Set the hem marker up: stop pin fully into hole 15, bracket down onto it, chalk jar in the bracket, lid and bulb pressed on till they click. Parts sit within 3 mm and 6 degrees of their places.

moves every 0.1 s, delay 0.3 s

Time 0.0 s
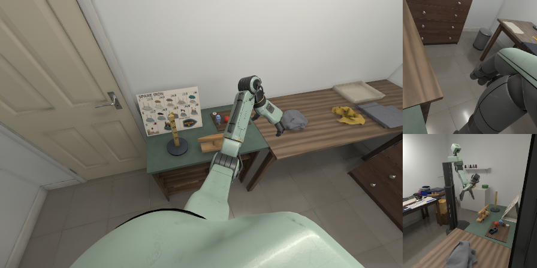C551 R585643382513597520584500446115t519487648i527625649m505626650r484626645e523631314 E463551

hold
B500500498
B500500493
B500500485
B500500478
R501500499 B500500471
B500500465
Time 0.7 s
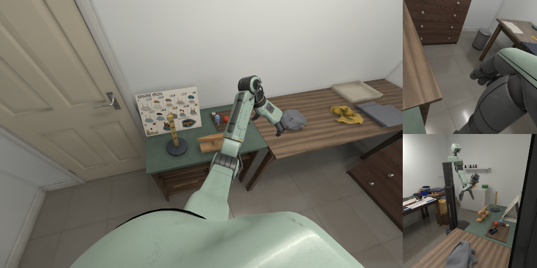C551 R585643382513597520584500446115t519487648i527625649m505626650r484626645e522631314 E463551

R501500499 B500500459
B500500453
B500500448
R501500500 B500500444
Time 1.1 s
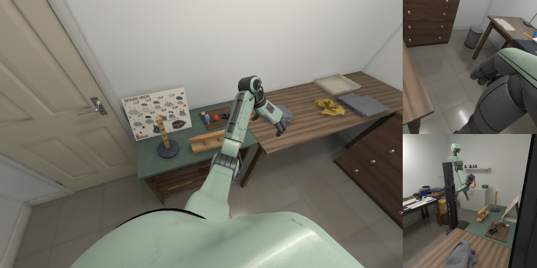C551 R585643382513597520584500446115t519487648i527625649m505626650r484626645e521631314 E463551

B500500441
B500500437
B500500435
R500499499 B500500433
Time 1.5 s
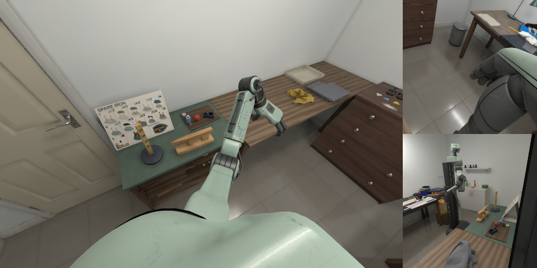C551 R586643382513597520584500446115t519487648i527625649m505626650r484626645e523631314 E463551

B500500433
B500500433
B500500433
B500500434
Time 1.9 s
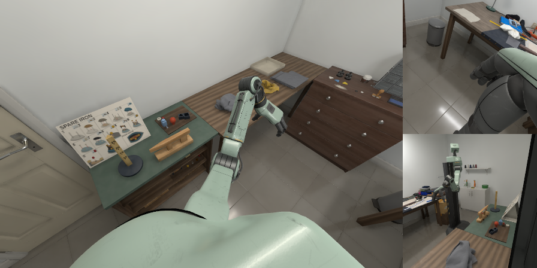C551 R586643382513597520584500446115t519487648i527625649m505626650r484626645e523631314 E463551

R500500500 B500500437
B500500440
B500500444
B500500448
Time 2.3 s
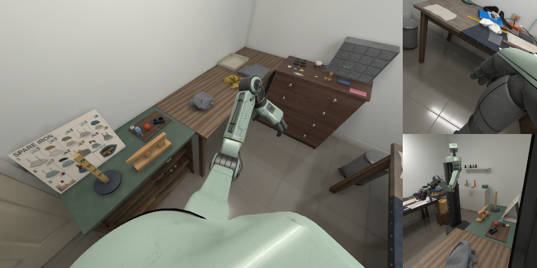C551 R586643382513597520584500446115t519487648i527625649m505626650r484626645e523631314 E463551

B500500453
R499500500 B500500458
B500500465
B500500471
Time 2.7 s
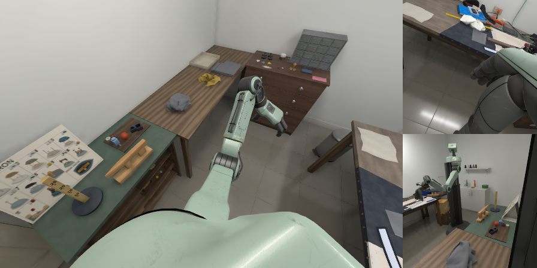C551 R586643382513597520584500446115t519487648i527625649m505626650r484626645e521631314 E463551

R498499500 B500500478
B500500485
R498500501 B500500492
B503500496
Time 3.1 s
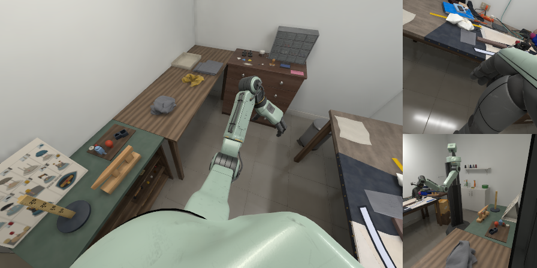C551 R586643382513597520584500446115t519487648i527625649m505626650r484626645e522631314 E463551

B511500495
B522500489
B533499482
B543499477
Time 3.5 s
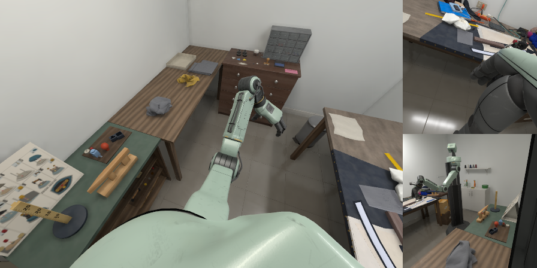C551 R585643382513597520584500446115t519487648i527625649m505626650r484626645e522631314 E463551

R500501502 B550499475
B554499472
B556498470
B556498470
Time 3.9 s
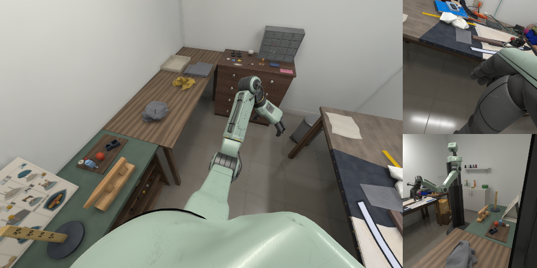C551 R585643382513597520584500446115t519487648i527625649m505626650r484626645e522631314 E463551

B552499473
B547499477
B539499479
B529499484
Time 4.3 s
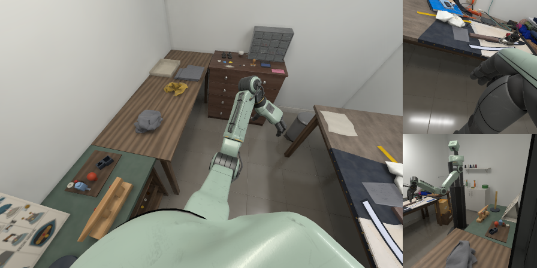C551 R586643382513597520584500446115t519487648i527625649m505626650r484626645e523631314 E463551

R501499498 B517500491
B507500498
hold
hold
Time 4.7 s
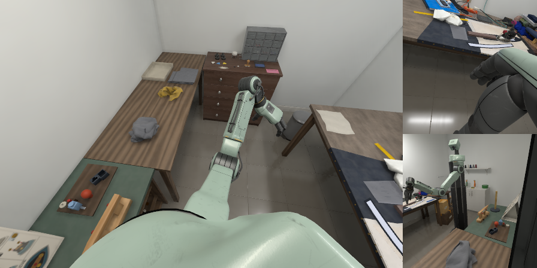C551 R586643382513597520584500446115t519487648i527625649m505626650r484626645e524631312 E463551

hold
hold
hold
hold
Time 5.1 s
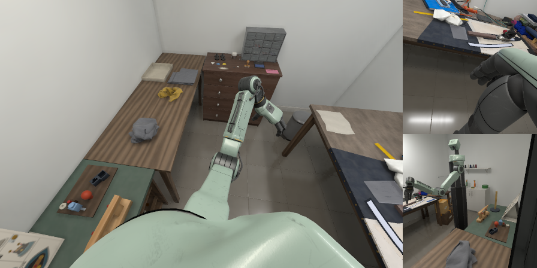C551 R585643382513597520584500446115t519487648i527625649m505626650r484626645e522631314 E463551

hold
E502500
E516500
E541500
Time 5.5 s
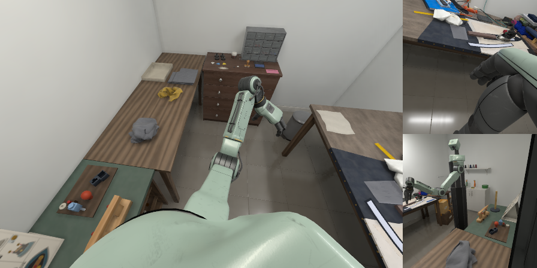C551 R585643382513597520584500446115t519487648i527625649m505626650r484626645e523631314 E463551

E572500
E603500
E629500
E647500
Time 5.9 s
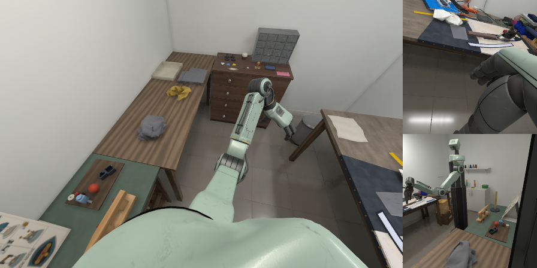C551 R595643376514597519581500441115t519487648i527625649m505626650r484626645e528631312 E466551

E656500
E656500
E647500
E629500
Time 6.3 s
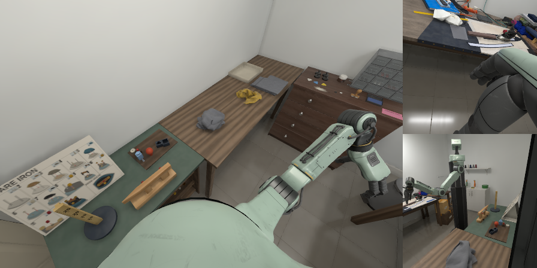C551 R654643313522597510542500409115t519487648i527625649m505626650r484626645e565631289 E495551

E603500
E571500
hold
hold
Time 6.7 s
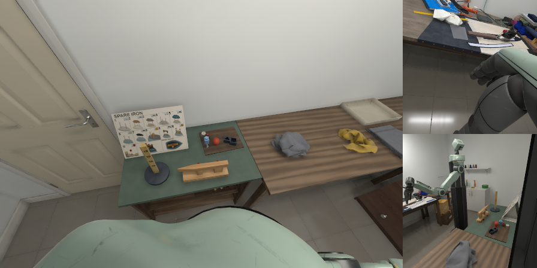C551 R673643203523597495478500402115t519487648i527625649m505626650r484626645e588631239 E533551

hold
hold
hold
hold
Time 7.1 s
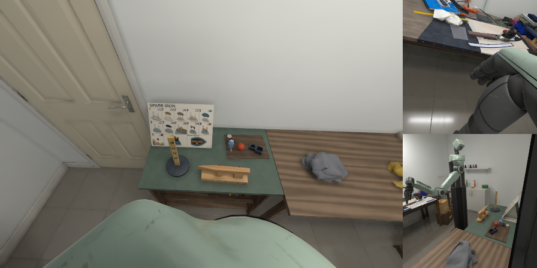C551 R661643162521597489455500411115t519487648i527625649m505626650r484626645e587631217 E547551

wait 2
Ri498500500m500485500r500494501
Ri495500500m500453488r500468498
Ri493500499m502433460r501430472
Rm503445443r503431442
Rm503474453r506460441
Rm501494477r503489464
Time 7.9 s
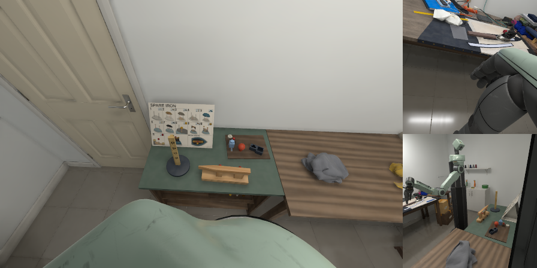C551 R661643162521597489455500411115t519487648i526625649m505617650r484623646e587631217 E547551

Rm500499493
Rr500500494
hold
hold
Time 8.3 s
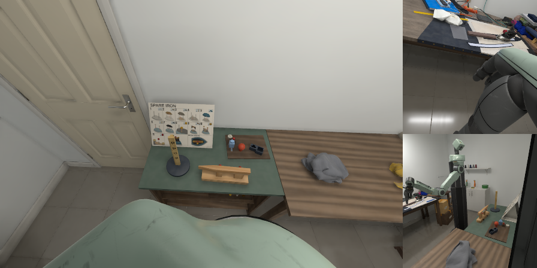C551 R661643162521597489455500411083t520487647i520625648m508553591r487549585e587631217 E547551

R501501505500497501500t500501501i499493502
R501501510501494502500t500504501i499489502
R502503518502490503500t500508501i500487501
R504504526502485504500t500510501i500488500
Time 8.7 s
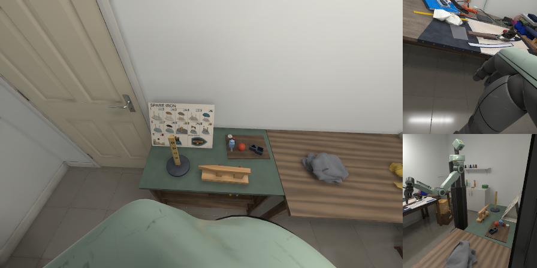C551 R661643162521597489455500411083t519487647i520625648m508552589r487549580e587631217 E547551

R504505532502481505500t500511501i500489500
R503505534503480505500t500507500i500490500
R502506535503480505500t500505499i500489500
R501506536502479505500t500503498i500489500
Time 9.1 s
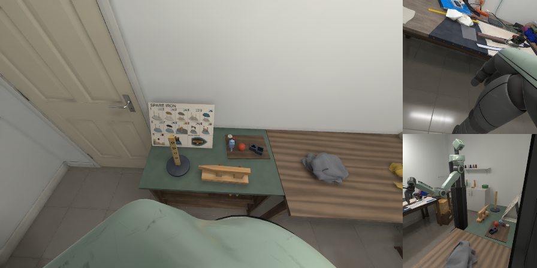C551 R662644168519598494466500406072t519492648i519612650m508552589r487549580e586633220 E547551

R499507536502479505500t500506499i500489500
R498507536502480505500t500509500i500489500
R497507537502480505500t500510500i501489500
R496506537501479505500t500511500i501489500
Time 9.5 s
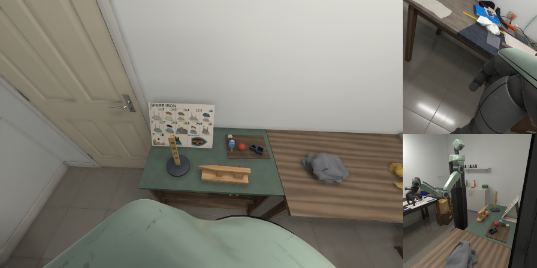C551 R663647185511599502500502400053t520502649i519597650m508552589r487549580e583638226 E547551

R494507537501479505500t500511500i500495500
R493507538501479505500t500512500i500496500
R492508538501479505500t500511500
R491508538501479504500t500511500
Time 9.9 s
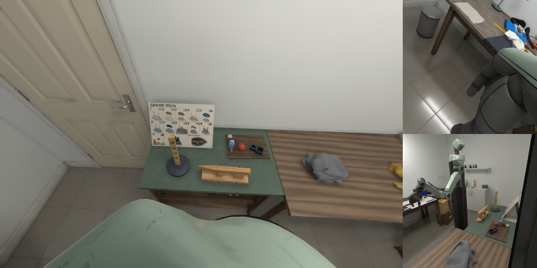C551 R661650201501600506531505405035t520514649i520584650m508552589r487549580e578643232 E547551

R490508539501479504500t500502499i500496499
R489507539500479504500t501512497i502485496m500500498r500500498
R487508539500479504500t500501500i499500500m500500501r499500500
R486508539500479503500t500502501i500504501m500500501r500500501
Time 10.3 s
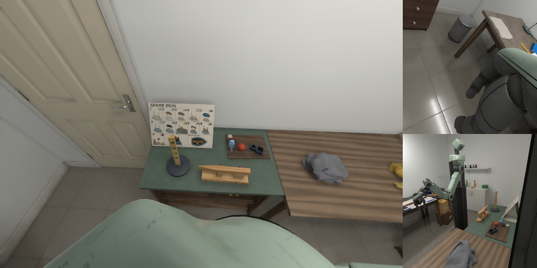C551 R657653218492600505559509420020t520527649i520580650m508552589r487549580e573647238 E547551

R486508540500479503500t499498501i499505501r500500501
R485509540500479503500t501512497i502489497m500500497r500500498
R483509540500479503500t500501500i500502500m500501500r500499500
R482509540500479502500i499505501m500500501r500500501
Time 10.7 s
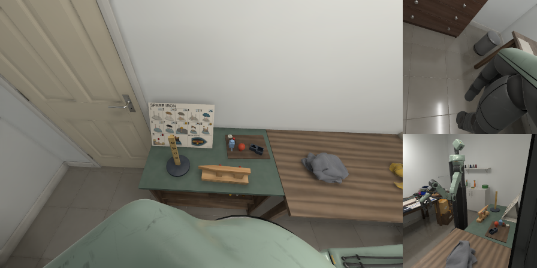C551 R652656233486599501579512439011t520533648i521574649m508552589r486549579e567652243 E547551

R481508540500479502500m500500502
R480508540500479502500i499503501
R480509541500479502500
R479509540499479501500
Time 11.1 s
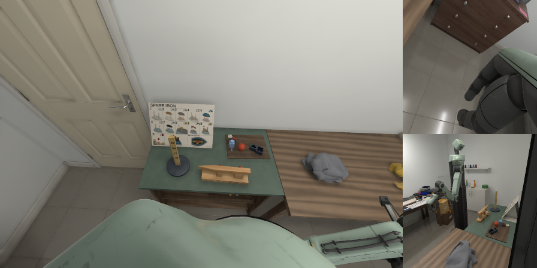C551 R644660253483598494595514471011t520535648i521577649m508553589r487548579e560655248 E547551

R478509540499479501500
R478508541500479501500
R477508541500479500500
R476508540500479500500
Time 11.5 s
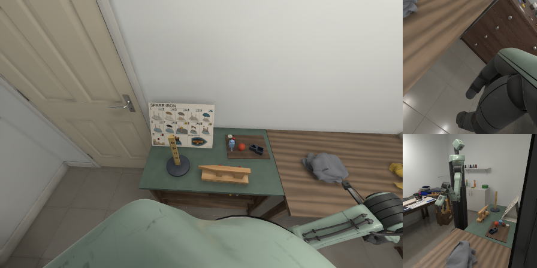C551 R635664270484598487599516503014t520533648i520580650m508552590r487549580e553659252 E547551

R475507541500478500500
R475506540500479499500
R474506540500479499500
R474506540500479499500
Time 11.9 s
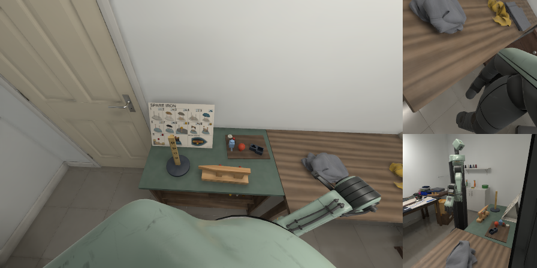C551 R625668288489598481592517534014t520533648i520580650m508552590r487549580e546661255 E547551

R473505541500479498500
R473504540501479498500
R472505540501479498500
R472505539501479497500
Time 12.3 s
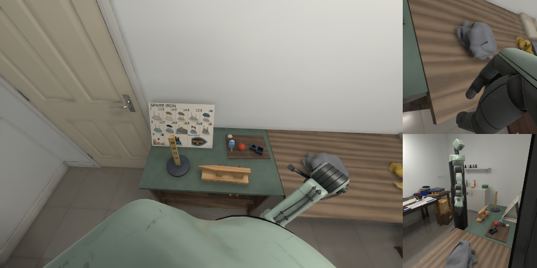C551 R614670306498597477577516562014t520533648i520580650m508552590r487549580e540662258 E547551

R473505539501479497500
R473506540501479497500
R473507539502479497500
R472507539502479496500
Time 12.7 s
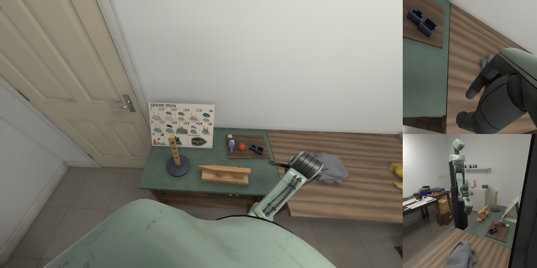C551 R602672324510597478553513583014t520533648i520580650m508552590r487549580e535663261 E547551

R472508538502479496500
R472509538503479496500
R473511538503480496500
R474512538503480495500
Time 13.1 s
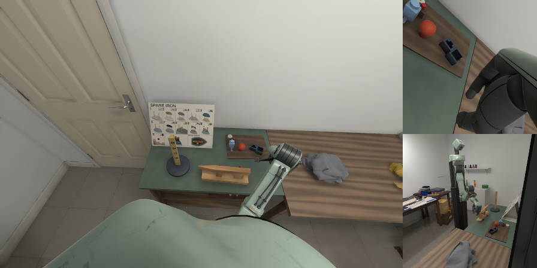C551 R592675339520597484528510595014t520533648i520580650m508552590r487549580e531663264 E547551

R474513538504479495500
R475513537504479495500
R476514537505480495500
R476515537505480494500
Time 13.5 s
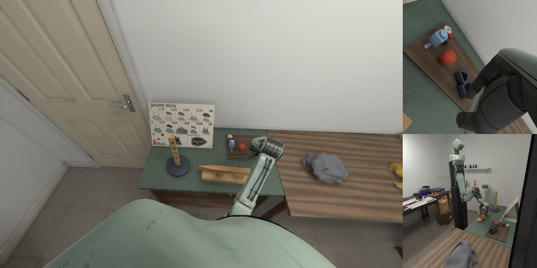C551 R578680359531595495494507600014t520533648i520580650m508552590r487549580e528663267 E547551

R477515536505480494500
R478514536506480494500
R479514536507480494500
R481513535507480494500
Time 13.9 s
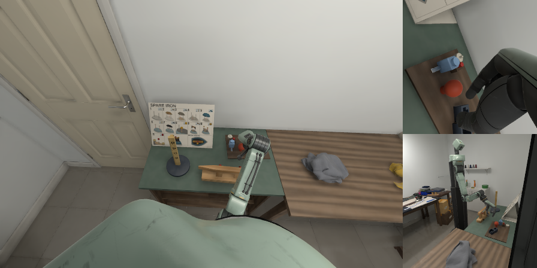C551 R567686376538592512464503593014t520533648i520580650m508552590r487549580e526662271 E547551

R483511532506482495500
R486510528506484495500
R490507521505488496500
R495504513504492498500
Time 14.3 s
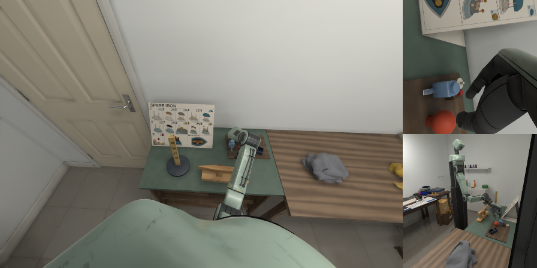C551 R559691390541587529441501580014t520533648i520580650m508552590r487549580e526660276 E547551

R499501506
hold
hold
hold
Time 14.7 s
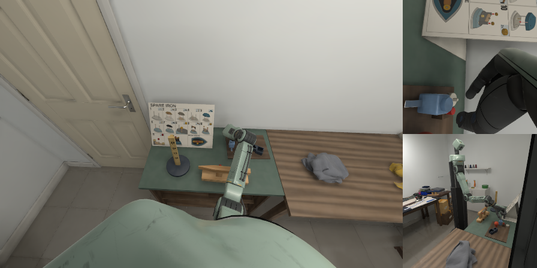C551 R553695402539581543425501566014t520533648i520580650m508552590r487549580e527658281 E547551

R502504501
R505508503
R507513505
R508518507
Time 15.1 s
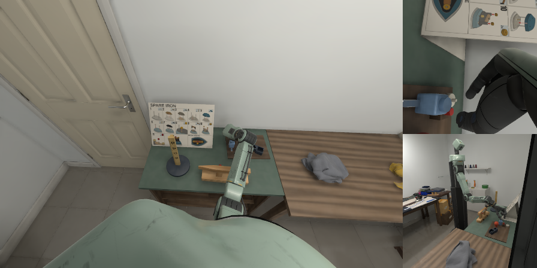C551 R553695403538581545424500565014t520533648i520580650m508552590r487549580e527658281 E547551

R507519506
R505516505
R502512503
R501507502
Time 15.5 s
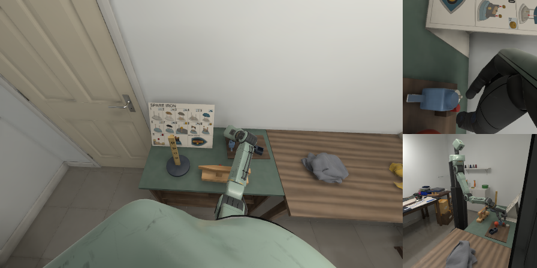C551 R555701405538581545424500565014t520533648i520580650m508552590r487549580e528657283 E547551

hold
R500500500
hold
hold
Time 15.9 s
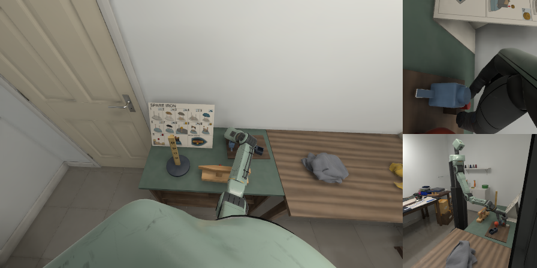C551 R557706407538581545424500565014t520533648i520580650m508552590r487549580e529656285 E547551

Rt500502500i500498500
Rt500505500i501495500
Ri501495500
Rt500504500i501494500
Rt500504500i500499500
hold
Rt500504500
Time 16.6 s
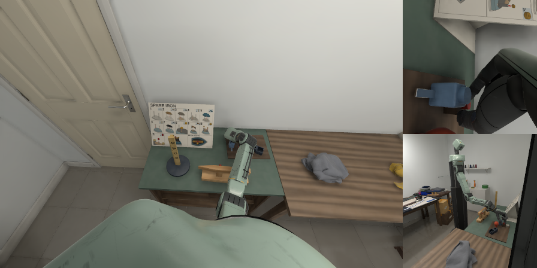C551 R557706407538581545424500565010t520535649i521577650m508552590r487549580e529656285 E547551

Rt500504500
hold
Rt500504500
Rt500501499i500497499
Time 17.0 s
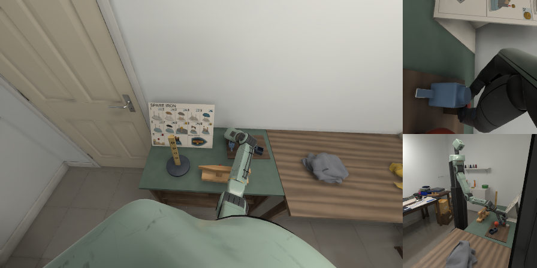C551 R557706407538581545424500565005t520540649i521576651m508552590r487549580e529656285 E547551

Rt500506498i501491498m500500498r500500498
Rt501512495i502484495m500499496r500500496
Rt501517494i503480493
Rt501515495i503483495m500500496r500500496
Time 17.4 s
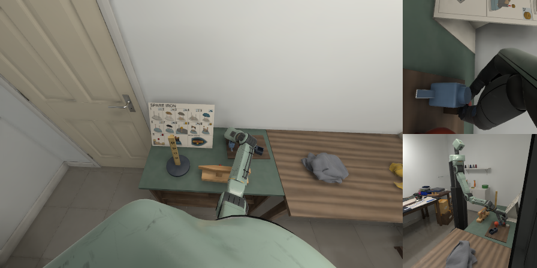C551 R557706407538581545424500565002t520543649i521576651m508552590r487549580e529656285 E547551

R500497500t501517495i503482494m500500496r500500497
R500494500t501517494m500500496r500500497
R500488500m500500496r500500497
R500483500m500500496r500501497
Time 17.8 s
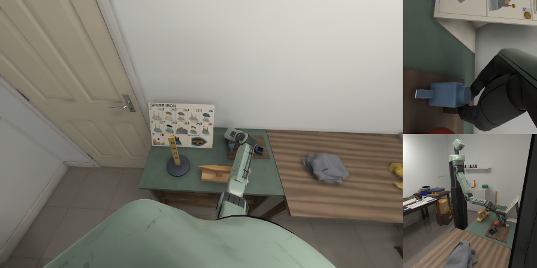C551 R557706407538581545424500565000t520544648i521573650m508552586r487549576e529656284 E547551

R500480500
R500480500t500516494m500500496r500501497
R500483500
R500488500t499516494m500501497r500501497
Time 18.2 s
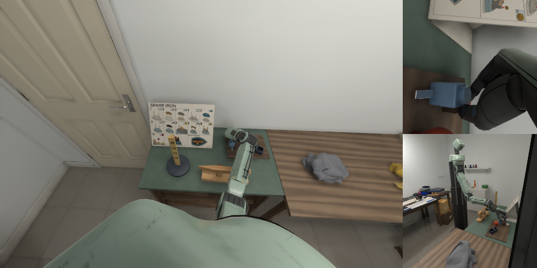C551 R557702406538581545424500565000t521545648i521573650m508552581r487549572e529656284 E547551

R500493499
hold
hold
hold
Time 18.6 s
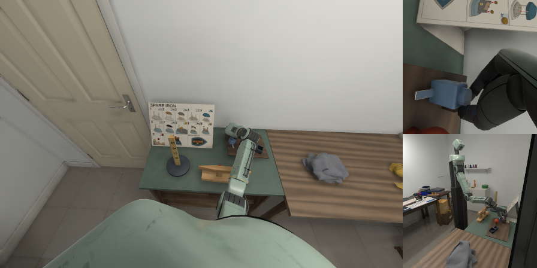C551 R557696407538581545424499565000t522544648i521573650m508552577r487550569e529656285 E547551

R499500500
R499502500
R500504500
R500507500
R500509499
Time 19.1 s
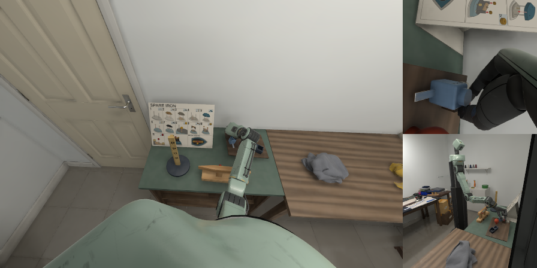C551 R557695406538581545424499565000t522544648i521573650m508553576r487551568e529656285 E547551

R500510499
R500511499
R500511499t497516494m500501499r500501499
R500510500
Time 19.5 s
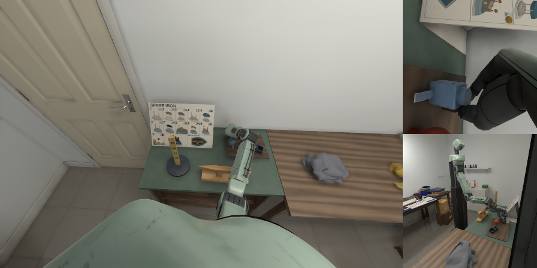C551 R557699407538581545424500565000t522545648i521573650m508553576r487551568e529656285 E547551

R500508500
R500506500
R500504499
R499502499
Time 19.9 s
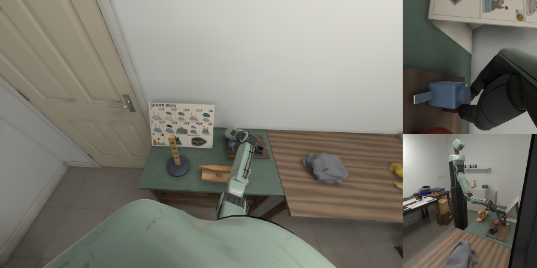C551 R557703406538581545424500565000t521545648i521573650m508554576r487551567e529656284 E547551

R499501500
R500500500
hold
hold
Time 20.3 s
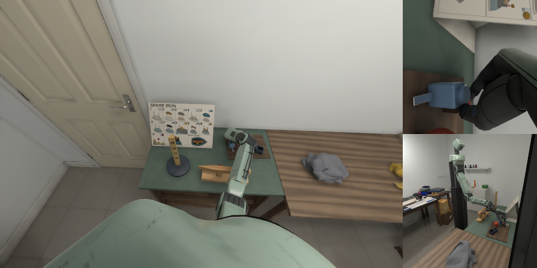C551 R557706406538581545424500565000t520545648i521573650m508554575r487552567e529656284 E547551

R500500500t500508497i502491497
Rt500501500i500500501
Rt500499500i500501500
hold
Rt500499500i500500499
Ri500501500
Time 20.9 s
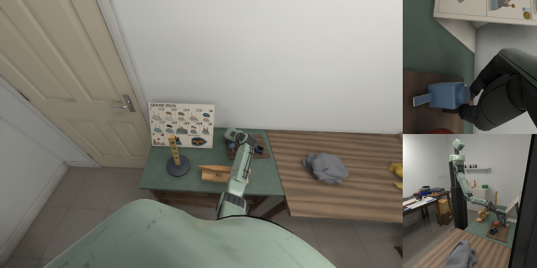C551 R557706407538581545424500565000t520544648i521573650m508554575r487552567e529656284 E547551

Rt500496500i499505500
Rt500495500
Rt500495500i499503500m500500502r500499502
Rt500496500i500499500m500497505r500498506
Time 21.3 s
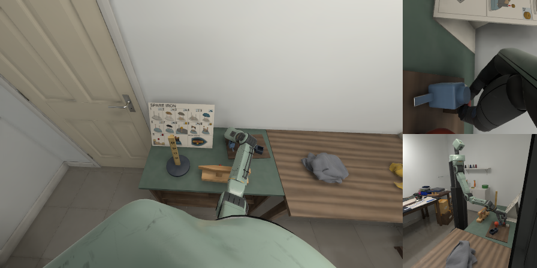C551 R557706407538581545424500565003t520543648i521575650m508554575r487552567e529656285 E547551

Rm500500506
Rt499498501m500499510r500499506
R500500499500499500500r500499507
R500500499500497500500t500499500m500500506r500499506
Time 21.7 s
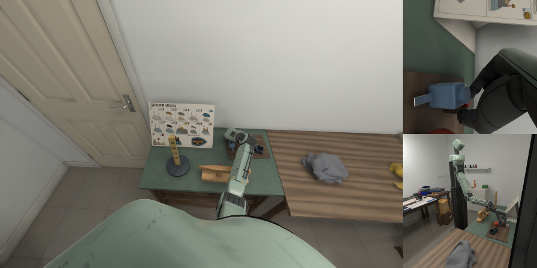C551 R557706407538581545424500565010t520538648i520579650m508554576r487551568e529656285 E547551

R500500499500494500500
R500500500500492500500m499500503r500500502
R501500499500490500500
R501499499500489500500
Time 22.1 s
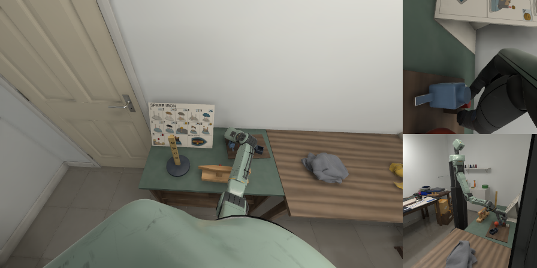C551 R557706406537581546423500563011t519535649i520578650m508552587r487549578e530656285 E547551

R500500499499491500500
R500500500500494500500
R500500500500496500500
hold
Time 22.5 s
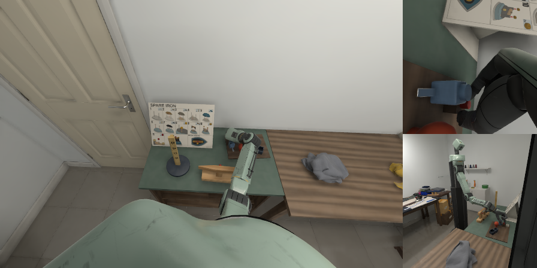C551 R556706406530581551414500551011t520535648i521578650m508552589r487549580e532654287 E547551

hold
hold
Rt500502500i501496500
Rt500504500i501494500
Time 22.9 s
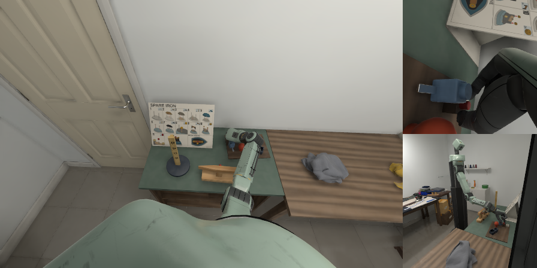C551 R556706406527581552411500546011t520535648i521578650m508552590r487549580e534653288 E547551

hold
Rt500504500i500494500
Rt500503501i500499500
Rt500503500
Rt500501500
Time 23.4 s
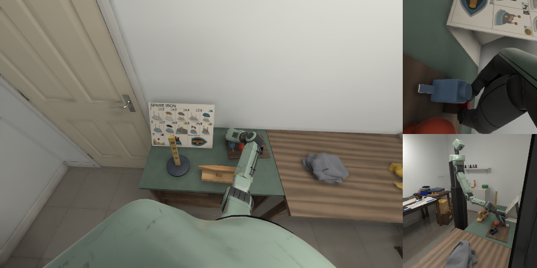C551 R556706406527581552411500546005t520538648i522573651m507552590r487549580e534653288 E547551

Rt500503499i501493499m500500499r500500499
Ri501492498m501500496r500500497
Ri501493498r500500496
R501500500m500500496
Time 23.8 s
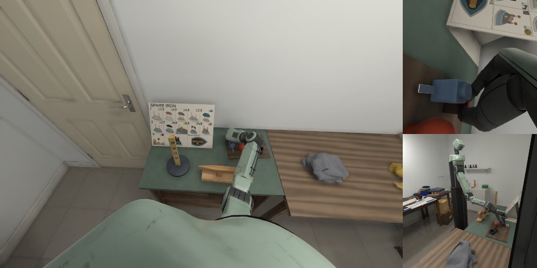C551 R556706406527581552411500546003t520541649i521573651m507552590r487549580e534653288 E547551

R501499499m500500497r500500497
R501497499m500500497
R500496500t501504499i500496499r500501498
R500495500
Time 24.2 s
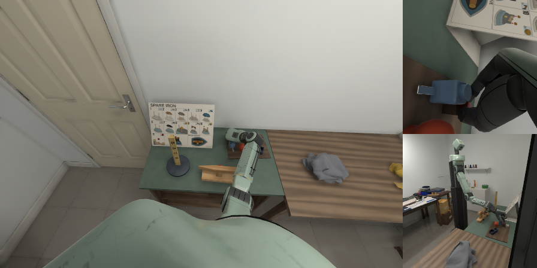C551 R556706406527581552411500546002t519540649i522571650m508552586r487549576e534653288 E547551

R500494500
R500495500
R500497500
R500498500
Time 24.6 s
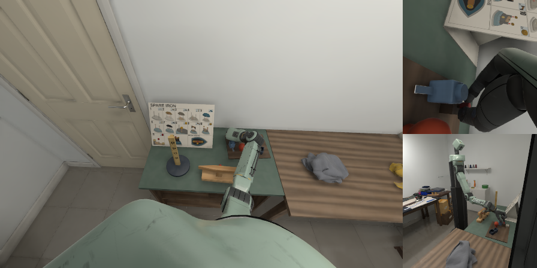C551 R557704406527581552411500546002t520540649i521570650m508552583r487550573e534653288 E547551

hold
hold
hold
R500498500
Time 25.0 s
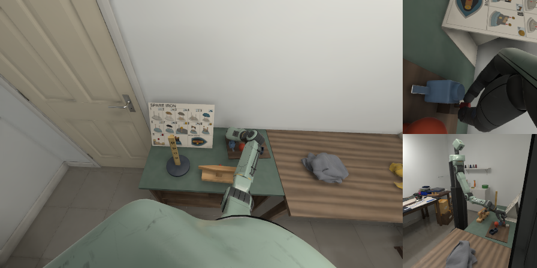C551 R557703406527581552411500546002t520540649i521570650m508552583r487550573e534653288 E547551

R500496500
R500494500
R500491500
R500488500
R500486500
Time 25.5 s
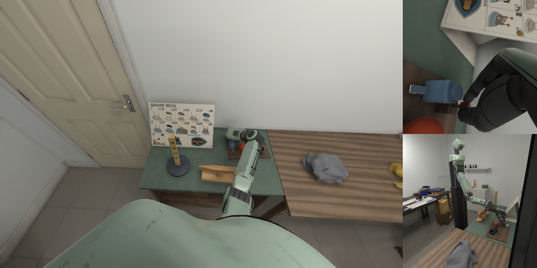C551 R557702406527581552411500546002t520540649i521570650m508552583r487550573e534653288 E547551

R500487500
R500490500
R500494500
hold
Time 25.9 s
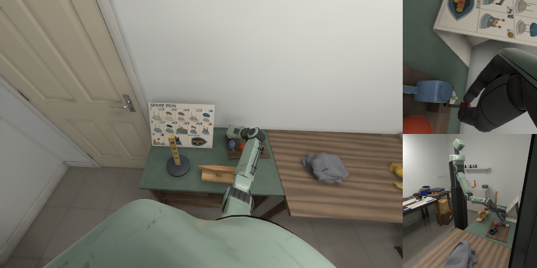C551 R557697406527581552411500546002t520540649i521570650m508552583r487550573e534653288 E547551

hold
hold
R501497499498501501500t500506498i501495499m500500499r500500499
R502494497496503503500t500507498i501494499m500501497r500500498
R504488495494505505500t500507498i501493498m500500497r500501497
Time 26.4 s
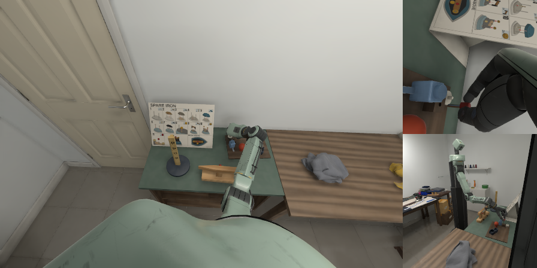C551 R556695406527581552411500546002t520540649i521570650m508552583r487550573e534653289 E547551

R506484493492507507500m500500497r500501497
R506482492490509508500t501508498i501492498m500500497r500501497
R504482490488510509500t501507498i501493498
R502482490488511509500t501508498i501492498m500501498
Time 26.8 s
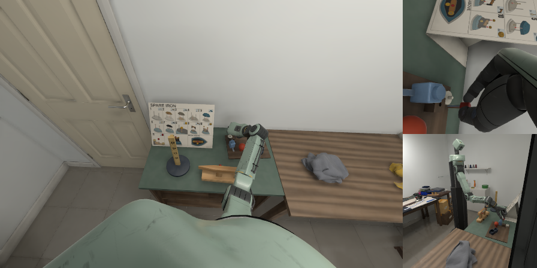C551 R557692405526585547413499549001t519542648i522570651m508553581r487550572e535652290 E547551

R500484490489512508500
R498486489489513507500t501507498i501493498m500501499r500501499
R496487489489513507500m500500499
R493488489489513506500t501508498i501492498
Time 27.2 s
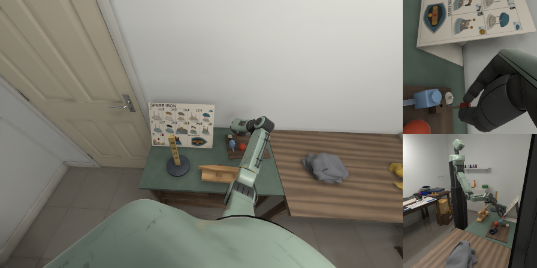C551 R559685400520594529422497562001t519542648i521569651m508553578r487551569e538649293 E547551

R491490489490514506500t501509497i501490497
R490491489490514506500t501508498i501492498
R488493488491514505500t501509498i501491497
R487494488492515505500t501511497i502489496
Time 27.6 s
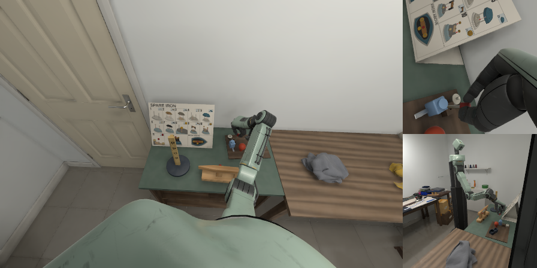C551 R557679394513599510436501577001t520542648i521569651m508554577r487552568e538647295 E547551

R485495488492516505500t501512496i502487495m500500499
R484495488492516504500t502514495i503486495
R482496488493516504500t502515495i503485495
R482498488494516504500
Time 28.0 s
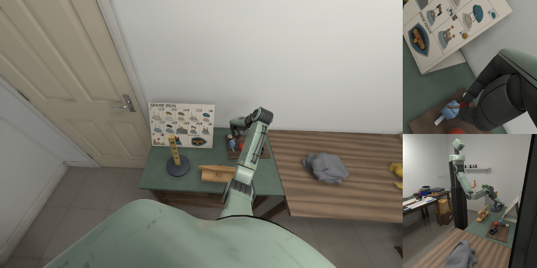C551 R551676388505600494454508588001t519542649i521569651m508554576r487552568e535649294 E547551

R481498487494517504500
R480499486494517503500
R478500487495517503500
R478501487496517503500
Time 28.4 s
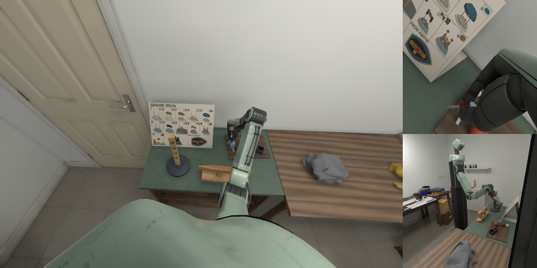C551 R544674383496599484476515596000t520542648i523569651m508554576r487552568e531651292 E547551

R477501487497517503500
R477501487498517503500
R477502487498517503500
R476502487499518503500
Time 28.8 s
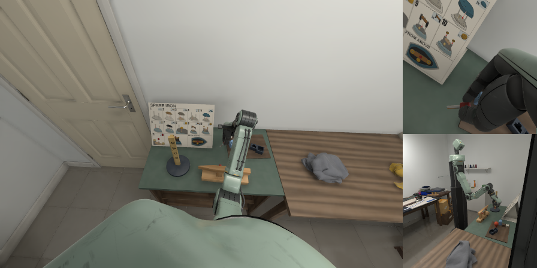C551 R534674376487597479502522598000t520542648i523569651m508554576r487552568e525655287 E547551

R476503486499518503500
R476503486500517503500
R475503486500517503500
R475504486501518504500
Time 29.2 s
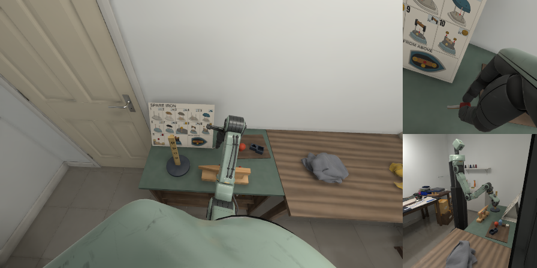C551 R523674371477596482527524593000t520542648i523569651m508554576r487552568e519659280 E547551

R475504487502518504500
R476504487502517503500t503515495
R476504486502517503500
R476504486503517504500
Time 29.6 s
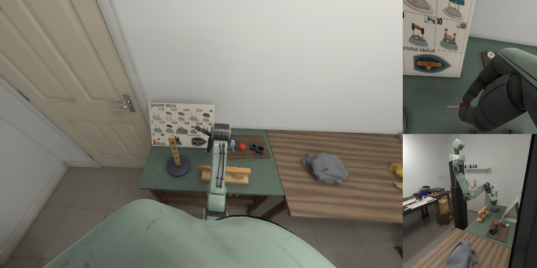C551 R512676365468594490550525583000t520542648i523569651m508554576r487552568e513663272 E547551

R476504487504517504500
R477504487504517504500
R477504487505516505500t503512496i501487495
R477504487505516505500t502508498i500492497
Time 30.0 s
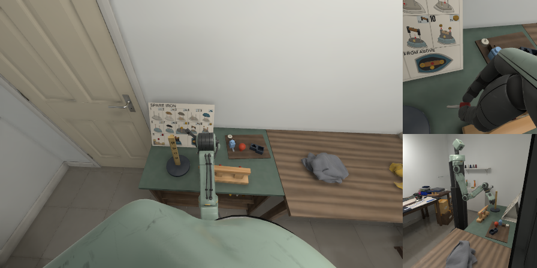C551 R502677360463593502567525570000t520542648i523569651m508554576r487552568e509666262 E547551

R478504487505516505500t502506499i500494498
R479503487506516506500
R480503488507516506500t501507498m500500501
R480503488507516506500
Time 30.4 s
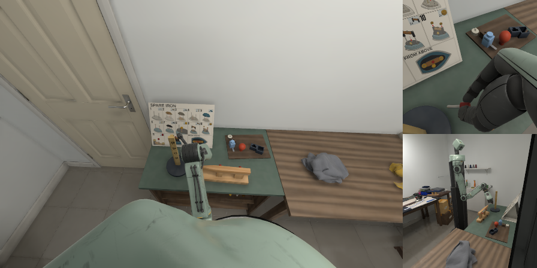C551 R491679354460589521583525550000t521542648i522569650m508554576r487552568e507668253 E547551

R480503488507515506500
R481503489507515506500
R482503489507515506500
R483503489507515507500
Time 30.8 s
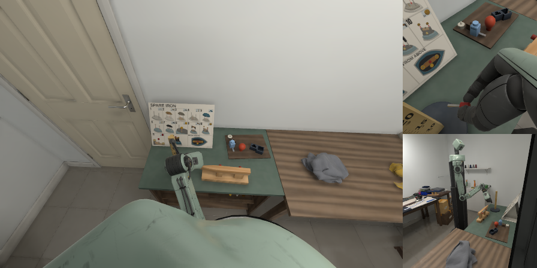C551 R482680350460583540591528531001t521542648i521570651m508554576r487552568e508669245 E547551

R484502489508514508500
R484502490508514508500
R485502490508514507500
R487501493508513507500
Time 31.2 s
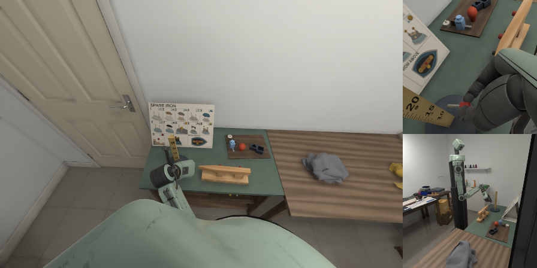C551 R474681345465574558593534514001t521542648i521570651m508554576r487552568e509669241 E547551

R489501496507511507500
R492501502505508505500
R495500506503505503500
R498500508501502502500
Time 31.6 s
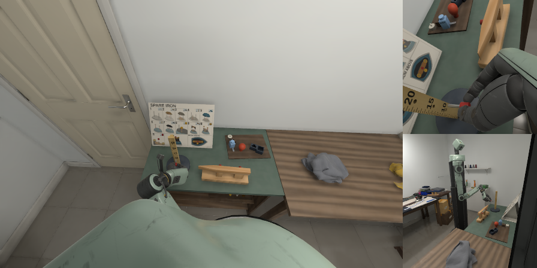C551 R468681342471562573590543499001t521542648i521570651m508554576r487552568e509669240 E547551

R500500507
hold
R500500501t499507498i501493498
hold
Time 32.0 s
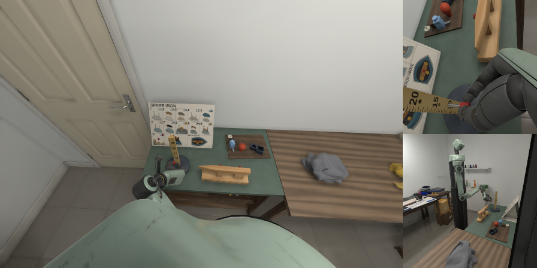C551 R465681344475556579587548494001t521542648i521570651m508554576r487552568e507669242 E547551

hold
R500499501501501500500
R499498503501503500500
R499498504500503500500
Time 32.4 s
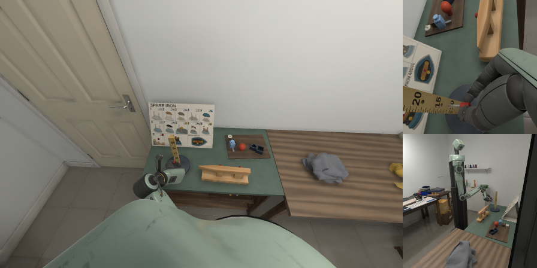C551 R465681345474556579587549494001t520542648i521570651m508554576r487552568e507669242 E547551

R499499504500502500500
R500499505
R500499505500501500500
R500500504
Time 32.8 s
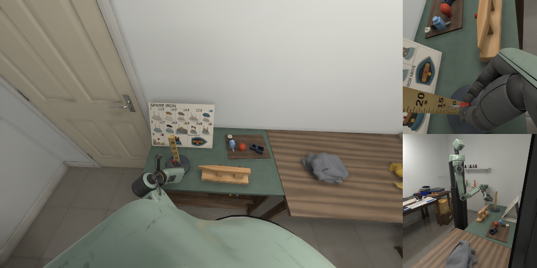C551 R465680346476555580587549492001t520542648i521570651m508554576r487552568e505669244 E547551

R500500503
hold
hold
hold
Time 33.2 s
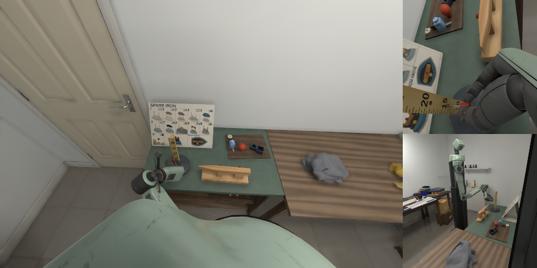C551 R465680348478555580587549490001t520542648i521570651m508554576r487552568e504668245 E547551

R500500501
R500500502
R501500505
R501500506
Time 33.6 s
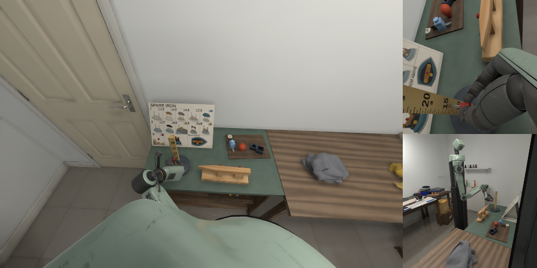C551 R465680349478555580587549490001t520542648i521570651m508554576r487552568e504668245 E547551

R500500507
R500500508
R500500506
R500500504
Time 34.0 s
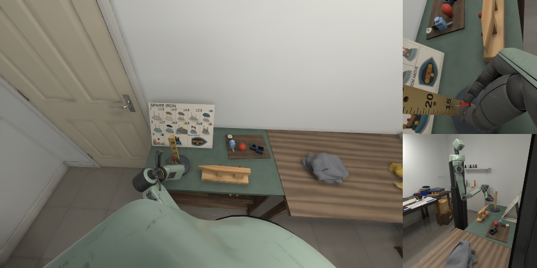C551 R465680351478555580587549490001t520542648i521570651m508554576r487552568e503668246 E547551

hold
Rt502507498i501492498
Rt502509498i501490497
Rt502506499i501492498
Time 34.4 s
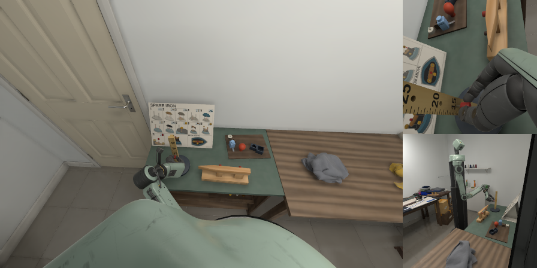C551 R465680353478555580587549490001t519542648i521570651m508554576r487552568e502668248 E547551

R500500501i501494498
Rt500502499i500498499
Rt500500499i500501500
R500500500t500499500
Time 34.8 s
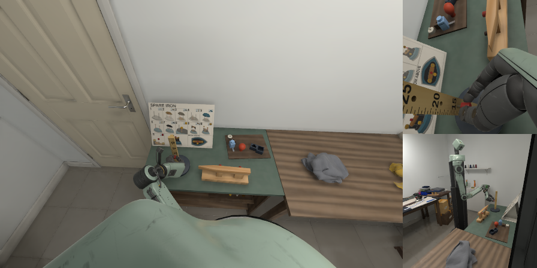C551 R465680353478555580587549490000t519542648i521570651m508554576r487552568e502668248 E547551

Ri500501500
Rt501499500i500501500
Rt500497500i499503500
Rt500493500i499508500m500499503r500499503
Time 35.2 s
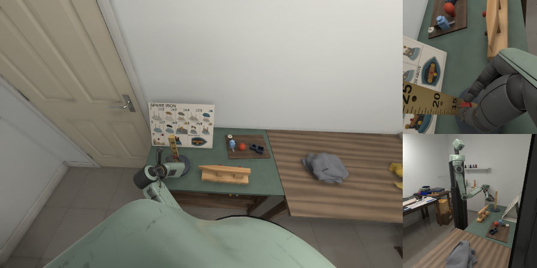C551 R465680353478555580587549490002t519541648i521571651m508554577r487552568e502668248 E547551

Rt500490500i499510499m500499506r500499506
R501498497t501488500i499511499m500499504r500499506
R503496494t501488500i499510499m500497506r500499506
R504492489t500488500i499511500m500498505r500498505
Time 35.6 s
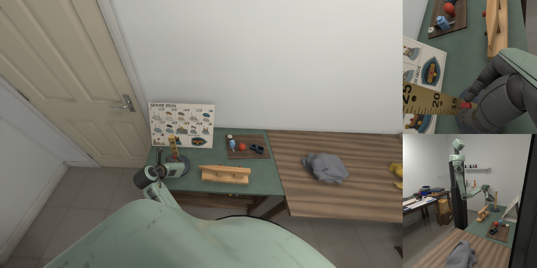C551 R465680353478555580587549490007t519538648i521574651m508554577r487552568e502668248 E547551

R506488485t500491500i500509500m499500507r500498505
R512487488500498499500t500495500i500506500
R519489495500496498500
R529492506501493497500r500500501
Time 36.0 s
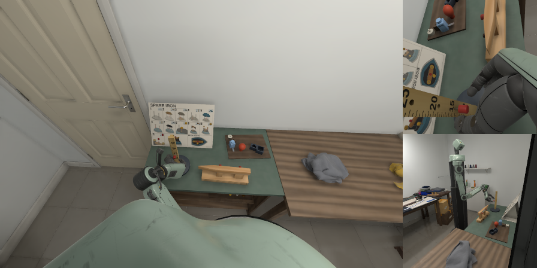C551 R466678350478555580587549490026t520524648i520587650m509551585r487550576e503668246 E547551

R537494515501491496500
R541496520501490495500
R543498522502489495500
R543499522502490495500m500500501
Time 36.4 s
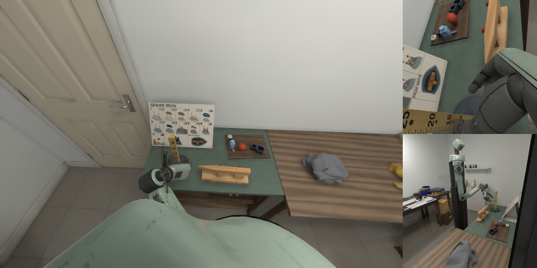C551 R474674348474556579589546496035t520519648i520593650m508552589r487548579e508669242 E547551

R543500520502490495500
R542501520502490495500
R542503519501491495500
R543504519501491495500
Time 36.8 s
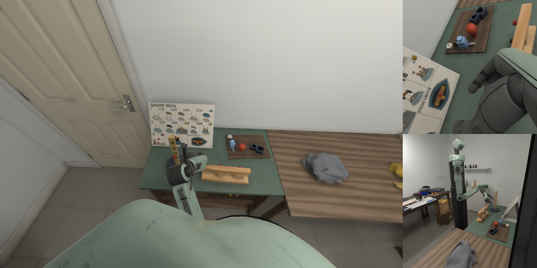C551 R492673357465557575591540512035t520519648i520593650m508552589r487549580e511669236 E547551

R545504518502491495500
R546504518502491495500
R547506518501490495500
R550507518501490495500
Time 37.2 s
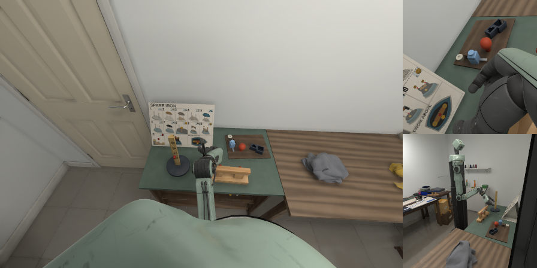C551 R508674365459558570591535525035t520519648i520593650m508552590r487549580e511669237 E547551

R551508517501490494500
R551509517502490494500
R551510516502489494500
R551510514501489494500
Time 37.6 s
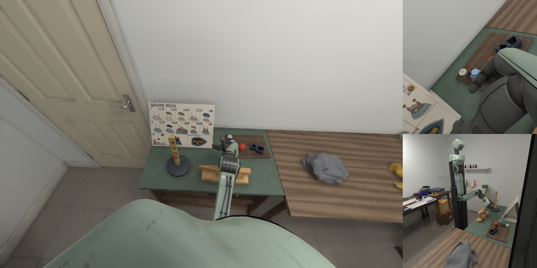C551 R530676373451560563587527541035t520519648i520593650m508552590r487549580e512669244 E547551

R551511513501489495500
R550512512501489495500
R550513511501489494500
R550514509501489494500
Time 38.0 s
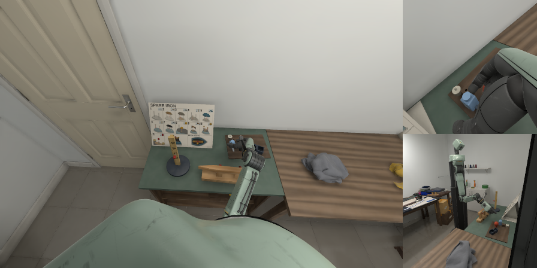C551 R552681379446563556580519557035t520519648i520593650m508552590r487549580e520667256 E547551

R548515507501489494500
R545515506501489494500
R540515504501489494500
R536514502501490494500
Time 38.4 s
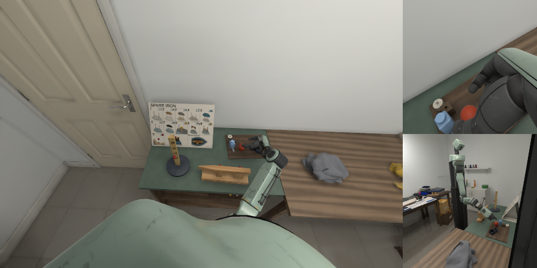C551 R571686384442566548571513569035t520519648i520594650m508552590r487549580e534662268 E547551

R533514501501491494500
R528512500500492495500
R524511499500493496500
R522511499500493496500
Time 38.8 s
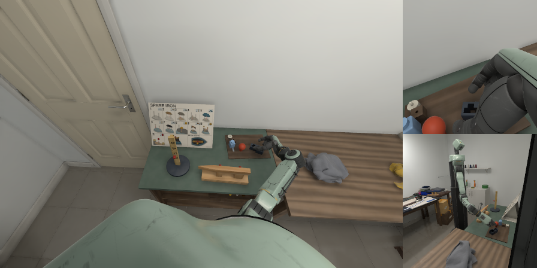C551 R590693385440570538559506581035t520519648i520594650m508552590r487549580e550652277 E547551

R519510499500494496500
R516508499501495497500
R510506498500497498500
R504502499
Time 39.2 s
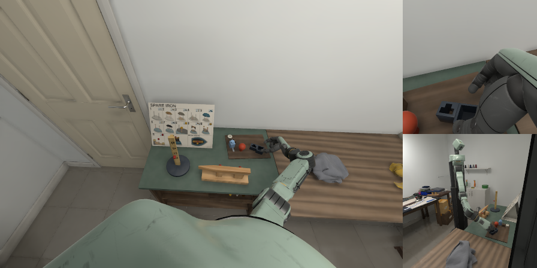C551 R603699385440573531547502588035t520519648i520594650m508552590r487549580e563641284 E547551

hold
hold
hold
hold
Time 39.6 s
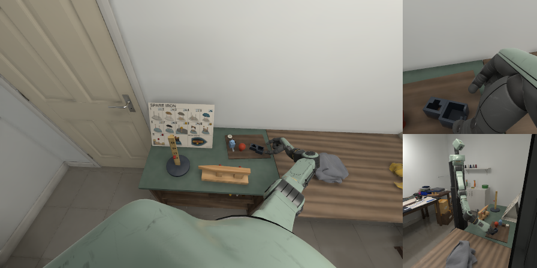C551 R608701384440575528542500591035t520519648i520594650m508552590r487549580e570634287 E547551

R498503501
R495507501
R491512503
R488516504
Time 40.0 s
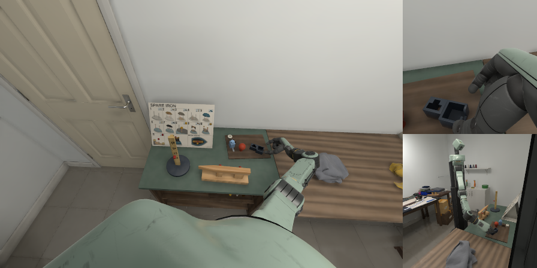C551 R608701385440575528542500591035t520519648i520594650m508552590r487549580e570634287 E547551

R488516505
R490513505
R493509504
R496505502
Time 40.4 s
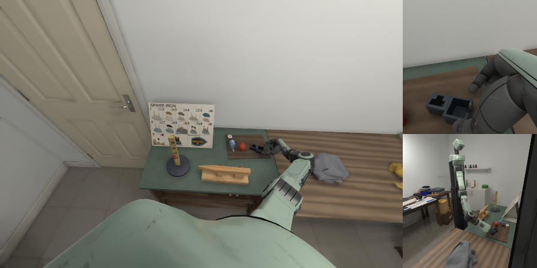C551 R604706386440575528542500591035t520519648i520594650m508552590r487549580e569634289 E547551

hold
hold
R500500500
hold
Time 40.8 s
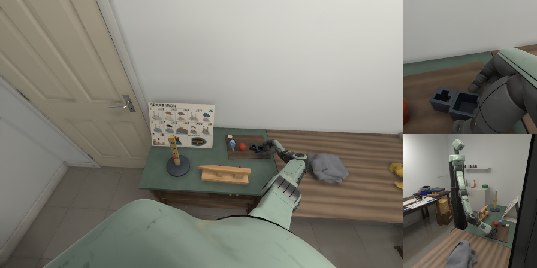C551 R601711387440575528542500591035t520519648i520594650m508552590r487549580e568633290 E547551

Rt500502500i500499500
Rt500505500i500495500
hold
Rt500504500
Rt500503500i500496500
Rt500503500i500496500
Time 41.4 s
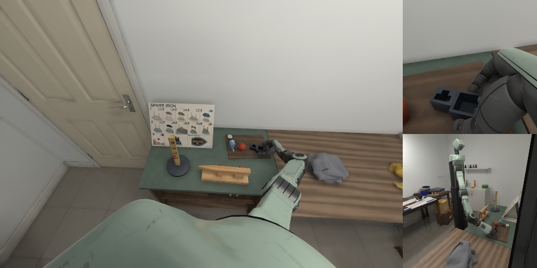C551 R601711387440575528542500591033t520520648i520592650m508552590r487549580e568633290 E547551

Rt500503500i500496500
Rt500504500i500496500
Rt500499500i499500500
Rt500505499i500495499m500500499r500500499
Rt500511498i501489498m500500496r500500496
Rt501515497i502485497
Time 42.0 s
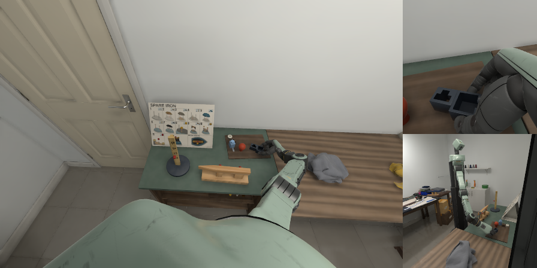C551 R601711387440575528542500591025t520525649i520587650m508552590r487549580e568633290 E547551

R500499500m500500496r500500496
R500496500t501515497i502485497m500500496r500500497
R500492500m500500496r500500497
R500484500m500500496r500500497
R499479499m500500496r500501497
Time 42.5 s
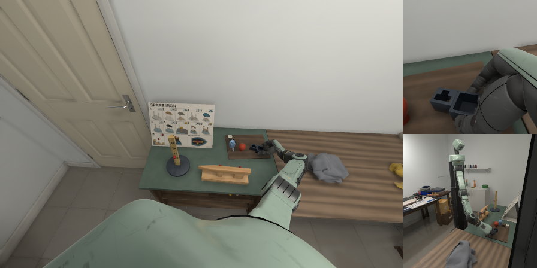C551 R601710387440575528542500591022t520527648i520585650m508552585r487549575e568633290 E547551

R499480499
R499486500m500500496r500501497
R500493500
Rm500501498r500501497
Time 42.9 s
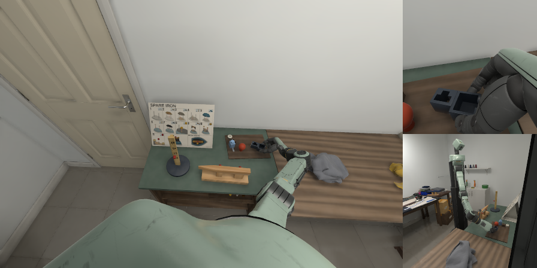C551 R601704387441575528543500591022t519527648i520585650m508552581r487549572e565638287 E547551

hold
Rm500502499r500502499
R500499500
R496495502501499500500
R491490503500498500500
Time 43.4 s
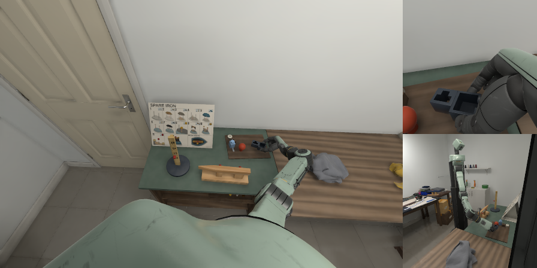C551 R600701387440575528542500591023t519527648i520585650m508553577r487551568e563640286 E547551

R482482505500498500500
R473474506500497500500
R466470505500496500500
R464467505500496501500
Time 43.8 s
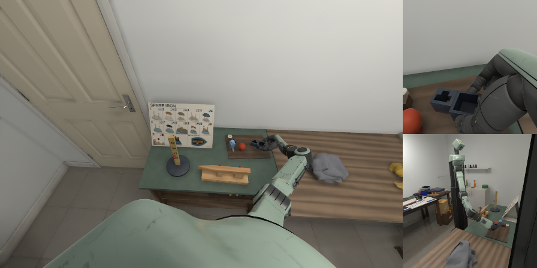C551 R598697388440575527541500591023t519527648i520585650m508554576r487552568e562641286 E547551

R461467504500496501500
R460467502500495501500
R459469500500495502500
R459470498500496502500
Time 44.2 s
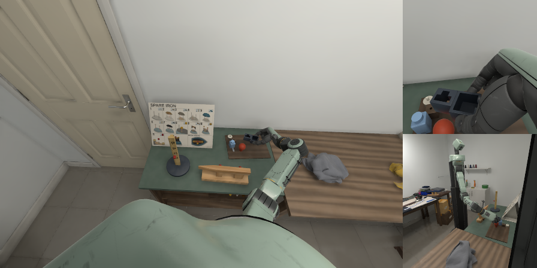C551 R583684390439575524536500593023t519527648i520585650m508554576r487552568e554647284 E547551

R458471497500496501500
R458471496500496501500
R457472495500495501500
R457473493500495501500
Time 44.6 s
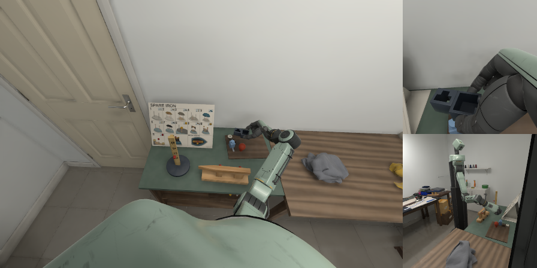C551 R565670390437575520531500595023t519527648i520584650m508554576r487552568e545652282 E547551

R457474492500496502500
R456475491500496502500
R456476490500496501500
R456477489500496501500
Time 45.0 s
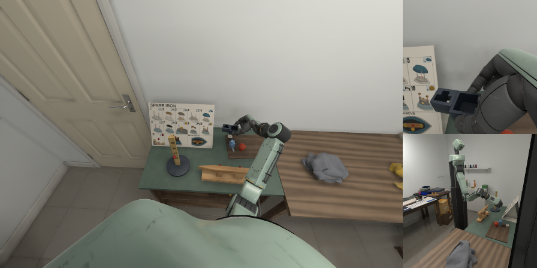C551 R546658387436575517526500597023t519527648i520584650m508554576r487552568e538655281 E547551

R456478488500496501500
R456479487500495501500
R455480486500495501500
R455480485500496501500
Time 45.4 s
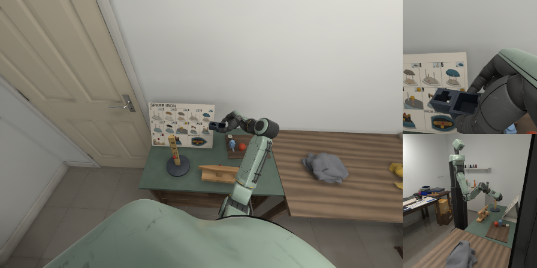C551 R526648382435574514521500598023t519527648i520584650m508554576r487552568e532657280 E547551

R456481483500496501500
R456483481500496501500
R455485480500495501500
R456487480500495501500
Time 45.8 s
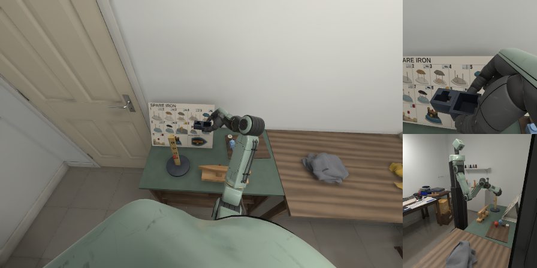C551 R507639375434574510515500599023t519527648i520584650m508554576r487552568e525659280 E547551

R460491480500496501500
R465495481500496501500
R474501485
R484506490499498501500
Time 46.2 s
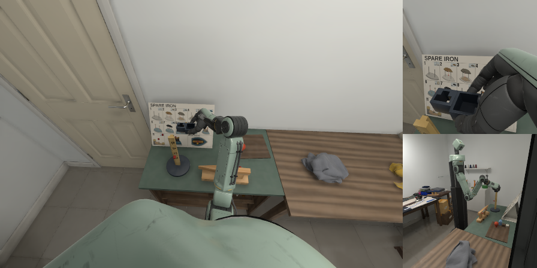C551 R489633367433574507510500600023t519527648i520584650m508554576r487552568e518660279 E547551

R493508495
R498507499
R500504500
hold
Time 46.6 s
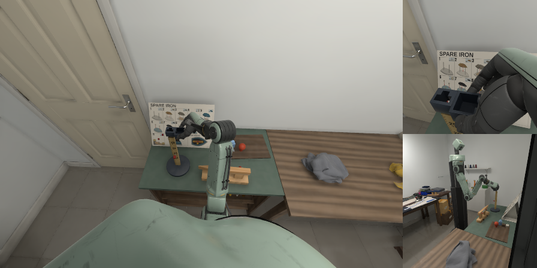C551 R477634360432573504506500600023t519527648i520584650m508554576r487552568e514662275 E547551

hold
hold
R501501501
R501503502
R500505501
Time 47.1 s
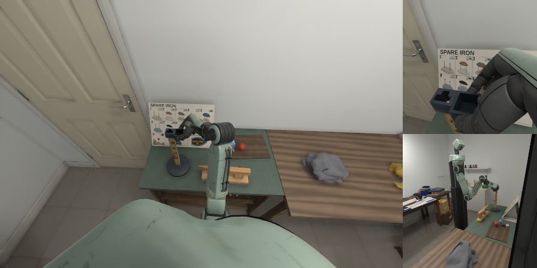C551 R477635360432573503505500600023t519527648i520584650m508554576r487552568e513663273 E547551

R500505501
R500505500
R500505500
R500505500
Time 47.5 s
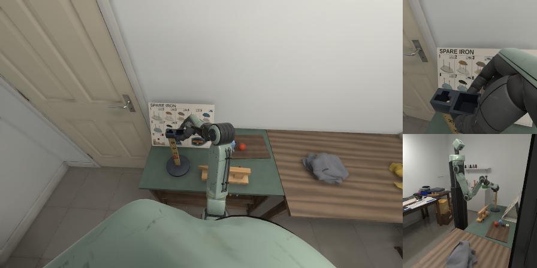C551 R477637361432573503505501600023t519527648i520584650m508554576r487552568e513663273 E547551

R500504500
hold
hold
hold
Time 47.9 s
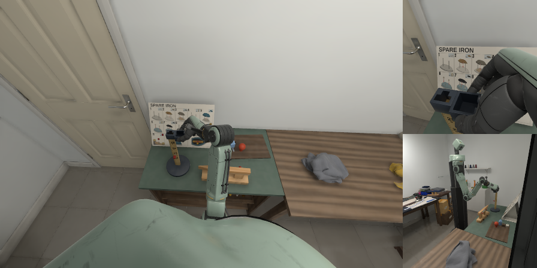C551 R477639361432573503505501600023t519527648i520584650m508554576r487552568e513663271 E547551

R499501500
R499503500
R499508500t503515497i502486497
R500514500
R500522500
R499527500
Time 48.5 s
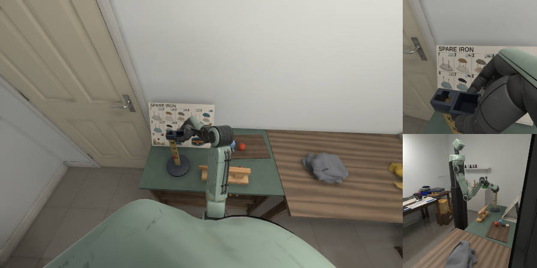C551 R477640361432573503505501600023t519527648i520584650m508554576r487552568e513664270 E547551

R499531500
R500533500
R500533500
R500533500
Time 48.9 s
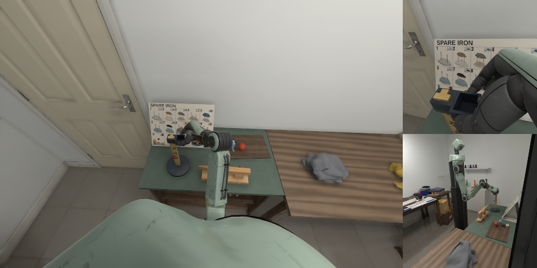C551 R477649361432573503505501600023t520527648i520584650m508554576r487552568e513666264 E547551

R500531500
R500528500
R500522500
R500515500
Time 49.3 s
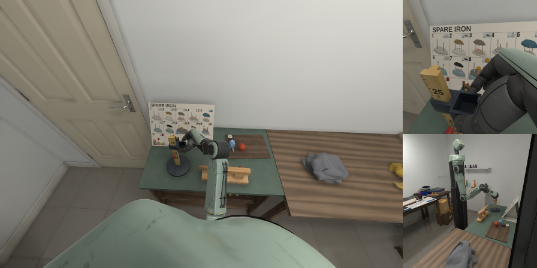C551 R477663361432573503505501600023t520527648i520584650m508554576r487552568e512668255 E547551

R500510500
R500506500
R500503500
Rt501515497
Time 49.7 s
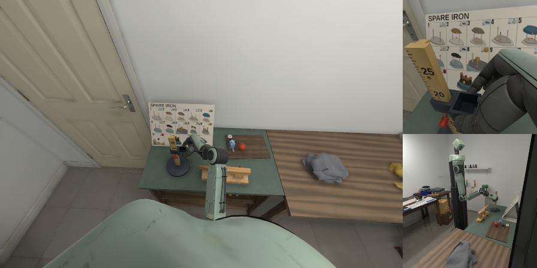C551 R477673361432573503505501600023t520527648i520584650m508554576r487552568e512668250 E547551

hold
hold
Rt501508499i501493499
R500499500t501500500i500499500
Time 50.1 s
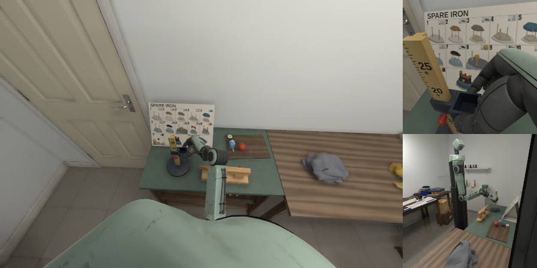C551 R477675361432573503505500600023t520527648i520584650m508554576r487552568e511668249 E547551

Rt500499500i500501500
hold
Rt500499500i500501500
Ri500501500
Rt500495500i500505500m500500501r500500501
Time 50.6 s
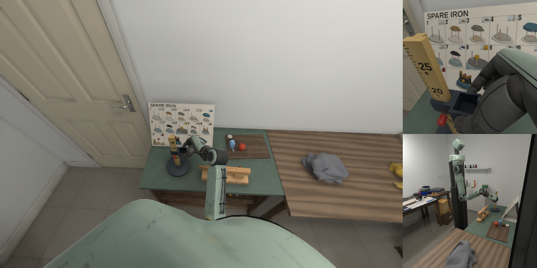C551 R477675361432573503505501600026t520525649i520586650m508554576r487552568e511668249 E547551

Rt500494500i500506500m500499506r500498505
R502498500t500495500m500500507r500497508
R505495500m500500507r500497508
R509491499m500500507r500499506
R512487499m500499506r500500504
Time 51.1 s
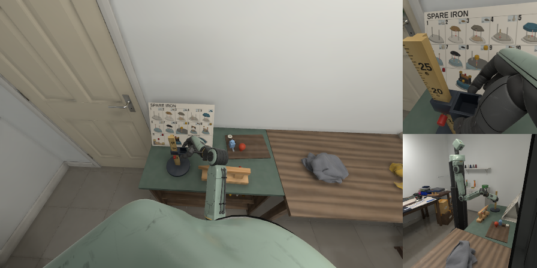C551 R477675361432573503505501600030t520523649i520589650m508554576r487552568e511668249 E547551

R513485499m500499505
R513486500
R510490500
R506494500
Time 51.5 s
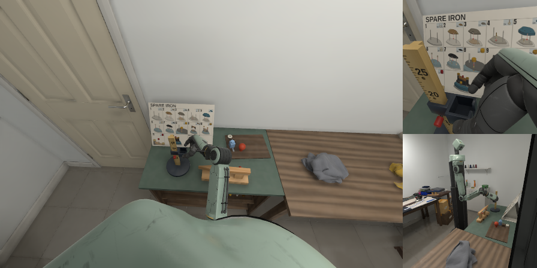C551 R481671361432573504506500600035t520519649i520593650m508553587r487549578e512668251 E547551

R502497500
hold
hold
R503499502501502500500t500502500i500498500
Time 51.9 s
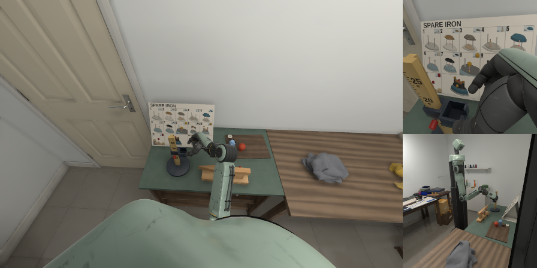C551 R485667360432573504506500600035t520519649i520593650m508553589r487549579e513668253 E547551

R507499506501505500500t500505500i500495500
R512498512500509501500t500509500
R517498517500512501500t500504500i500495500
R521498520501515500500t500504500i500495500
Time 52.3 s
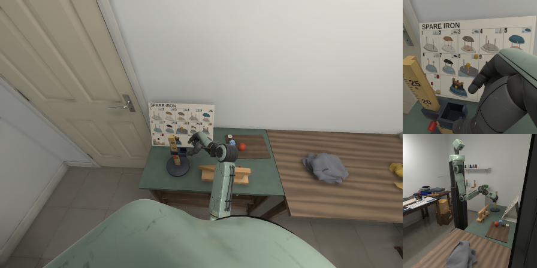C551 R486666361432573505507500600035t520519649i520593650m508553589r487549579e513668253 E547551

R523499521501517500500t500503500i500495500
R525501520501518500500
R526502519501518500500i500497500
R526503518501518500500t500506499i501492499m500500498r500500498
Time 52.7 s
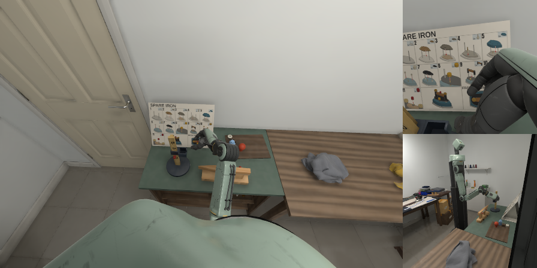C551 R494665370434572519527499596024t520526649i520586650m508553589r487549579e513668254 E547551

R527505518501518500500t499500500i500499500m500500501r500499501
R527507517501518500500t499500500m500500501
R527508515501518500500
R527509513501518500500
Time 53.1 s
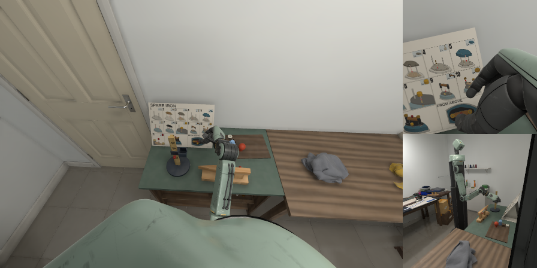C551 R504666378439572534548499588019t520529648i520582650m508553589r487549579e514667255 E547551

R527510512501518500500
R526512511501518500500
R526513509501518500500
R526514507501518500500
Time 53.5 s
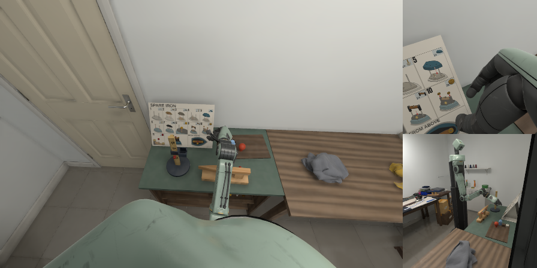C551 R517669385450571550569499572019t519529648i520582650m508552590r487548580e513667255 E547551

R525515506501518500500
R524516504501519500500
R523517503500518500500
R522518501500518500500
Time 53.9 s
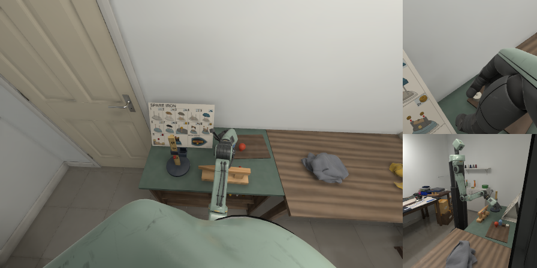C551 R530676390466570563588499548019t519529648i520582650m508552590r487548580e513667256 E547551

R522519499501518500500
R520520497501518500500
R518519495500518500500
R516518494500516500500
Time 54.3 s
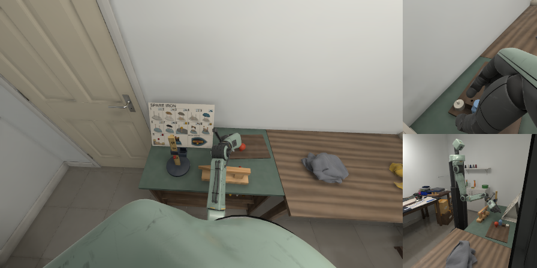C551 R541683391484569571597499523019t519529648i520582650m508552590r487548580e513667258 E547551

R514516495500514500500
R509512496500510500500
R505508497500506500500
R502504498500503500500
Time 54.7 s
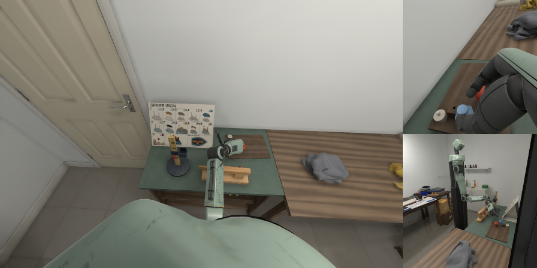C551 R549690390500568573600499501019t519529648i520582650m508552590r487548580e512667260 E547551

hold
hold
R500500500
hold
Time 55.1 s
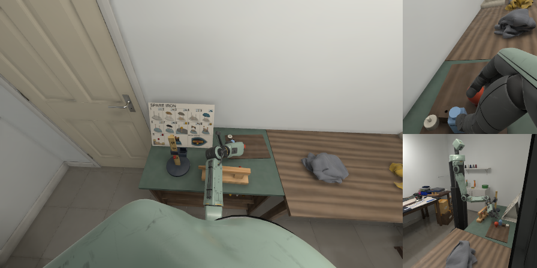C551 R552694388508568573600500490019t519529648i520582650m508552590r487548580e512666261 E547551

R501503503
R501506506500501500500
R501511511
R501514514
R501514514
R501511513
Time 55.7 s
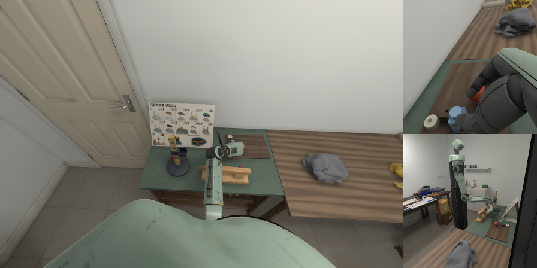C551 R553696390508568573599499489019t519529648i520582650m508552590r487548580e512666263 E547551

R501508508
R501504504
hold
R500501500
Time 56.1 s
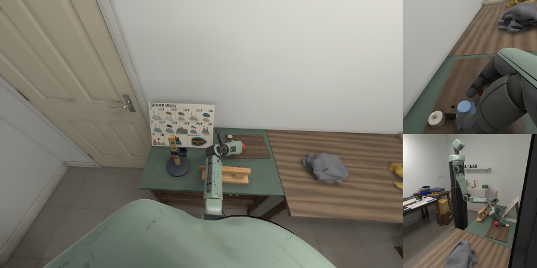C551 R553701395508568573599499489019t519529648i520582650m508552590r487548580e512664269 E547551

R500500500
hold
Rt500501500i500498500
Rt500504500i500495500
hold
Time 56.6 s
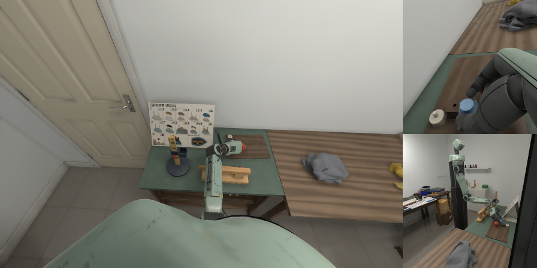C551 R553702397508568573599499489019t519529648i520582650m508552590r487548580e512664270 E547551

Rt500504500i500495500
Rt500504500i501495500
Rt500504500i501495500
Rt500504500i501495500
Rt500499500i500499500
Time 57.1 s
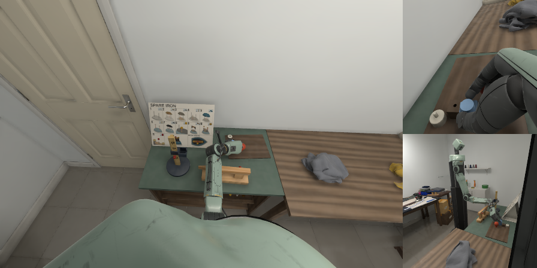C551 R553702397508568573599499489014t519533648i520578650m508552590r487548580e512664270 E547551

Rt500505499i500494498m500500499r500501499
Rt500510497i501489496m500499496r500500497
R500500500t501515496i502486495r500500496
R500497499m500500496
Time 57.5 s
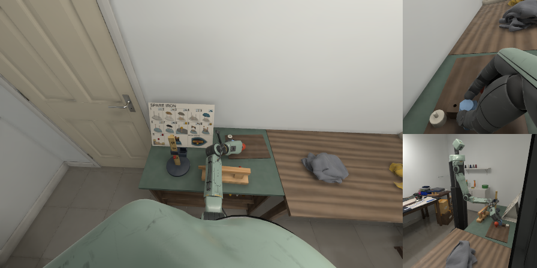C551 R553702397508568573599499489010t520535649i521575651m508552590r487548580e513664270 E547551

R500492499t501512497i502489497m500500496r500500496
R500484499t501508498i501494499m500500496
R500478499t501506498i501495499m500500496r500500497
R500481498t501506499m500500496r500501497
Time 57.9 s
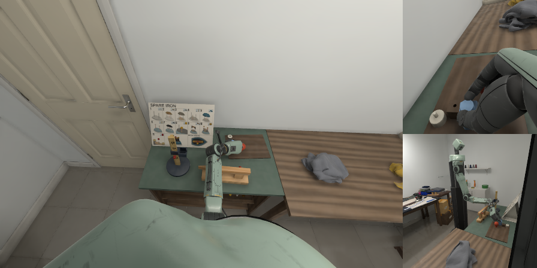C551 R553702397508568573599499489008t519535648i521573650m508552586r487548577e512664270 E547551

R500486499m500500496r500501497
R500493500t501508499i501492498r500501497
Rt501509498i501491498m500501497r500501497
Rt501511497i501490497
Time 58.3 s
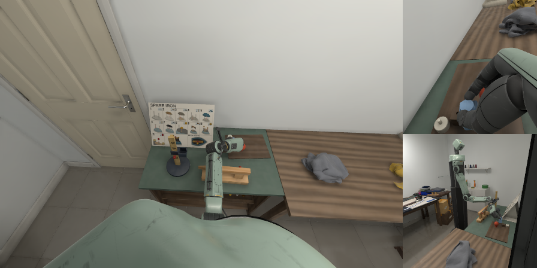C551 R553694396508568573599499489009t519535648i521574650m508552581r487548573e512664269 E547551

Rt501512497i501489497m500501498r500501498
R500499500t502514496i502486496m500501499r499502499
R497497498500498500500
R493495496500495500500
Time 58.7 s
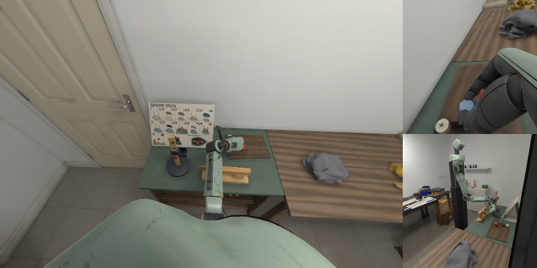C551 R553693396508568573599499489009t520536649i521574650m508553577r487550569e512664269 E547551

R487491493500491501500
R482486490500488501500
R476482487500485500500
R472479486500483500500
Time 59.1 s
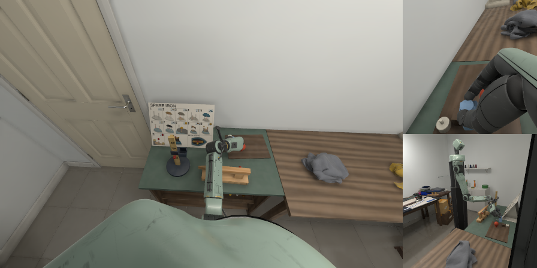C551 R552692395506568573600499493009t520536649i521574650m508554576r486552568e512665267 E547551

R470476485500482501500
R468475485500482501500
R467474485500482501500
R465473484500482501500
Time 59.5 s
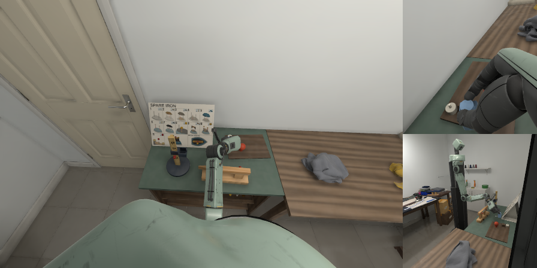C551 R541684390490568572599500514009t520536648i521574650m508554576r486552568e512667258 E547551

R465473484500482501500
R464474483500482501500
R464474484500482501500
R464475484499482502500
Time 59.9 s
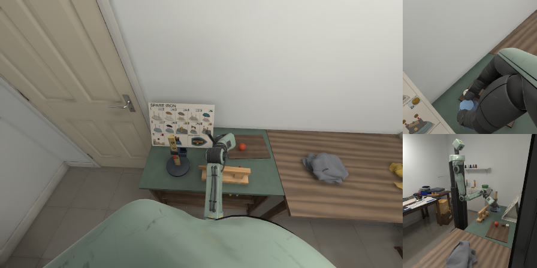C551 R526673383471568567592501539009t520536648i521574650m508554576r486552568e511668250 E547551

R464477484499482502500
R465479485500481501500
R465482486500481501500
R466485486499482501500
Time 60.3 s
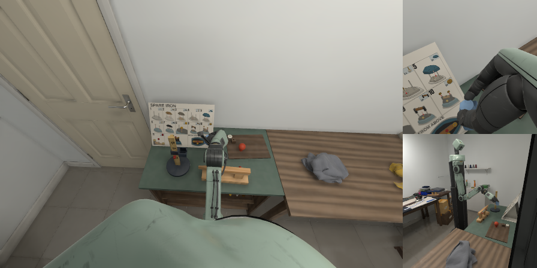C551 R509661375453568556578502562009t520536648i521574650m508554576r486552568e511668247 E547551

R468488486499482501500
R470492488500482502500
R473497490500483502500
R477503491499485501500
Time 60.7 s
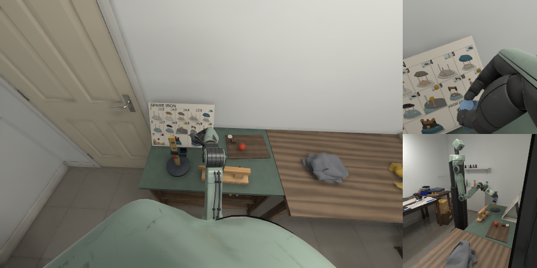C551 R495654369441568544562503579009t520536648i521574650m508554576r486552568e511668249 E547551

R484508494499489501500
R490511496500493501500
R496510498t501511497i502488496
R499507499t500507498i501493497m500500499r500500499
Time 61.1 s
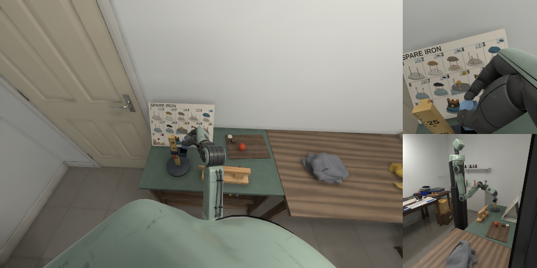C551 R481652362431567525537504593009t520536648i521574650m508554576r486552568e511668250 E547551

R500504500t500505499i501494498m500500501r501500500
hold
Rr500499501
Rr500499501
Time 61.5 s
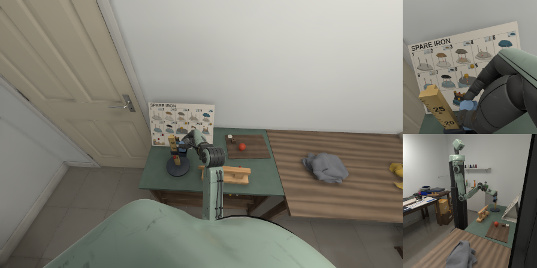C551 R478655361429567521531504595009t520536649i521573650m508554576r486552568e511668248 E547551

hold
R500501500499499500500
R500504500
R500506501499500500500
R500508500
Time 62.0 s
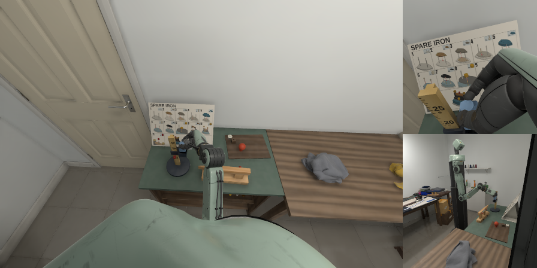C551 R478656361429567521532504595010t519535649i521574650m508554577r486551568e511668248 E547551

R500509500
R500511499
R500512500
R499513500
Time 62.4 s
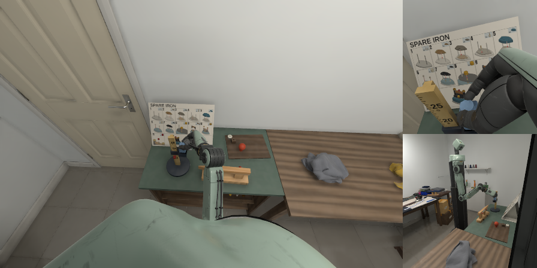C551 R478659361428567520531505595010t519535649i521574650m508554577r487551568e511668247 E547551

R499510500
R500506499
hold
Rt502507499i501494499m500500501r500500501
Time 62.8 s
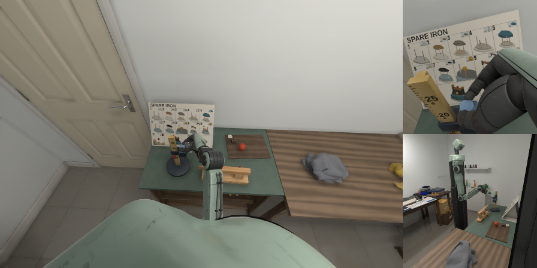C551 R478663361428567519531505595010t519535649i521574650m508554577r487551568e511669244 E547551

hold
hold
Rt500505499i500495499
Rt500501499i500498499
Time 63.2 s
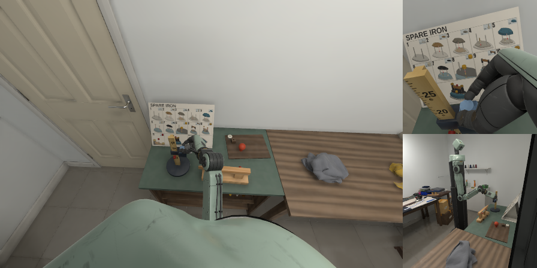C551 R478666361428567520531505595010t519535649i521574650m508554577r487551569e511669243 E547551

Rt500499500i500500499
Ri500501500
Rt500499500i500501500
Rt500499500i500501500
Rt500497500i500503500
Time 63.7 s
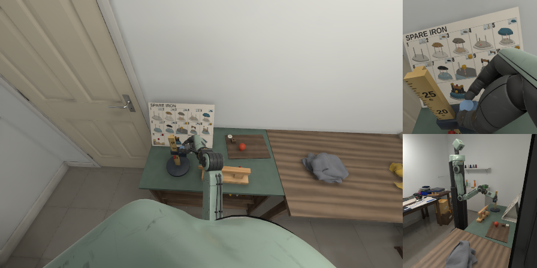C551 R478666361429567520531505595011t520535649i521575650m508554578r486551569e511669243 E547551

R500499500t500494500i499507500m500500502r500499503
R502497500t500492500i498510500m500501504r500498506
R506495499t500492500i499509500m500499507r500499507
R510491497t500496500m500500505r500499506
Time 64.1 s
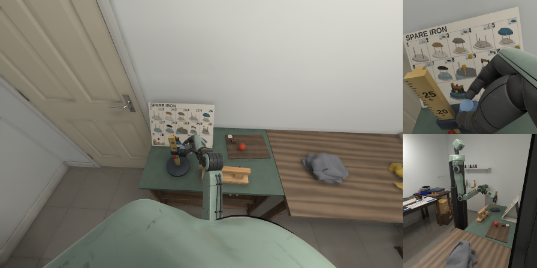C551 R478666361429567520531505595014t519532649i521577650m508554578r486551569e511669243 E547551

R514489496r500499504
R519490499m500500503r500499503
R523494503499500499500
R527502511499502498500
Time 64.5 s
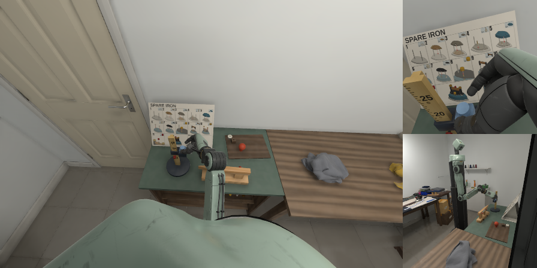C551 R481663360428567520531505595027t519525649i520587650m508554584r487549577e511669244 E547551

R531510519500503498500m500500502
R533516524500503497500
R534520526499503497500m500500502
R535521527499504497500m500499502
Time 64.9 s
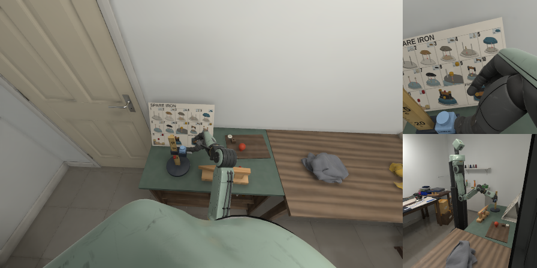C551 R492662363430568521533505594027t519524649i520588650m508553587r487548579e512668248 E547551

R535521528500504496500
R534521528500504496500
R535522527500504497500
R535522527500504497500
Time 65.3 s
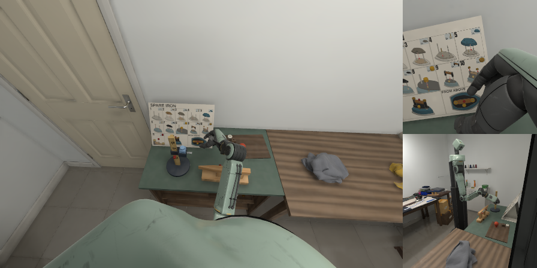C551 R507670375434571523537505593027t519524649i520588650m508553589r487548579e515667256 E547551

R535521528500504496500
R535521528499504496500
R534521528499504496500
R535521528500504496500
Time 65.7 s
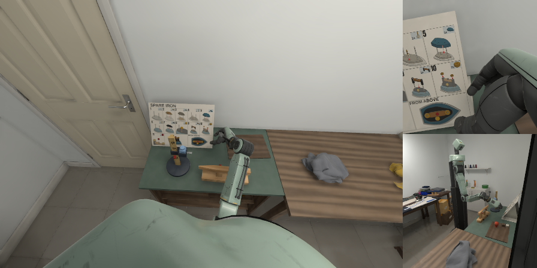C551 R522680387438574525542504591027t519524649i520588650m508552590r487548579e520665265 E547551

R535522527500504496500
R535522527500504496500
R534521527500504496500
R531519525500504496500
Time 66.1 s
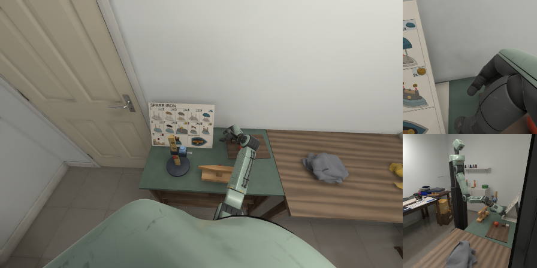C551 R538690399442577527546503589027t519524649i520588650m508552590r487548579e526661275 E547551

R527516522500504496500
R519512516500503497500
R511507510500502498500
R505503504
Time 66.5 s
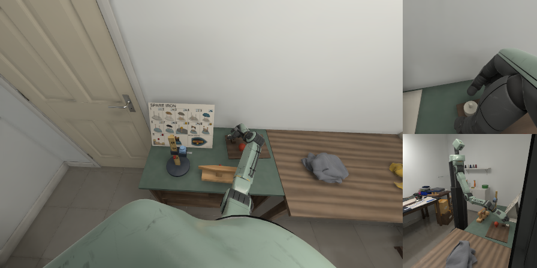C551 R553699411447580529550501587026t519524649i520588650m508552590r487548579e533654287 E547551

hold
hold
hold
R498504501
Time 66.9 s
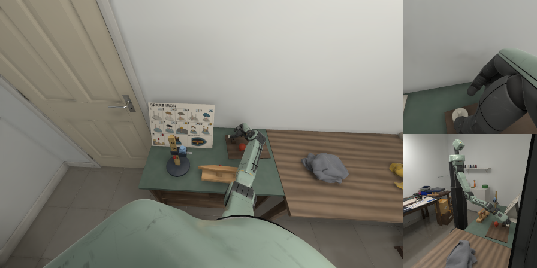C551 R557701414449581530552501586026t519524649i520588650m508552590r487548579e537649292 E547551

R497509502
R496515503
R494519504
R494519504
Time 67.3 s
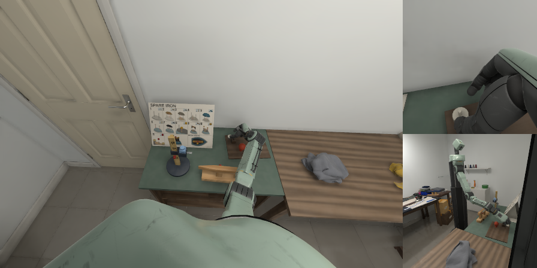C551 R557703415450581530552500585026t519524649i520588650m508552590r487548579e536650292 E547551

R495516503
R497511502
R498506501
R499502500
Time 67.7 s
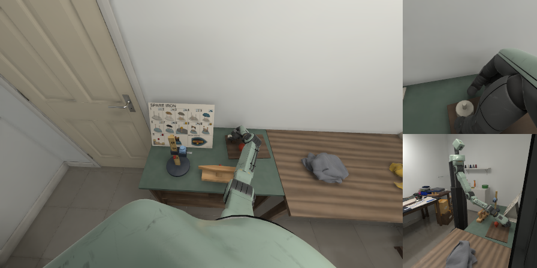C551 R555710416449581530552500585026t519524649i520588650m508552590r487548579e536648294 E547551

hold
hold
hold
Rt500504500i500495500
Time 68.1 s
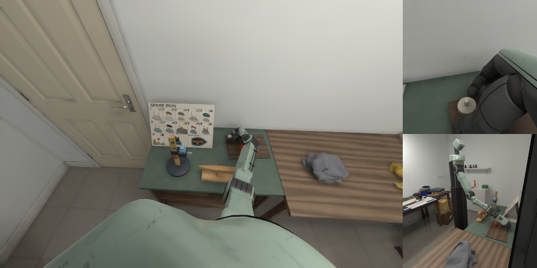C551 R554713417449581530552500585026t519524649i520588650m508552590r487548579e536647295 E547551

Rt500506500i500494500
Ri500494500
Rt500505500i500493500
Rt500505500i501493500
Rt500505500i501493500
Rt500504499i501495499m500500499
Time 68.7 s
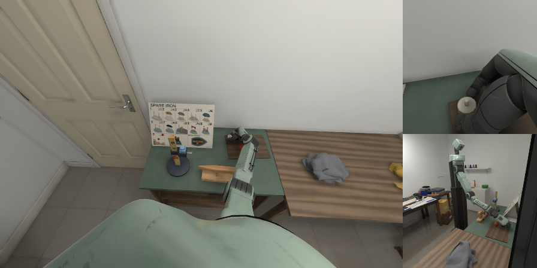C551 R554713417450581531552500585019t519529649i520583650m508552590r487548579e536648295 E547551

Rt500510497i501490497m500500497r500501497
Rt501516495i502485495m500499496r500500496
Ri502485495m500500496
R500498500t502517496i503484496m500500496r500500497
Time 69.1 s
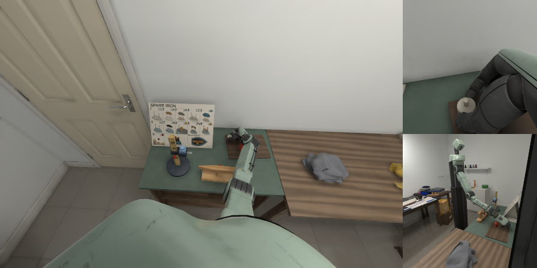C551 R554713417450581531552500585016t519531649i521579651m508552589r487548579e536648295 E547551

R500494500m500500496r500500497
R500488500m500500496r500500497
R500480500m500500496r500501497
R500479500i502483495m500500496r500501497
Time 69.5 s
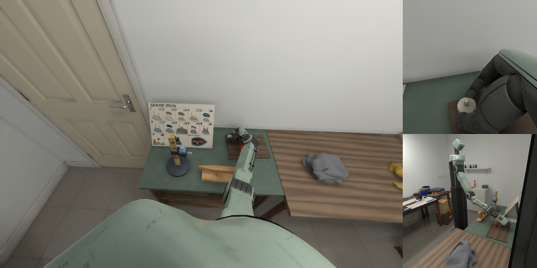C551 R554713417450581531552500585014t519532648i521578650m508552585r487548575e536648295 E547551

R500483500
R500490500500500500500m500501497r500501497
hold
hold
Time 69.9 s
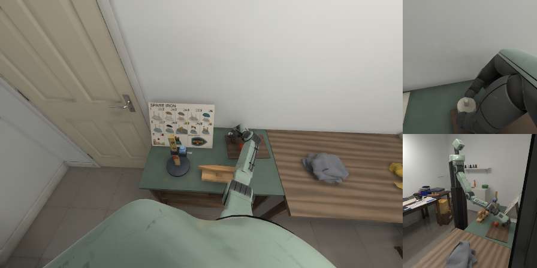C551 R554705417450581531552500585014t519532649i521578651m509552580r487549571e535649294 E547551

Rm500501498r500502498
hold
R498497499
R494493496500499500500
R488486491500498500500
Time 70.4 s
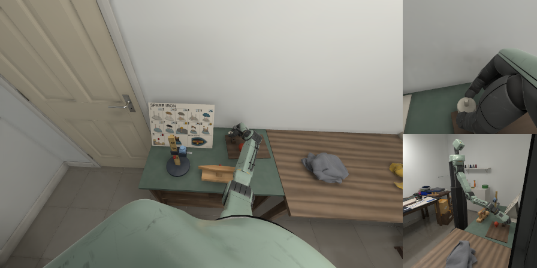C551 R554703417450581531552500585014t519532649i521578651m509553577r486551568e535649293 E547551

R480477486500497500500
R474471481500496500500
R469468478500496501500
R467468476499496501500
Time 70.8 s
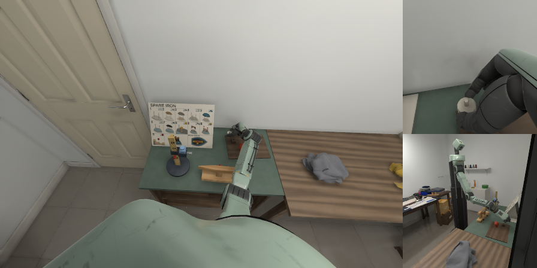C551 R550698414449581530551500586015t519532649i521578651m509554575r486552567e533651290 E547551

R465469475499495501500
R465471475500495501500t503516496i502484495
R463472474500495501500
R463472473499495501500
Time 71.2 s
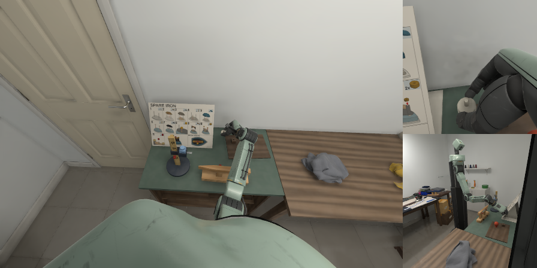C551 R538686405448581527547500588015t519532649i521578651m509554575r486552567e527658282 E547551

R463474473499495502500
R462475473499495502500
R461476473499495501500
R461478473499495501500
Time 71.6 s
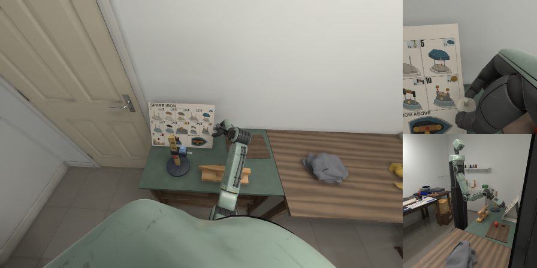C551 R521672392446581524541500591015t521532649i521578650m509554575r486552567e521662274 E547551

R460480472500495501500
R459482471500494501500
R459484471499494501500
R461487472499494501500
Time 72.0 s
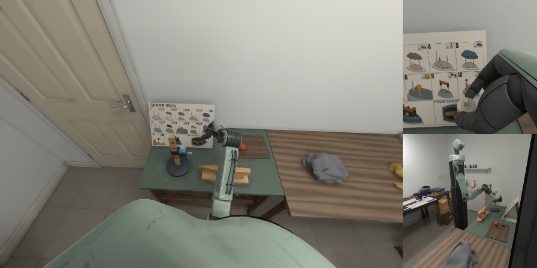C551 R504662380444580520535501594015t521532649i521578650m509554575r486552567e516664268 E547551

R462492473499494501500
R468498478499495501500
R478506485499496501500
R487509491
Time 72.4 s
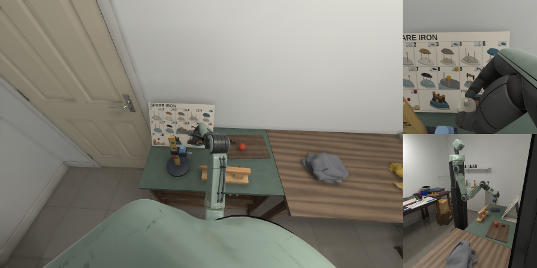C551 R486656367442580516528501596015t521532649i521578650m509554575r486552567e512666262 E547551

R495509496500499501500
R499505499
R500502500
hold
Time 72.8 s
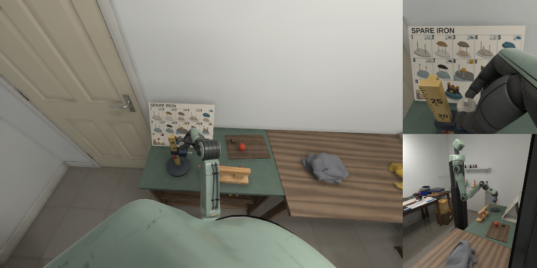C551 R478658361441580513524502597015t521532649i521578650m509554575r486552567e510667256 E547551

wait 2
R500502501t501526492i504475491m500500501r500499501
R499504501501500500500t503537486i506464485
R499506500t503538485i506464484
R500507500i506463484
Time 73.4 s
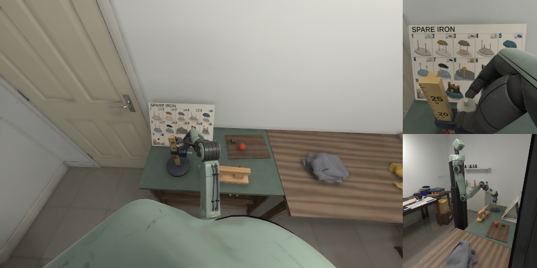C551 R478659361441580513524502597015t521532649i521578650m509554575r486552567e510668255 E547551

R500508500
R500509500
R499510500
R498512500
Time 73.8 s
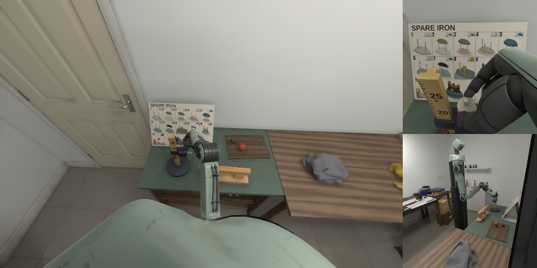C551 R478661361441580513524501597013t519533648i523578650m509554576r486551568e510668253 E547551

R497514500
R496516500499500499500
R496517500
R497513500t501533488i504465485m500500499r500501499
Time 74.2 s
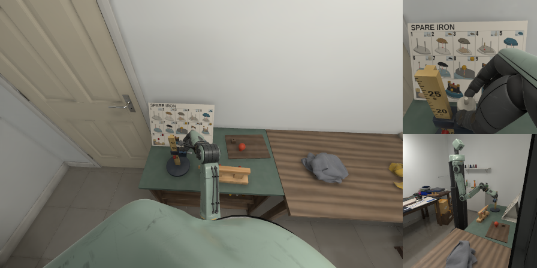C551 R477663362440579514524501597013t522534648i523579651m508554576r486551568e510668252 E547551

R497514500t502536486i505463484
R497513501i504462483
hold
hold
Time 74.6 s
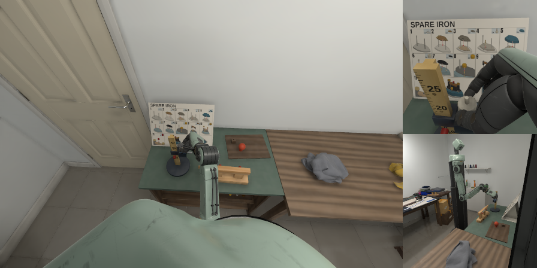C551 R477666362441579515524500597013t522534648i523578650m508554576r486551568e510668250 E547551

R500507500
R501502500
R502497500
R503492500
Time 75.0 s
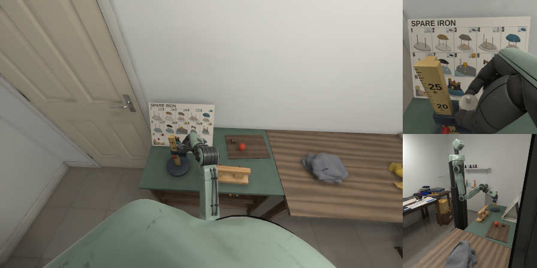C551 R476667362441579514523500597012t522534648i522577650m509554575r486552567e510668250 E547551

R503491500
R502492500t503533488i505467486
Rt504536486i506464484
hold
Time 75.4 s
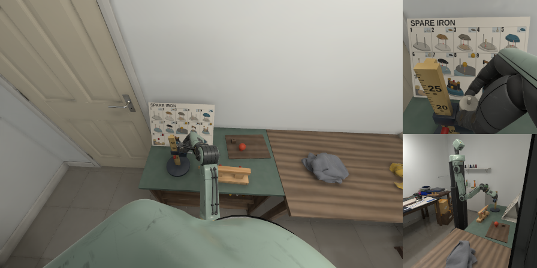C551 R477665361441580513523501597012t521534648i522577650m509554575r486552567e510668250 E547551

hold
R501498500500500499500
R500499500500500498500
R499500500501500497500
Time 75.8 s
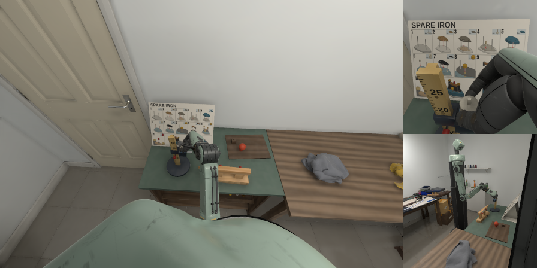C551 R477664361441580513523501597012t520534648i521577650m509554575r486552567e510668251 E547551

R498502500501500497500
R498503500500500498500t503530489i505470488
Rt503523493i504477492m500501499r500500499
R500501500t502517496i503483495
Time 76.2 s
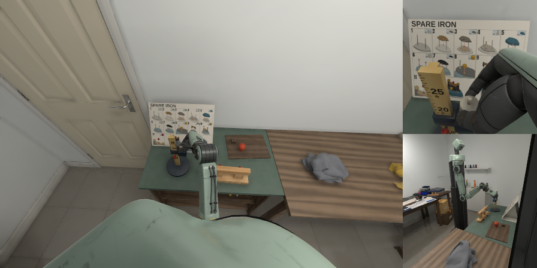C551 R476664361444581514523500597012t520534648i521577650m509554575r486552567e510668252 E547551

hold
Rm500499501r500500501
hold
Rt502517496i502485496
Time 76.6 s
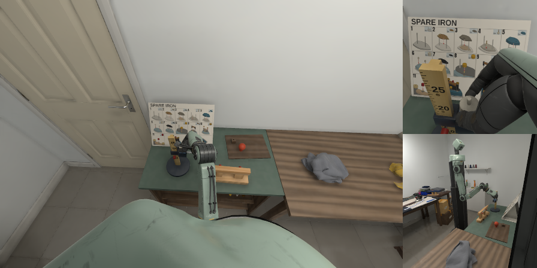C551 R476665361445582513523500597014t520533648i521577650m509555574r486552566e510668252 E547551

R500501500t502514497i502487497
R500502500t501512497i501489497
R500502500t501511497i501489497
R500502500t501510498i501490498
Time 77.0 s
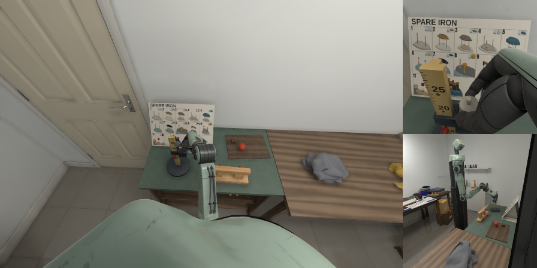C551 R476665361445582513523500597013t520533649i521577650m509554575r486552567e510668252 E547551

Rt501509498
Ri501491498
hold
Rt501508498
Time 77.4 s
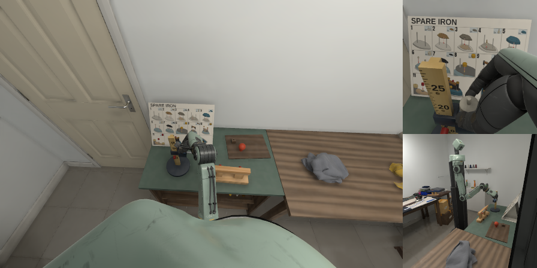C551 R476666361444582513523500597014t520533649i520578650m509554575r486552567e510668251 E547551

Ri501492498
hold
Rt501504499i501496499
R500500500t500501500i500500501
R500499500t500499500i500501500
hold
Rt500499500i500500499
Rt500499500i500501500
Rt500495500i499505500m500500501r500500501
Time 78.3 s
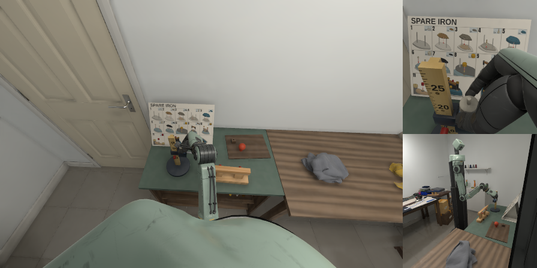C551 R476665361445582513523500597016t520531649i520580651m509554575r486552567e510668251 E547551

Rt500492500i499509499m500499506r500498505
Rt500490500i499510499m500498509r500499506
Rt500490500i500510500m500498509r500499506
R501499499t500494500m499500507r500499506
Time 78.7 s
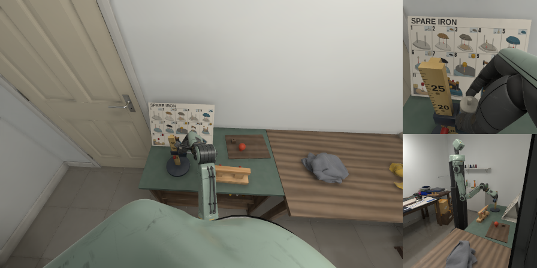C551 R476665361445582513523500597021t520528649i520582651m509554576r486552568e510668251 E547551

R503496499m499501505r500498505
R507491498r500498505
R511486498m500500502
R517486499
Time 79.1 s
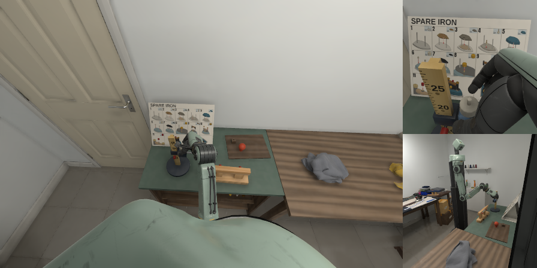C551 R476665361445582513523500597035t520518649i520594650m508552587r487550576e510668251 E547551

R523489500500501501500
R530496503501503502500
R537506506501504503500
R542514508501505503500
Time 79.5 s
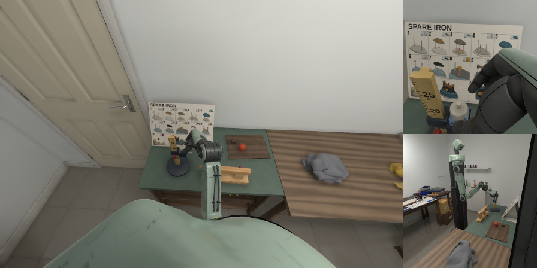C551 R482660360444582514523500597036t520518649i520594650m508552589r487548579e510668254 E547551

R545518510501505503500
R546520511502505503500
R547520511502505503500
R547520511501505503500
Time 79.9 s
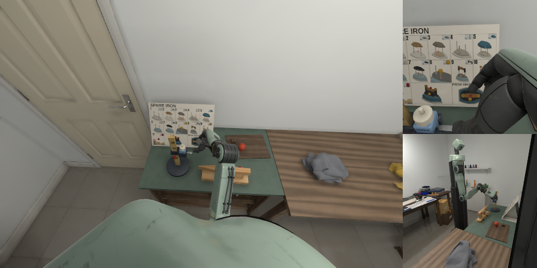C551 R499663363442579518529500596036t520518649i520594650m508552589r487548580e513668253 E547551

R547519511501506502500
R547520511502506502500
R546520511502505502500
R546520511501505502500
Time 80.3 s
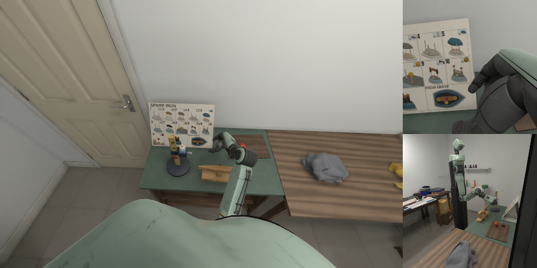C551 R520671369439575524536499593036t520518649i520594650m508552589r487548580e516668253 E547551

R547520511501505503500
R547520511501505503500
R547520511501505502500
R546520511502506502500
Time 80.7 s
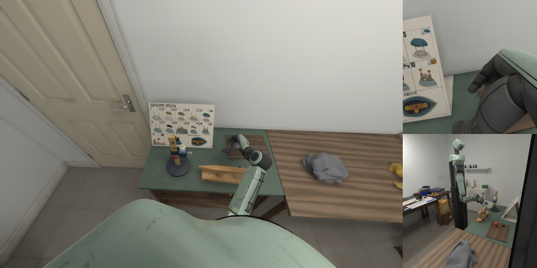C551 R540680374438572530543499590036t520518649i520594650m508552589r487548580e522667257 E547551

R546520511502506503500
R544519510501506503500
R541517510501506502500
R532514508501505502500
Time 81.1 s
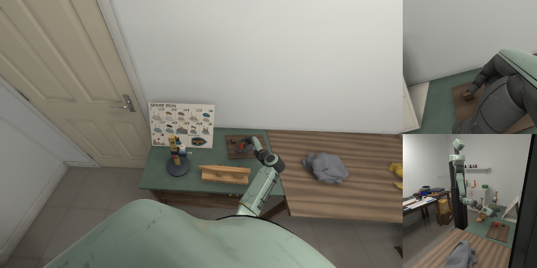C551 R561689379436568537549499587036t520518649i520594650m508552589r487548580e530664263 E547551

R521509505
R511505502500502500500
hold
R500500500
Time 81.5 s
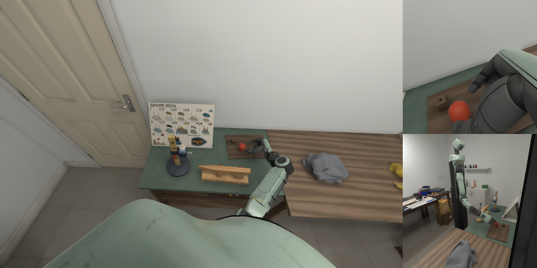C551 R577696383436564542555500584036t520518649i520594650m508552589r487548580e540660269 E547551

hold
hold
R497503503
R493507505
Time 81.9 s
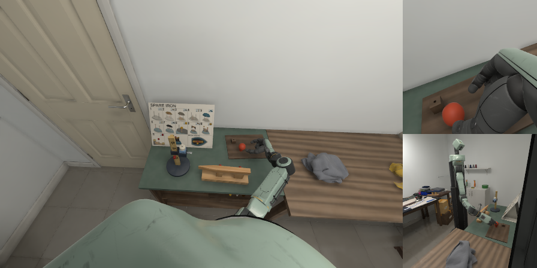C551 R579696384436564543556500583036t520518649i520594650m508552589r487548580e541659270 E547551

R488511508
R485514510
R485515510
R487513508
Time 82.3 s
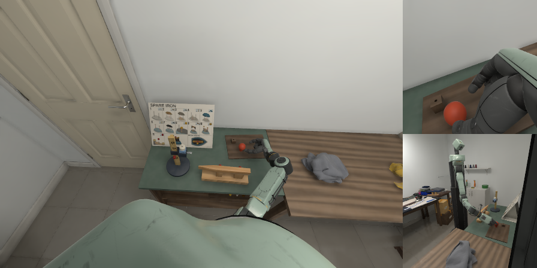C551 R577698385437564543556500583036t520518649i520594650m508552589r487548580e541659271 E547551

R491509506
R495505503
R498502501
hold
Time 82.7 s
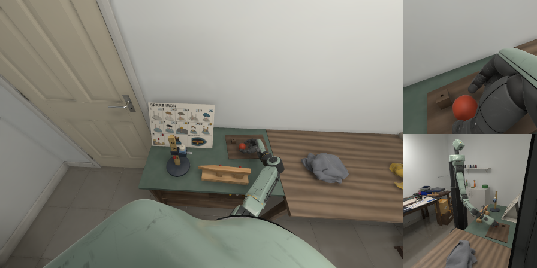C551 R571704389436564543556500583036t520518649i520594650m508552589r487548580e539659272 E547551

R500500500
hold
Rt500502500i500497500
Rt500505500i500494500
hold
Rt500505500i500494500
Rt500504500i500494500
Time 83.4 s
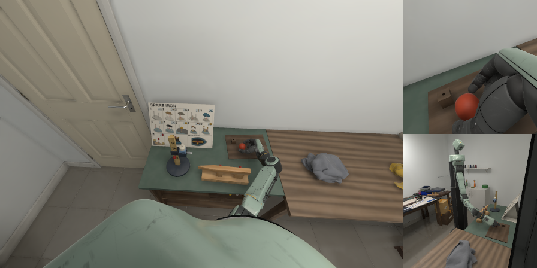C551 R570705390437564543556500583036t520518649i520594650m508552589r487548580e538659272 E547551

Rt499504500i500493500
Rt499504500i500493500
Rt500502500i500496499
Rt501507499i501492498m500500498r500500498
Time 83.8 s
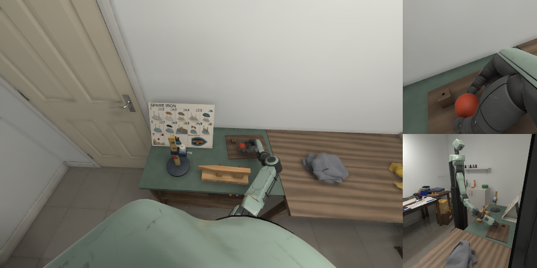C551 R570705390437564543556500583027t520524649i520587651m508552589r487548580e538659272 E547551

Rt501511498i502488497m500500496r500500496
R500500500t501512497
R500496500t501513497i502487497m500500496r500500496
R500491500i501487497m500500496r500500497
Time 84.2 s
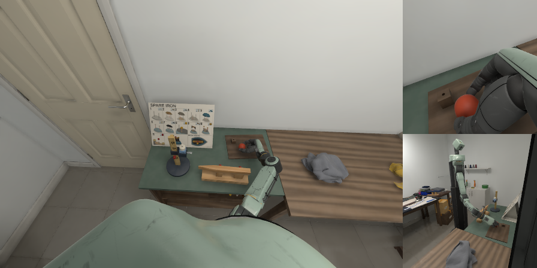C551 R570705390437564543556500583025t520524649i520584650m508552589r487548579e538659272 E547551

R500484500m500500496r500500497
R500479500m500500496r500501497
R500481500
R500486500m500500496r500501497
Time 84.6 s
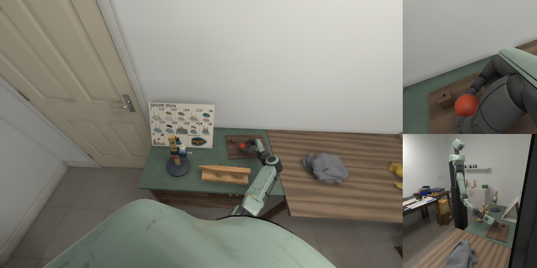C551 R570703390437565543556500583024t520525648i520583650m508552584r487549574e538659272 E547551

R500493500
R500498500m500501497r500501497
hold
hold
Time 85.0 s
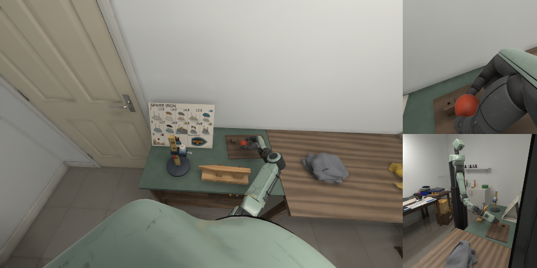C551 R570696390437565543556500583024t520525648i520583650m508552579r487550571e538659272 E547551

R494496498500499500500m500501499r500501499
R487492496500498500500
R477487493500497500500
R467481491500496501500
R460477489500495501500
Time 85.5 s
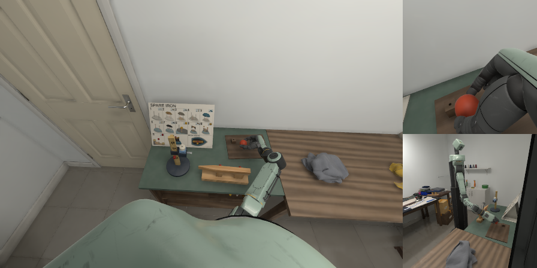C551 R569695390437564543556500583024t520525648i520583650m508553576r486551568e537660271 E547551

R457475487500495501500
R455474487500495501500
R455474487500494501500
R455474487500494501500
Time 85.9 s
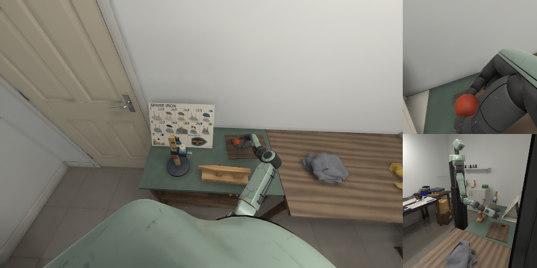C551 R556687385434564539551501586025t520525648i520583650m508554576r486551567e531663266 E547551

R456474487500495501500
R455474487499495501500
R455474488499495501500
R455474488500494502500
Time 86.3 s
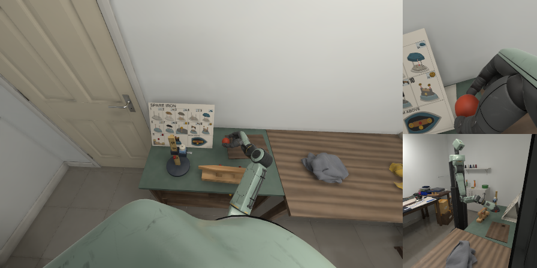C551 R536676379431564534545501589025t520525648i520583650m508554576r486551567e523666260 E547551

R456474487500494502500
R456474487500495501500
R455474487500495501500
R455474487500494501500
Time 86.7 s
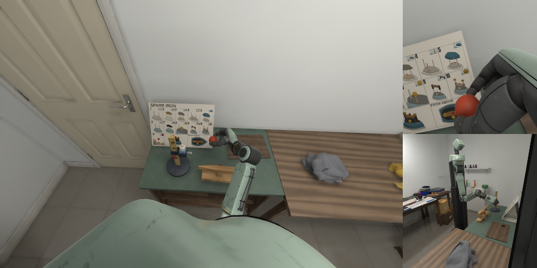C551 R516664373429564529539502592025t520525648i520583650m508554576r486551567e518667256 E547551

R456475488499494501500
R459477489499495501500
R463481489500495501500
R472490491500495501500
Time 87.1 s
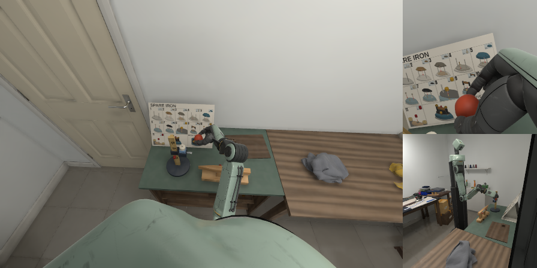C551 R496653367426563523532502595025t520525648i520583650m508554576r486551567e515667255 E547551

R482499495
R491505498500498501500
R497506499
R500504500
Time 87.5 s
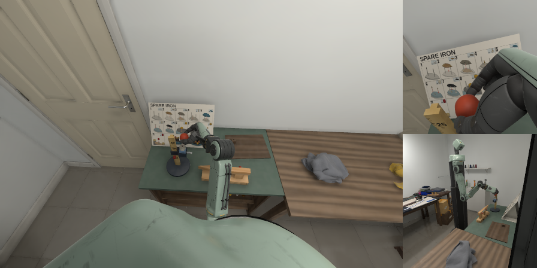C551 R480645362425563518526503597025t520525648i520583650m508554576r486551567e513667257 E547551

hold
hold
hold
R500502500t501522495i504479494m500500501r500500501
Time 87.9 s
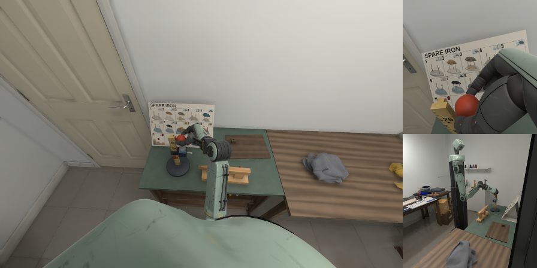C551 R478647362424563517524503597025t520525648i520583650m508554576r486551567e512667255 E547551

R500503500499500499500t502534490i506467488m500499502
R500506500t503538488i507463486m500500501
R500508500
R500509500m500500499r500500499
R500508500m500500499
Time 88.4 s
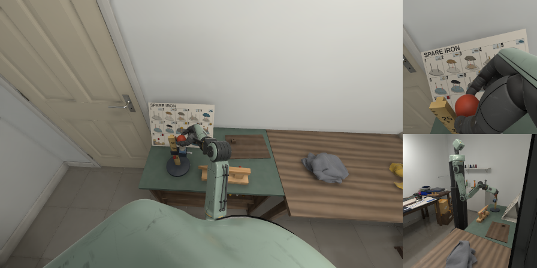C551 R478648362424563516524504597023t519526648i521582650m508554577r486551568e512667255 E547551

R499508500t504538488
R499507500
R498508500
R498510500
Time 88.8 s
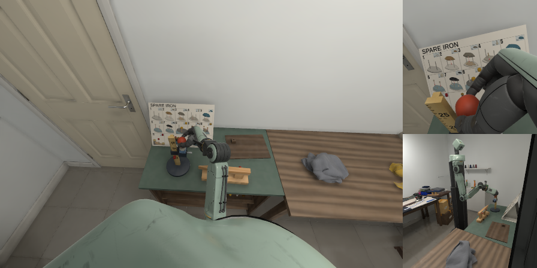C551 R478652362424563516524504597023t519526648i520582650m508554576r486551568e512668253 E547551

R497513500
R496515500
R496515500
R496516501
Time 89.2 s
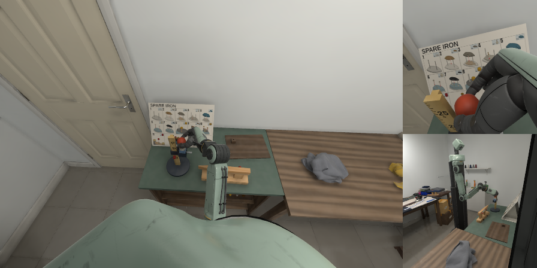C551 R477653362424563517524503597023t521526648i521582650m508554576r486551567e511668252 E547551

hold
hold
R496512500
R497508500
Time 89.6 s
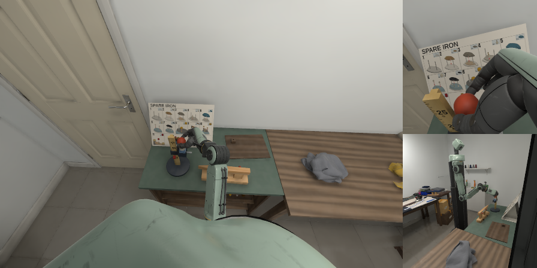C551 R477654363424562517524502597023t524526648i522582650m508554576r486551567e511668252 E547551

R497505500
R498502500
hold
R499503500
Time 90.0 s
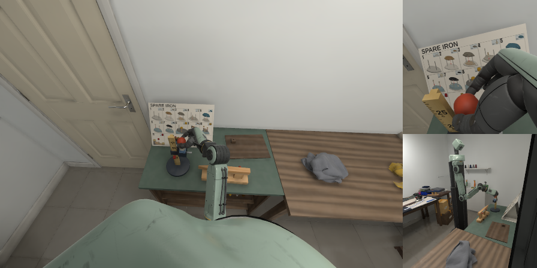C551 R477653362424563517524502597023t524526648i522582650m508554576r486551567e511668252 E547551

hold
hold
R499502500
R499501500
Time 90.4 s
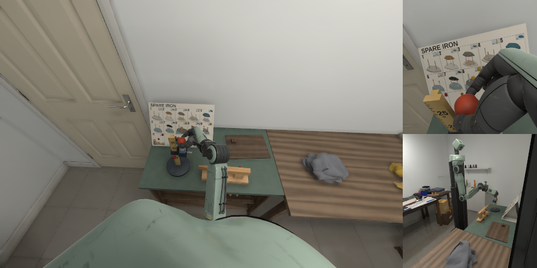C551 R478653362424563517524503597023t522526648i521582650m508554576r486551567e511668252 E547551

R500499500
R500497500t503538488i506463486
R500497500
R500497500
hold
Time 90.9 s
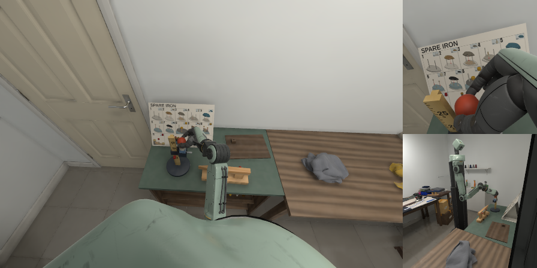C551 R478653362424563516524504597023t521526648i521582650m508554576r486551567e512668252 E547551

hold
hold
R500500499t503531491i505469489
R499501497t503525494i504475493
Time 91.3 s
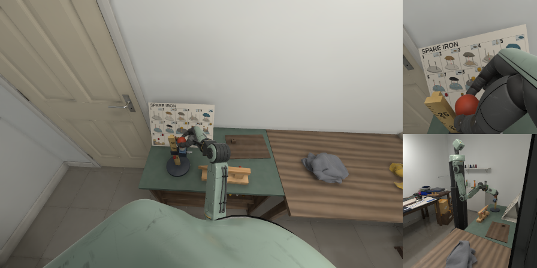C551 R478652362424563516524504597023t521526648i520582650m508554576r486551567e512668253 E547551

R499502496t502522495i503478494
R499502496t502519496i503481495
Rt503517497i503483496
R499501499t503516497i502484496
Rt503515498i502485497
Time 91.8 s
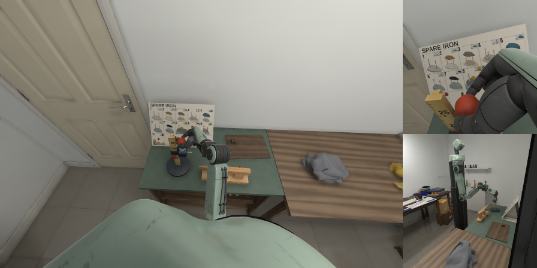C551 R477652361424563516524504597024t520525649i520582650m508554576r486551567e511668251 E547551

Rt503514497i502486497
Rt502511498i501490498
Rt500504499i500496499
R500499499t500499500i499500500
Rt500499500
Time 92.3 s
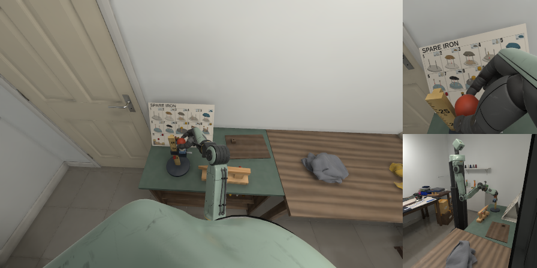C551 R477652361424563517524503597024t521525649i520583650m508554576r486551567e511668251 E547551

Rt500499500i500501500
Rt500499500
Rt500497500i500502500
Rt500494500i500508500m500499504r500499503
Rt499492500i500512500m500500507r500497507
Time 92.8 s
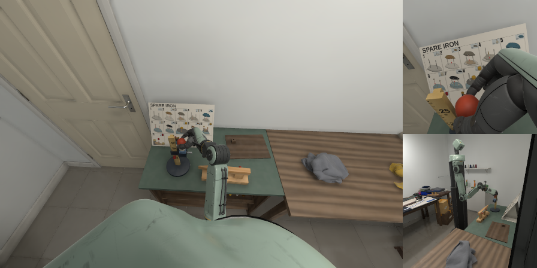C551 R477652360424563516524504597027t521524649i520585650m508554576r486551567e511668251 E547551

R502498500t499491500i500513500m500500507r500497508
R505496499t499492500m500500507r500498508
R509493498t500496500m500499506r500500505
R513490497m500499505r500500504
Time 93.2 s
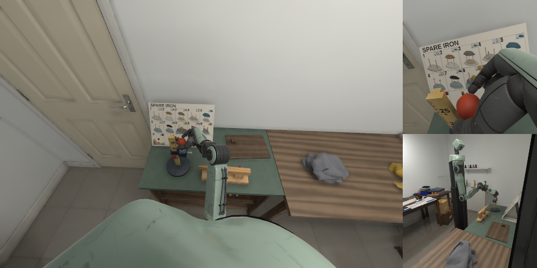C551 R477652360424563516524504597038t520517649i520594650m508553581r487549572e512668251 E547551

R517486496m500500503
R520484495m500500502r500500501
R521483493
R522482489
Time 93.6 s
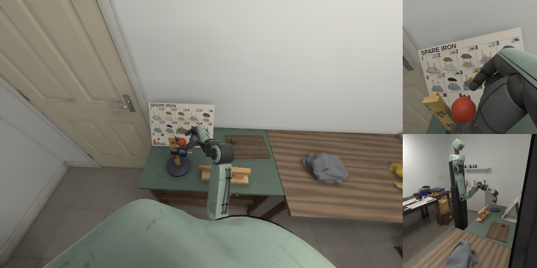C551 R482648359424563516524504597046t520512649i520600650m508552588r487548579e512668252 E547551

R523481486
R524480483
R523482483
R520485485
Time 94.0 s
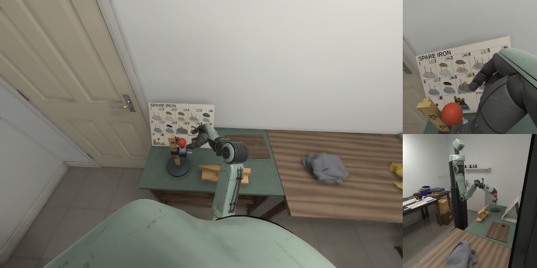C551 R491641355424563516524504597046t520512649i520600650m508552590r487548579e515667256 E547551

R514489490
R509493494
R504496497
hold
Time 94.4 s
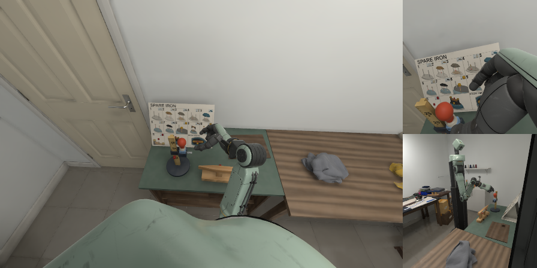C551 R501633349424563517524504597046t520512649i520600650m508552590r487548579e519666259 E547551

hold
hold
hold
hold
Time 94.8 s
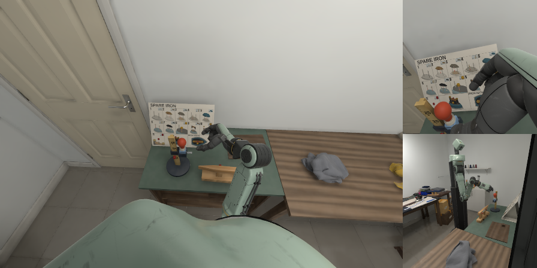C551 R502632347424563516524504597046t520512649i520600650m508552590r487548579e520666260 E547551

hold
hold
hold
hold
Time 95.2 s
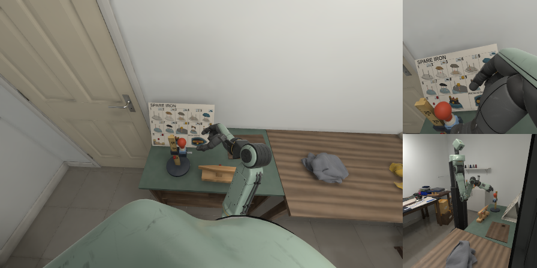C551 R502632347424563516524504597046t520512649i520600650m508552590r487548579e520666260 E547551

hold
hold
hold
hold
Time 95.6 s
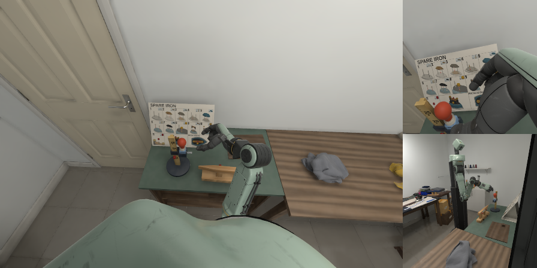C551 R502632347424563516524504597046t520512649i520600650m508552590r487548579e520666260 E547551

done
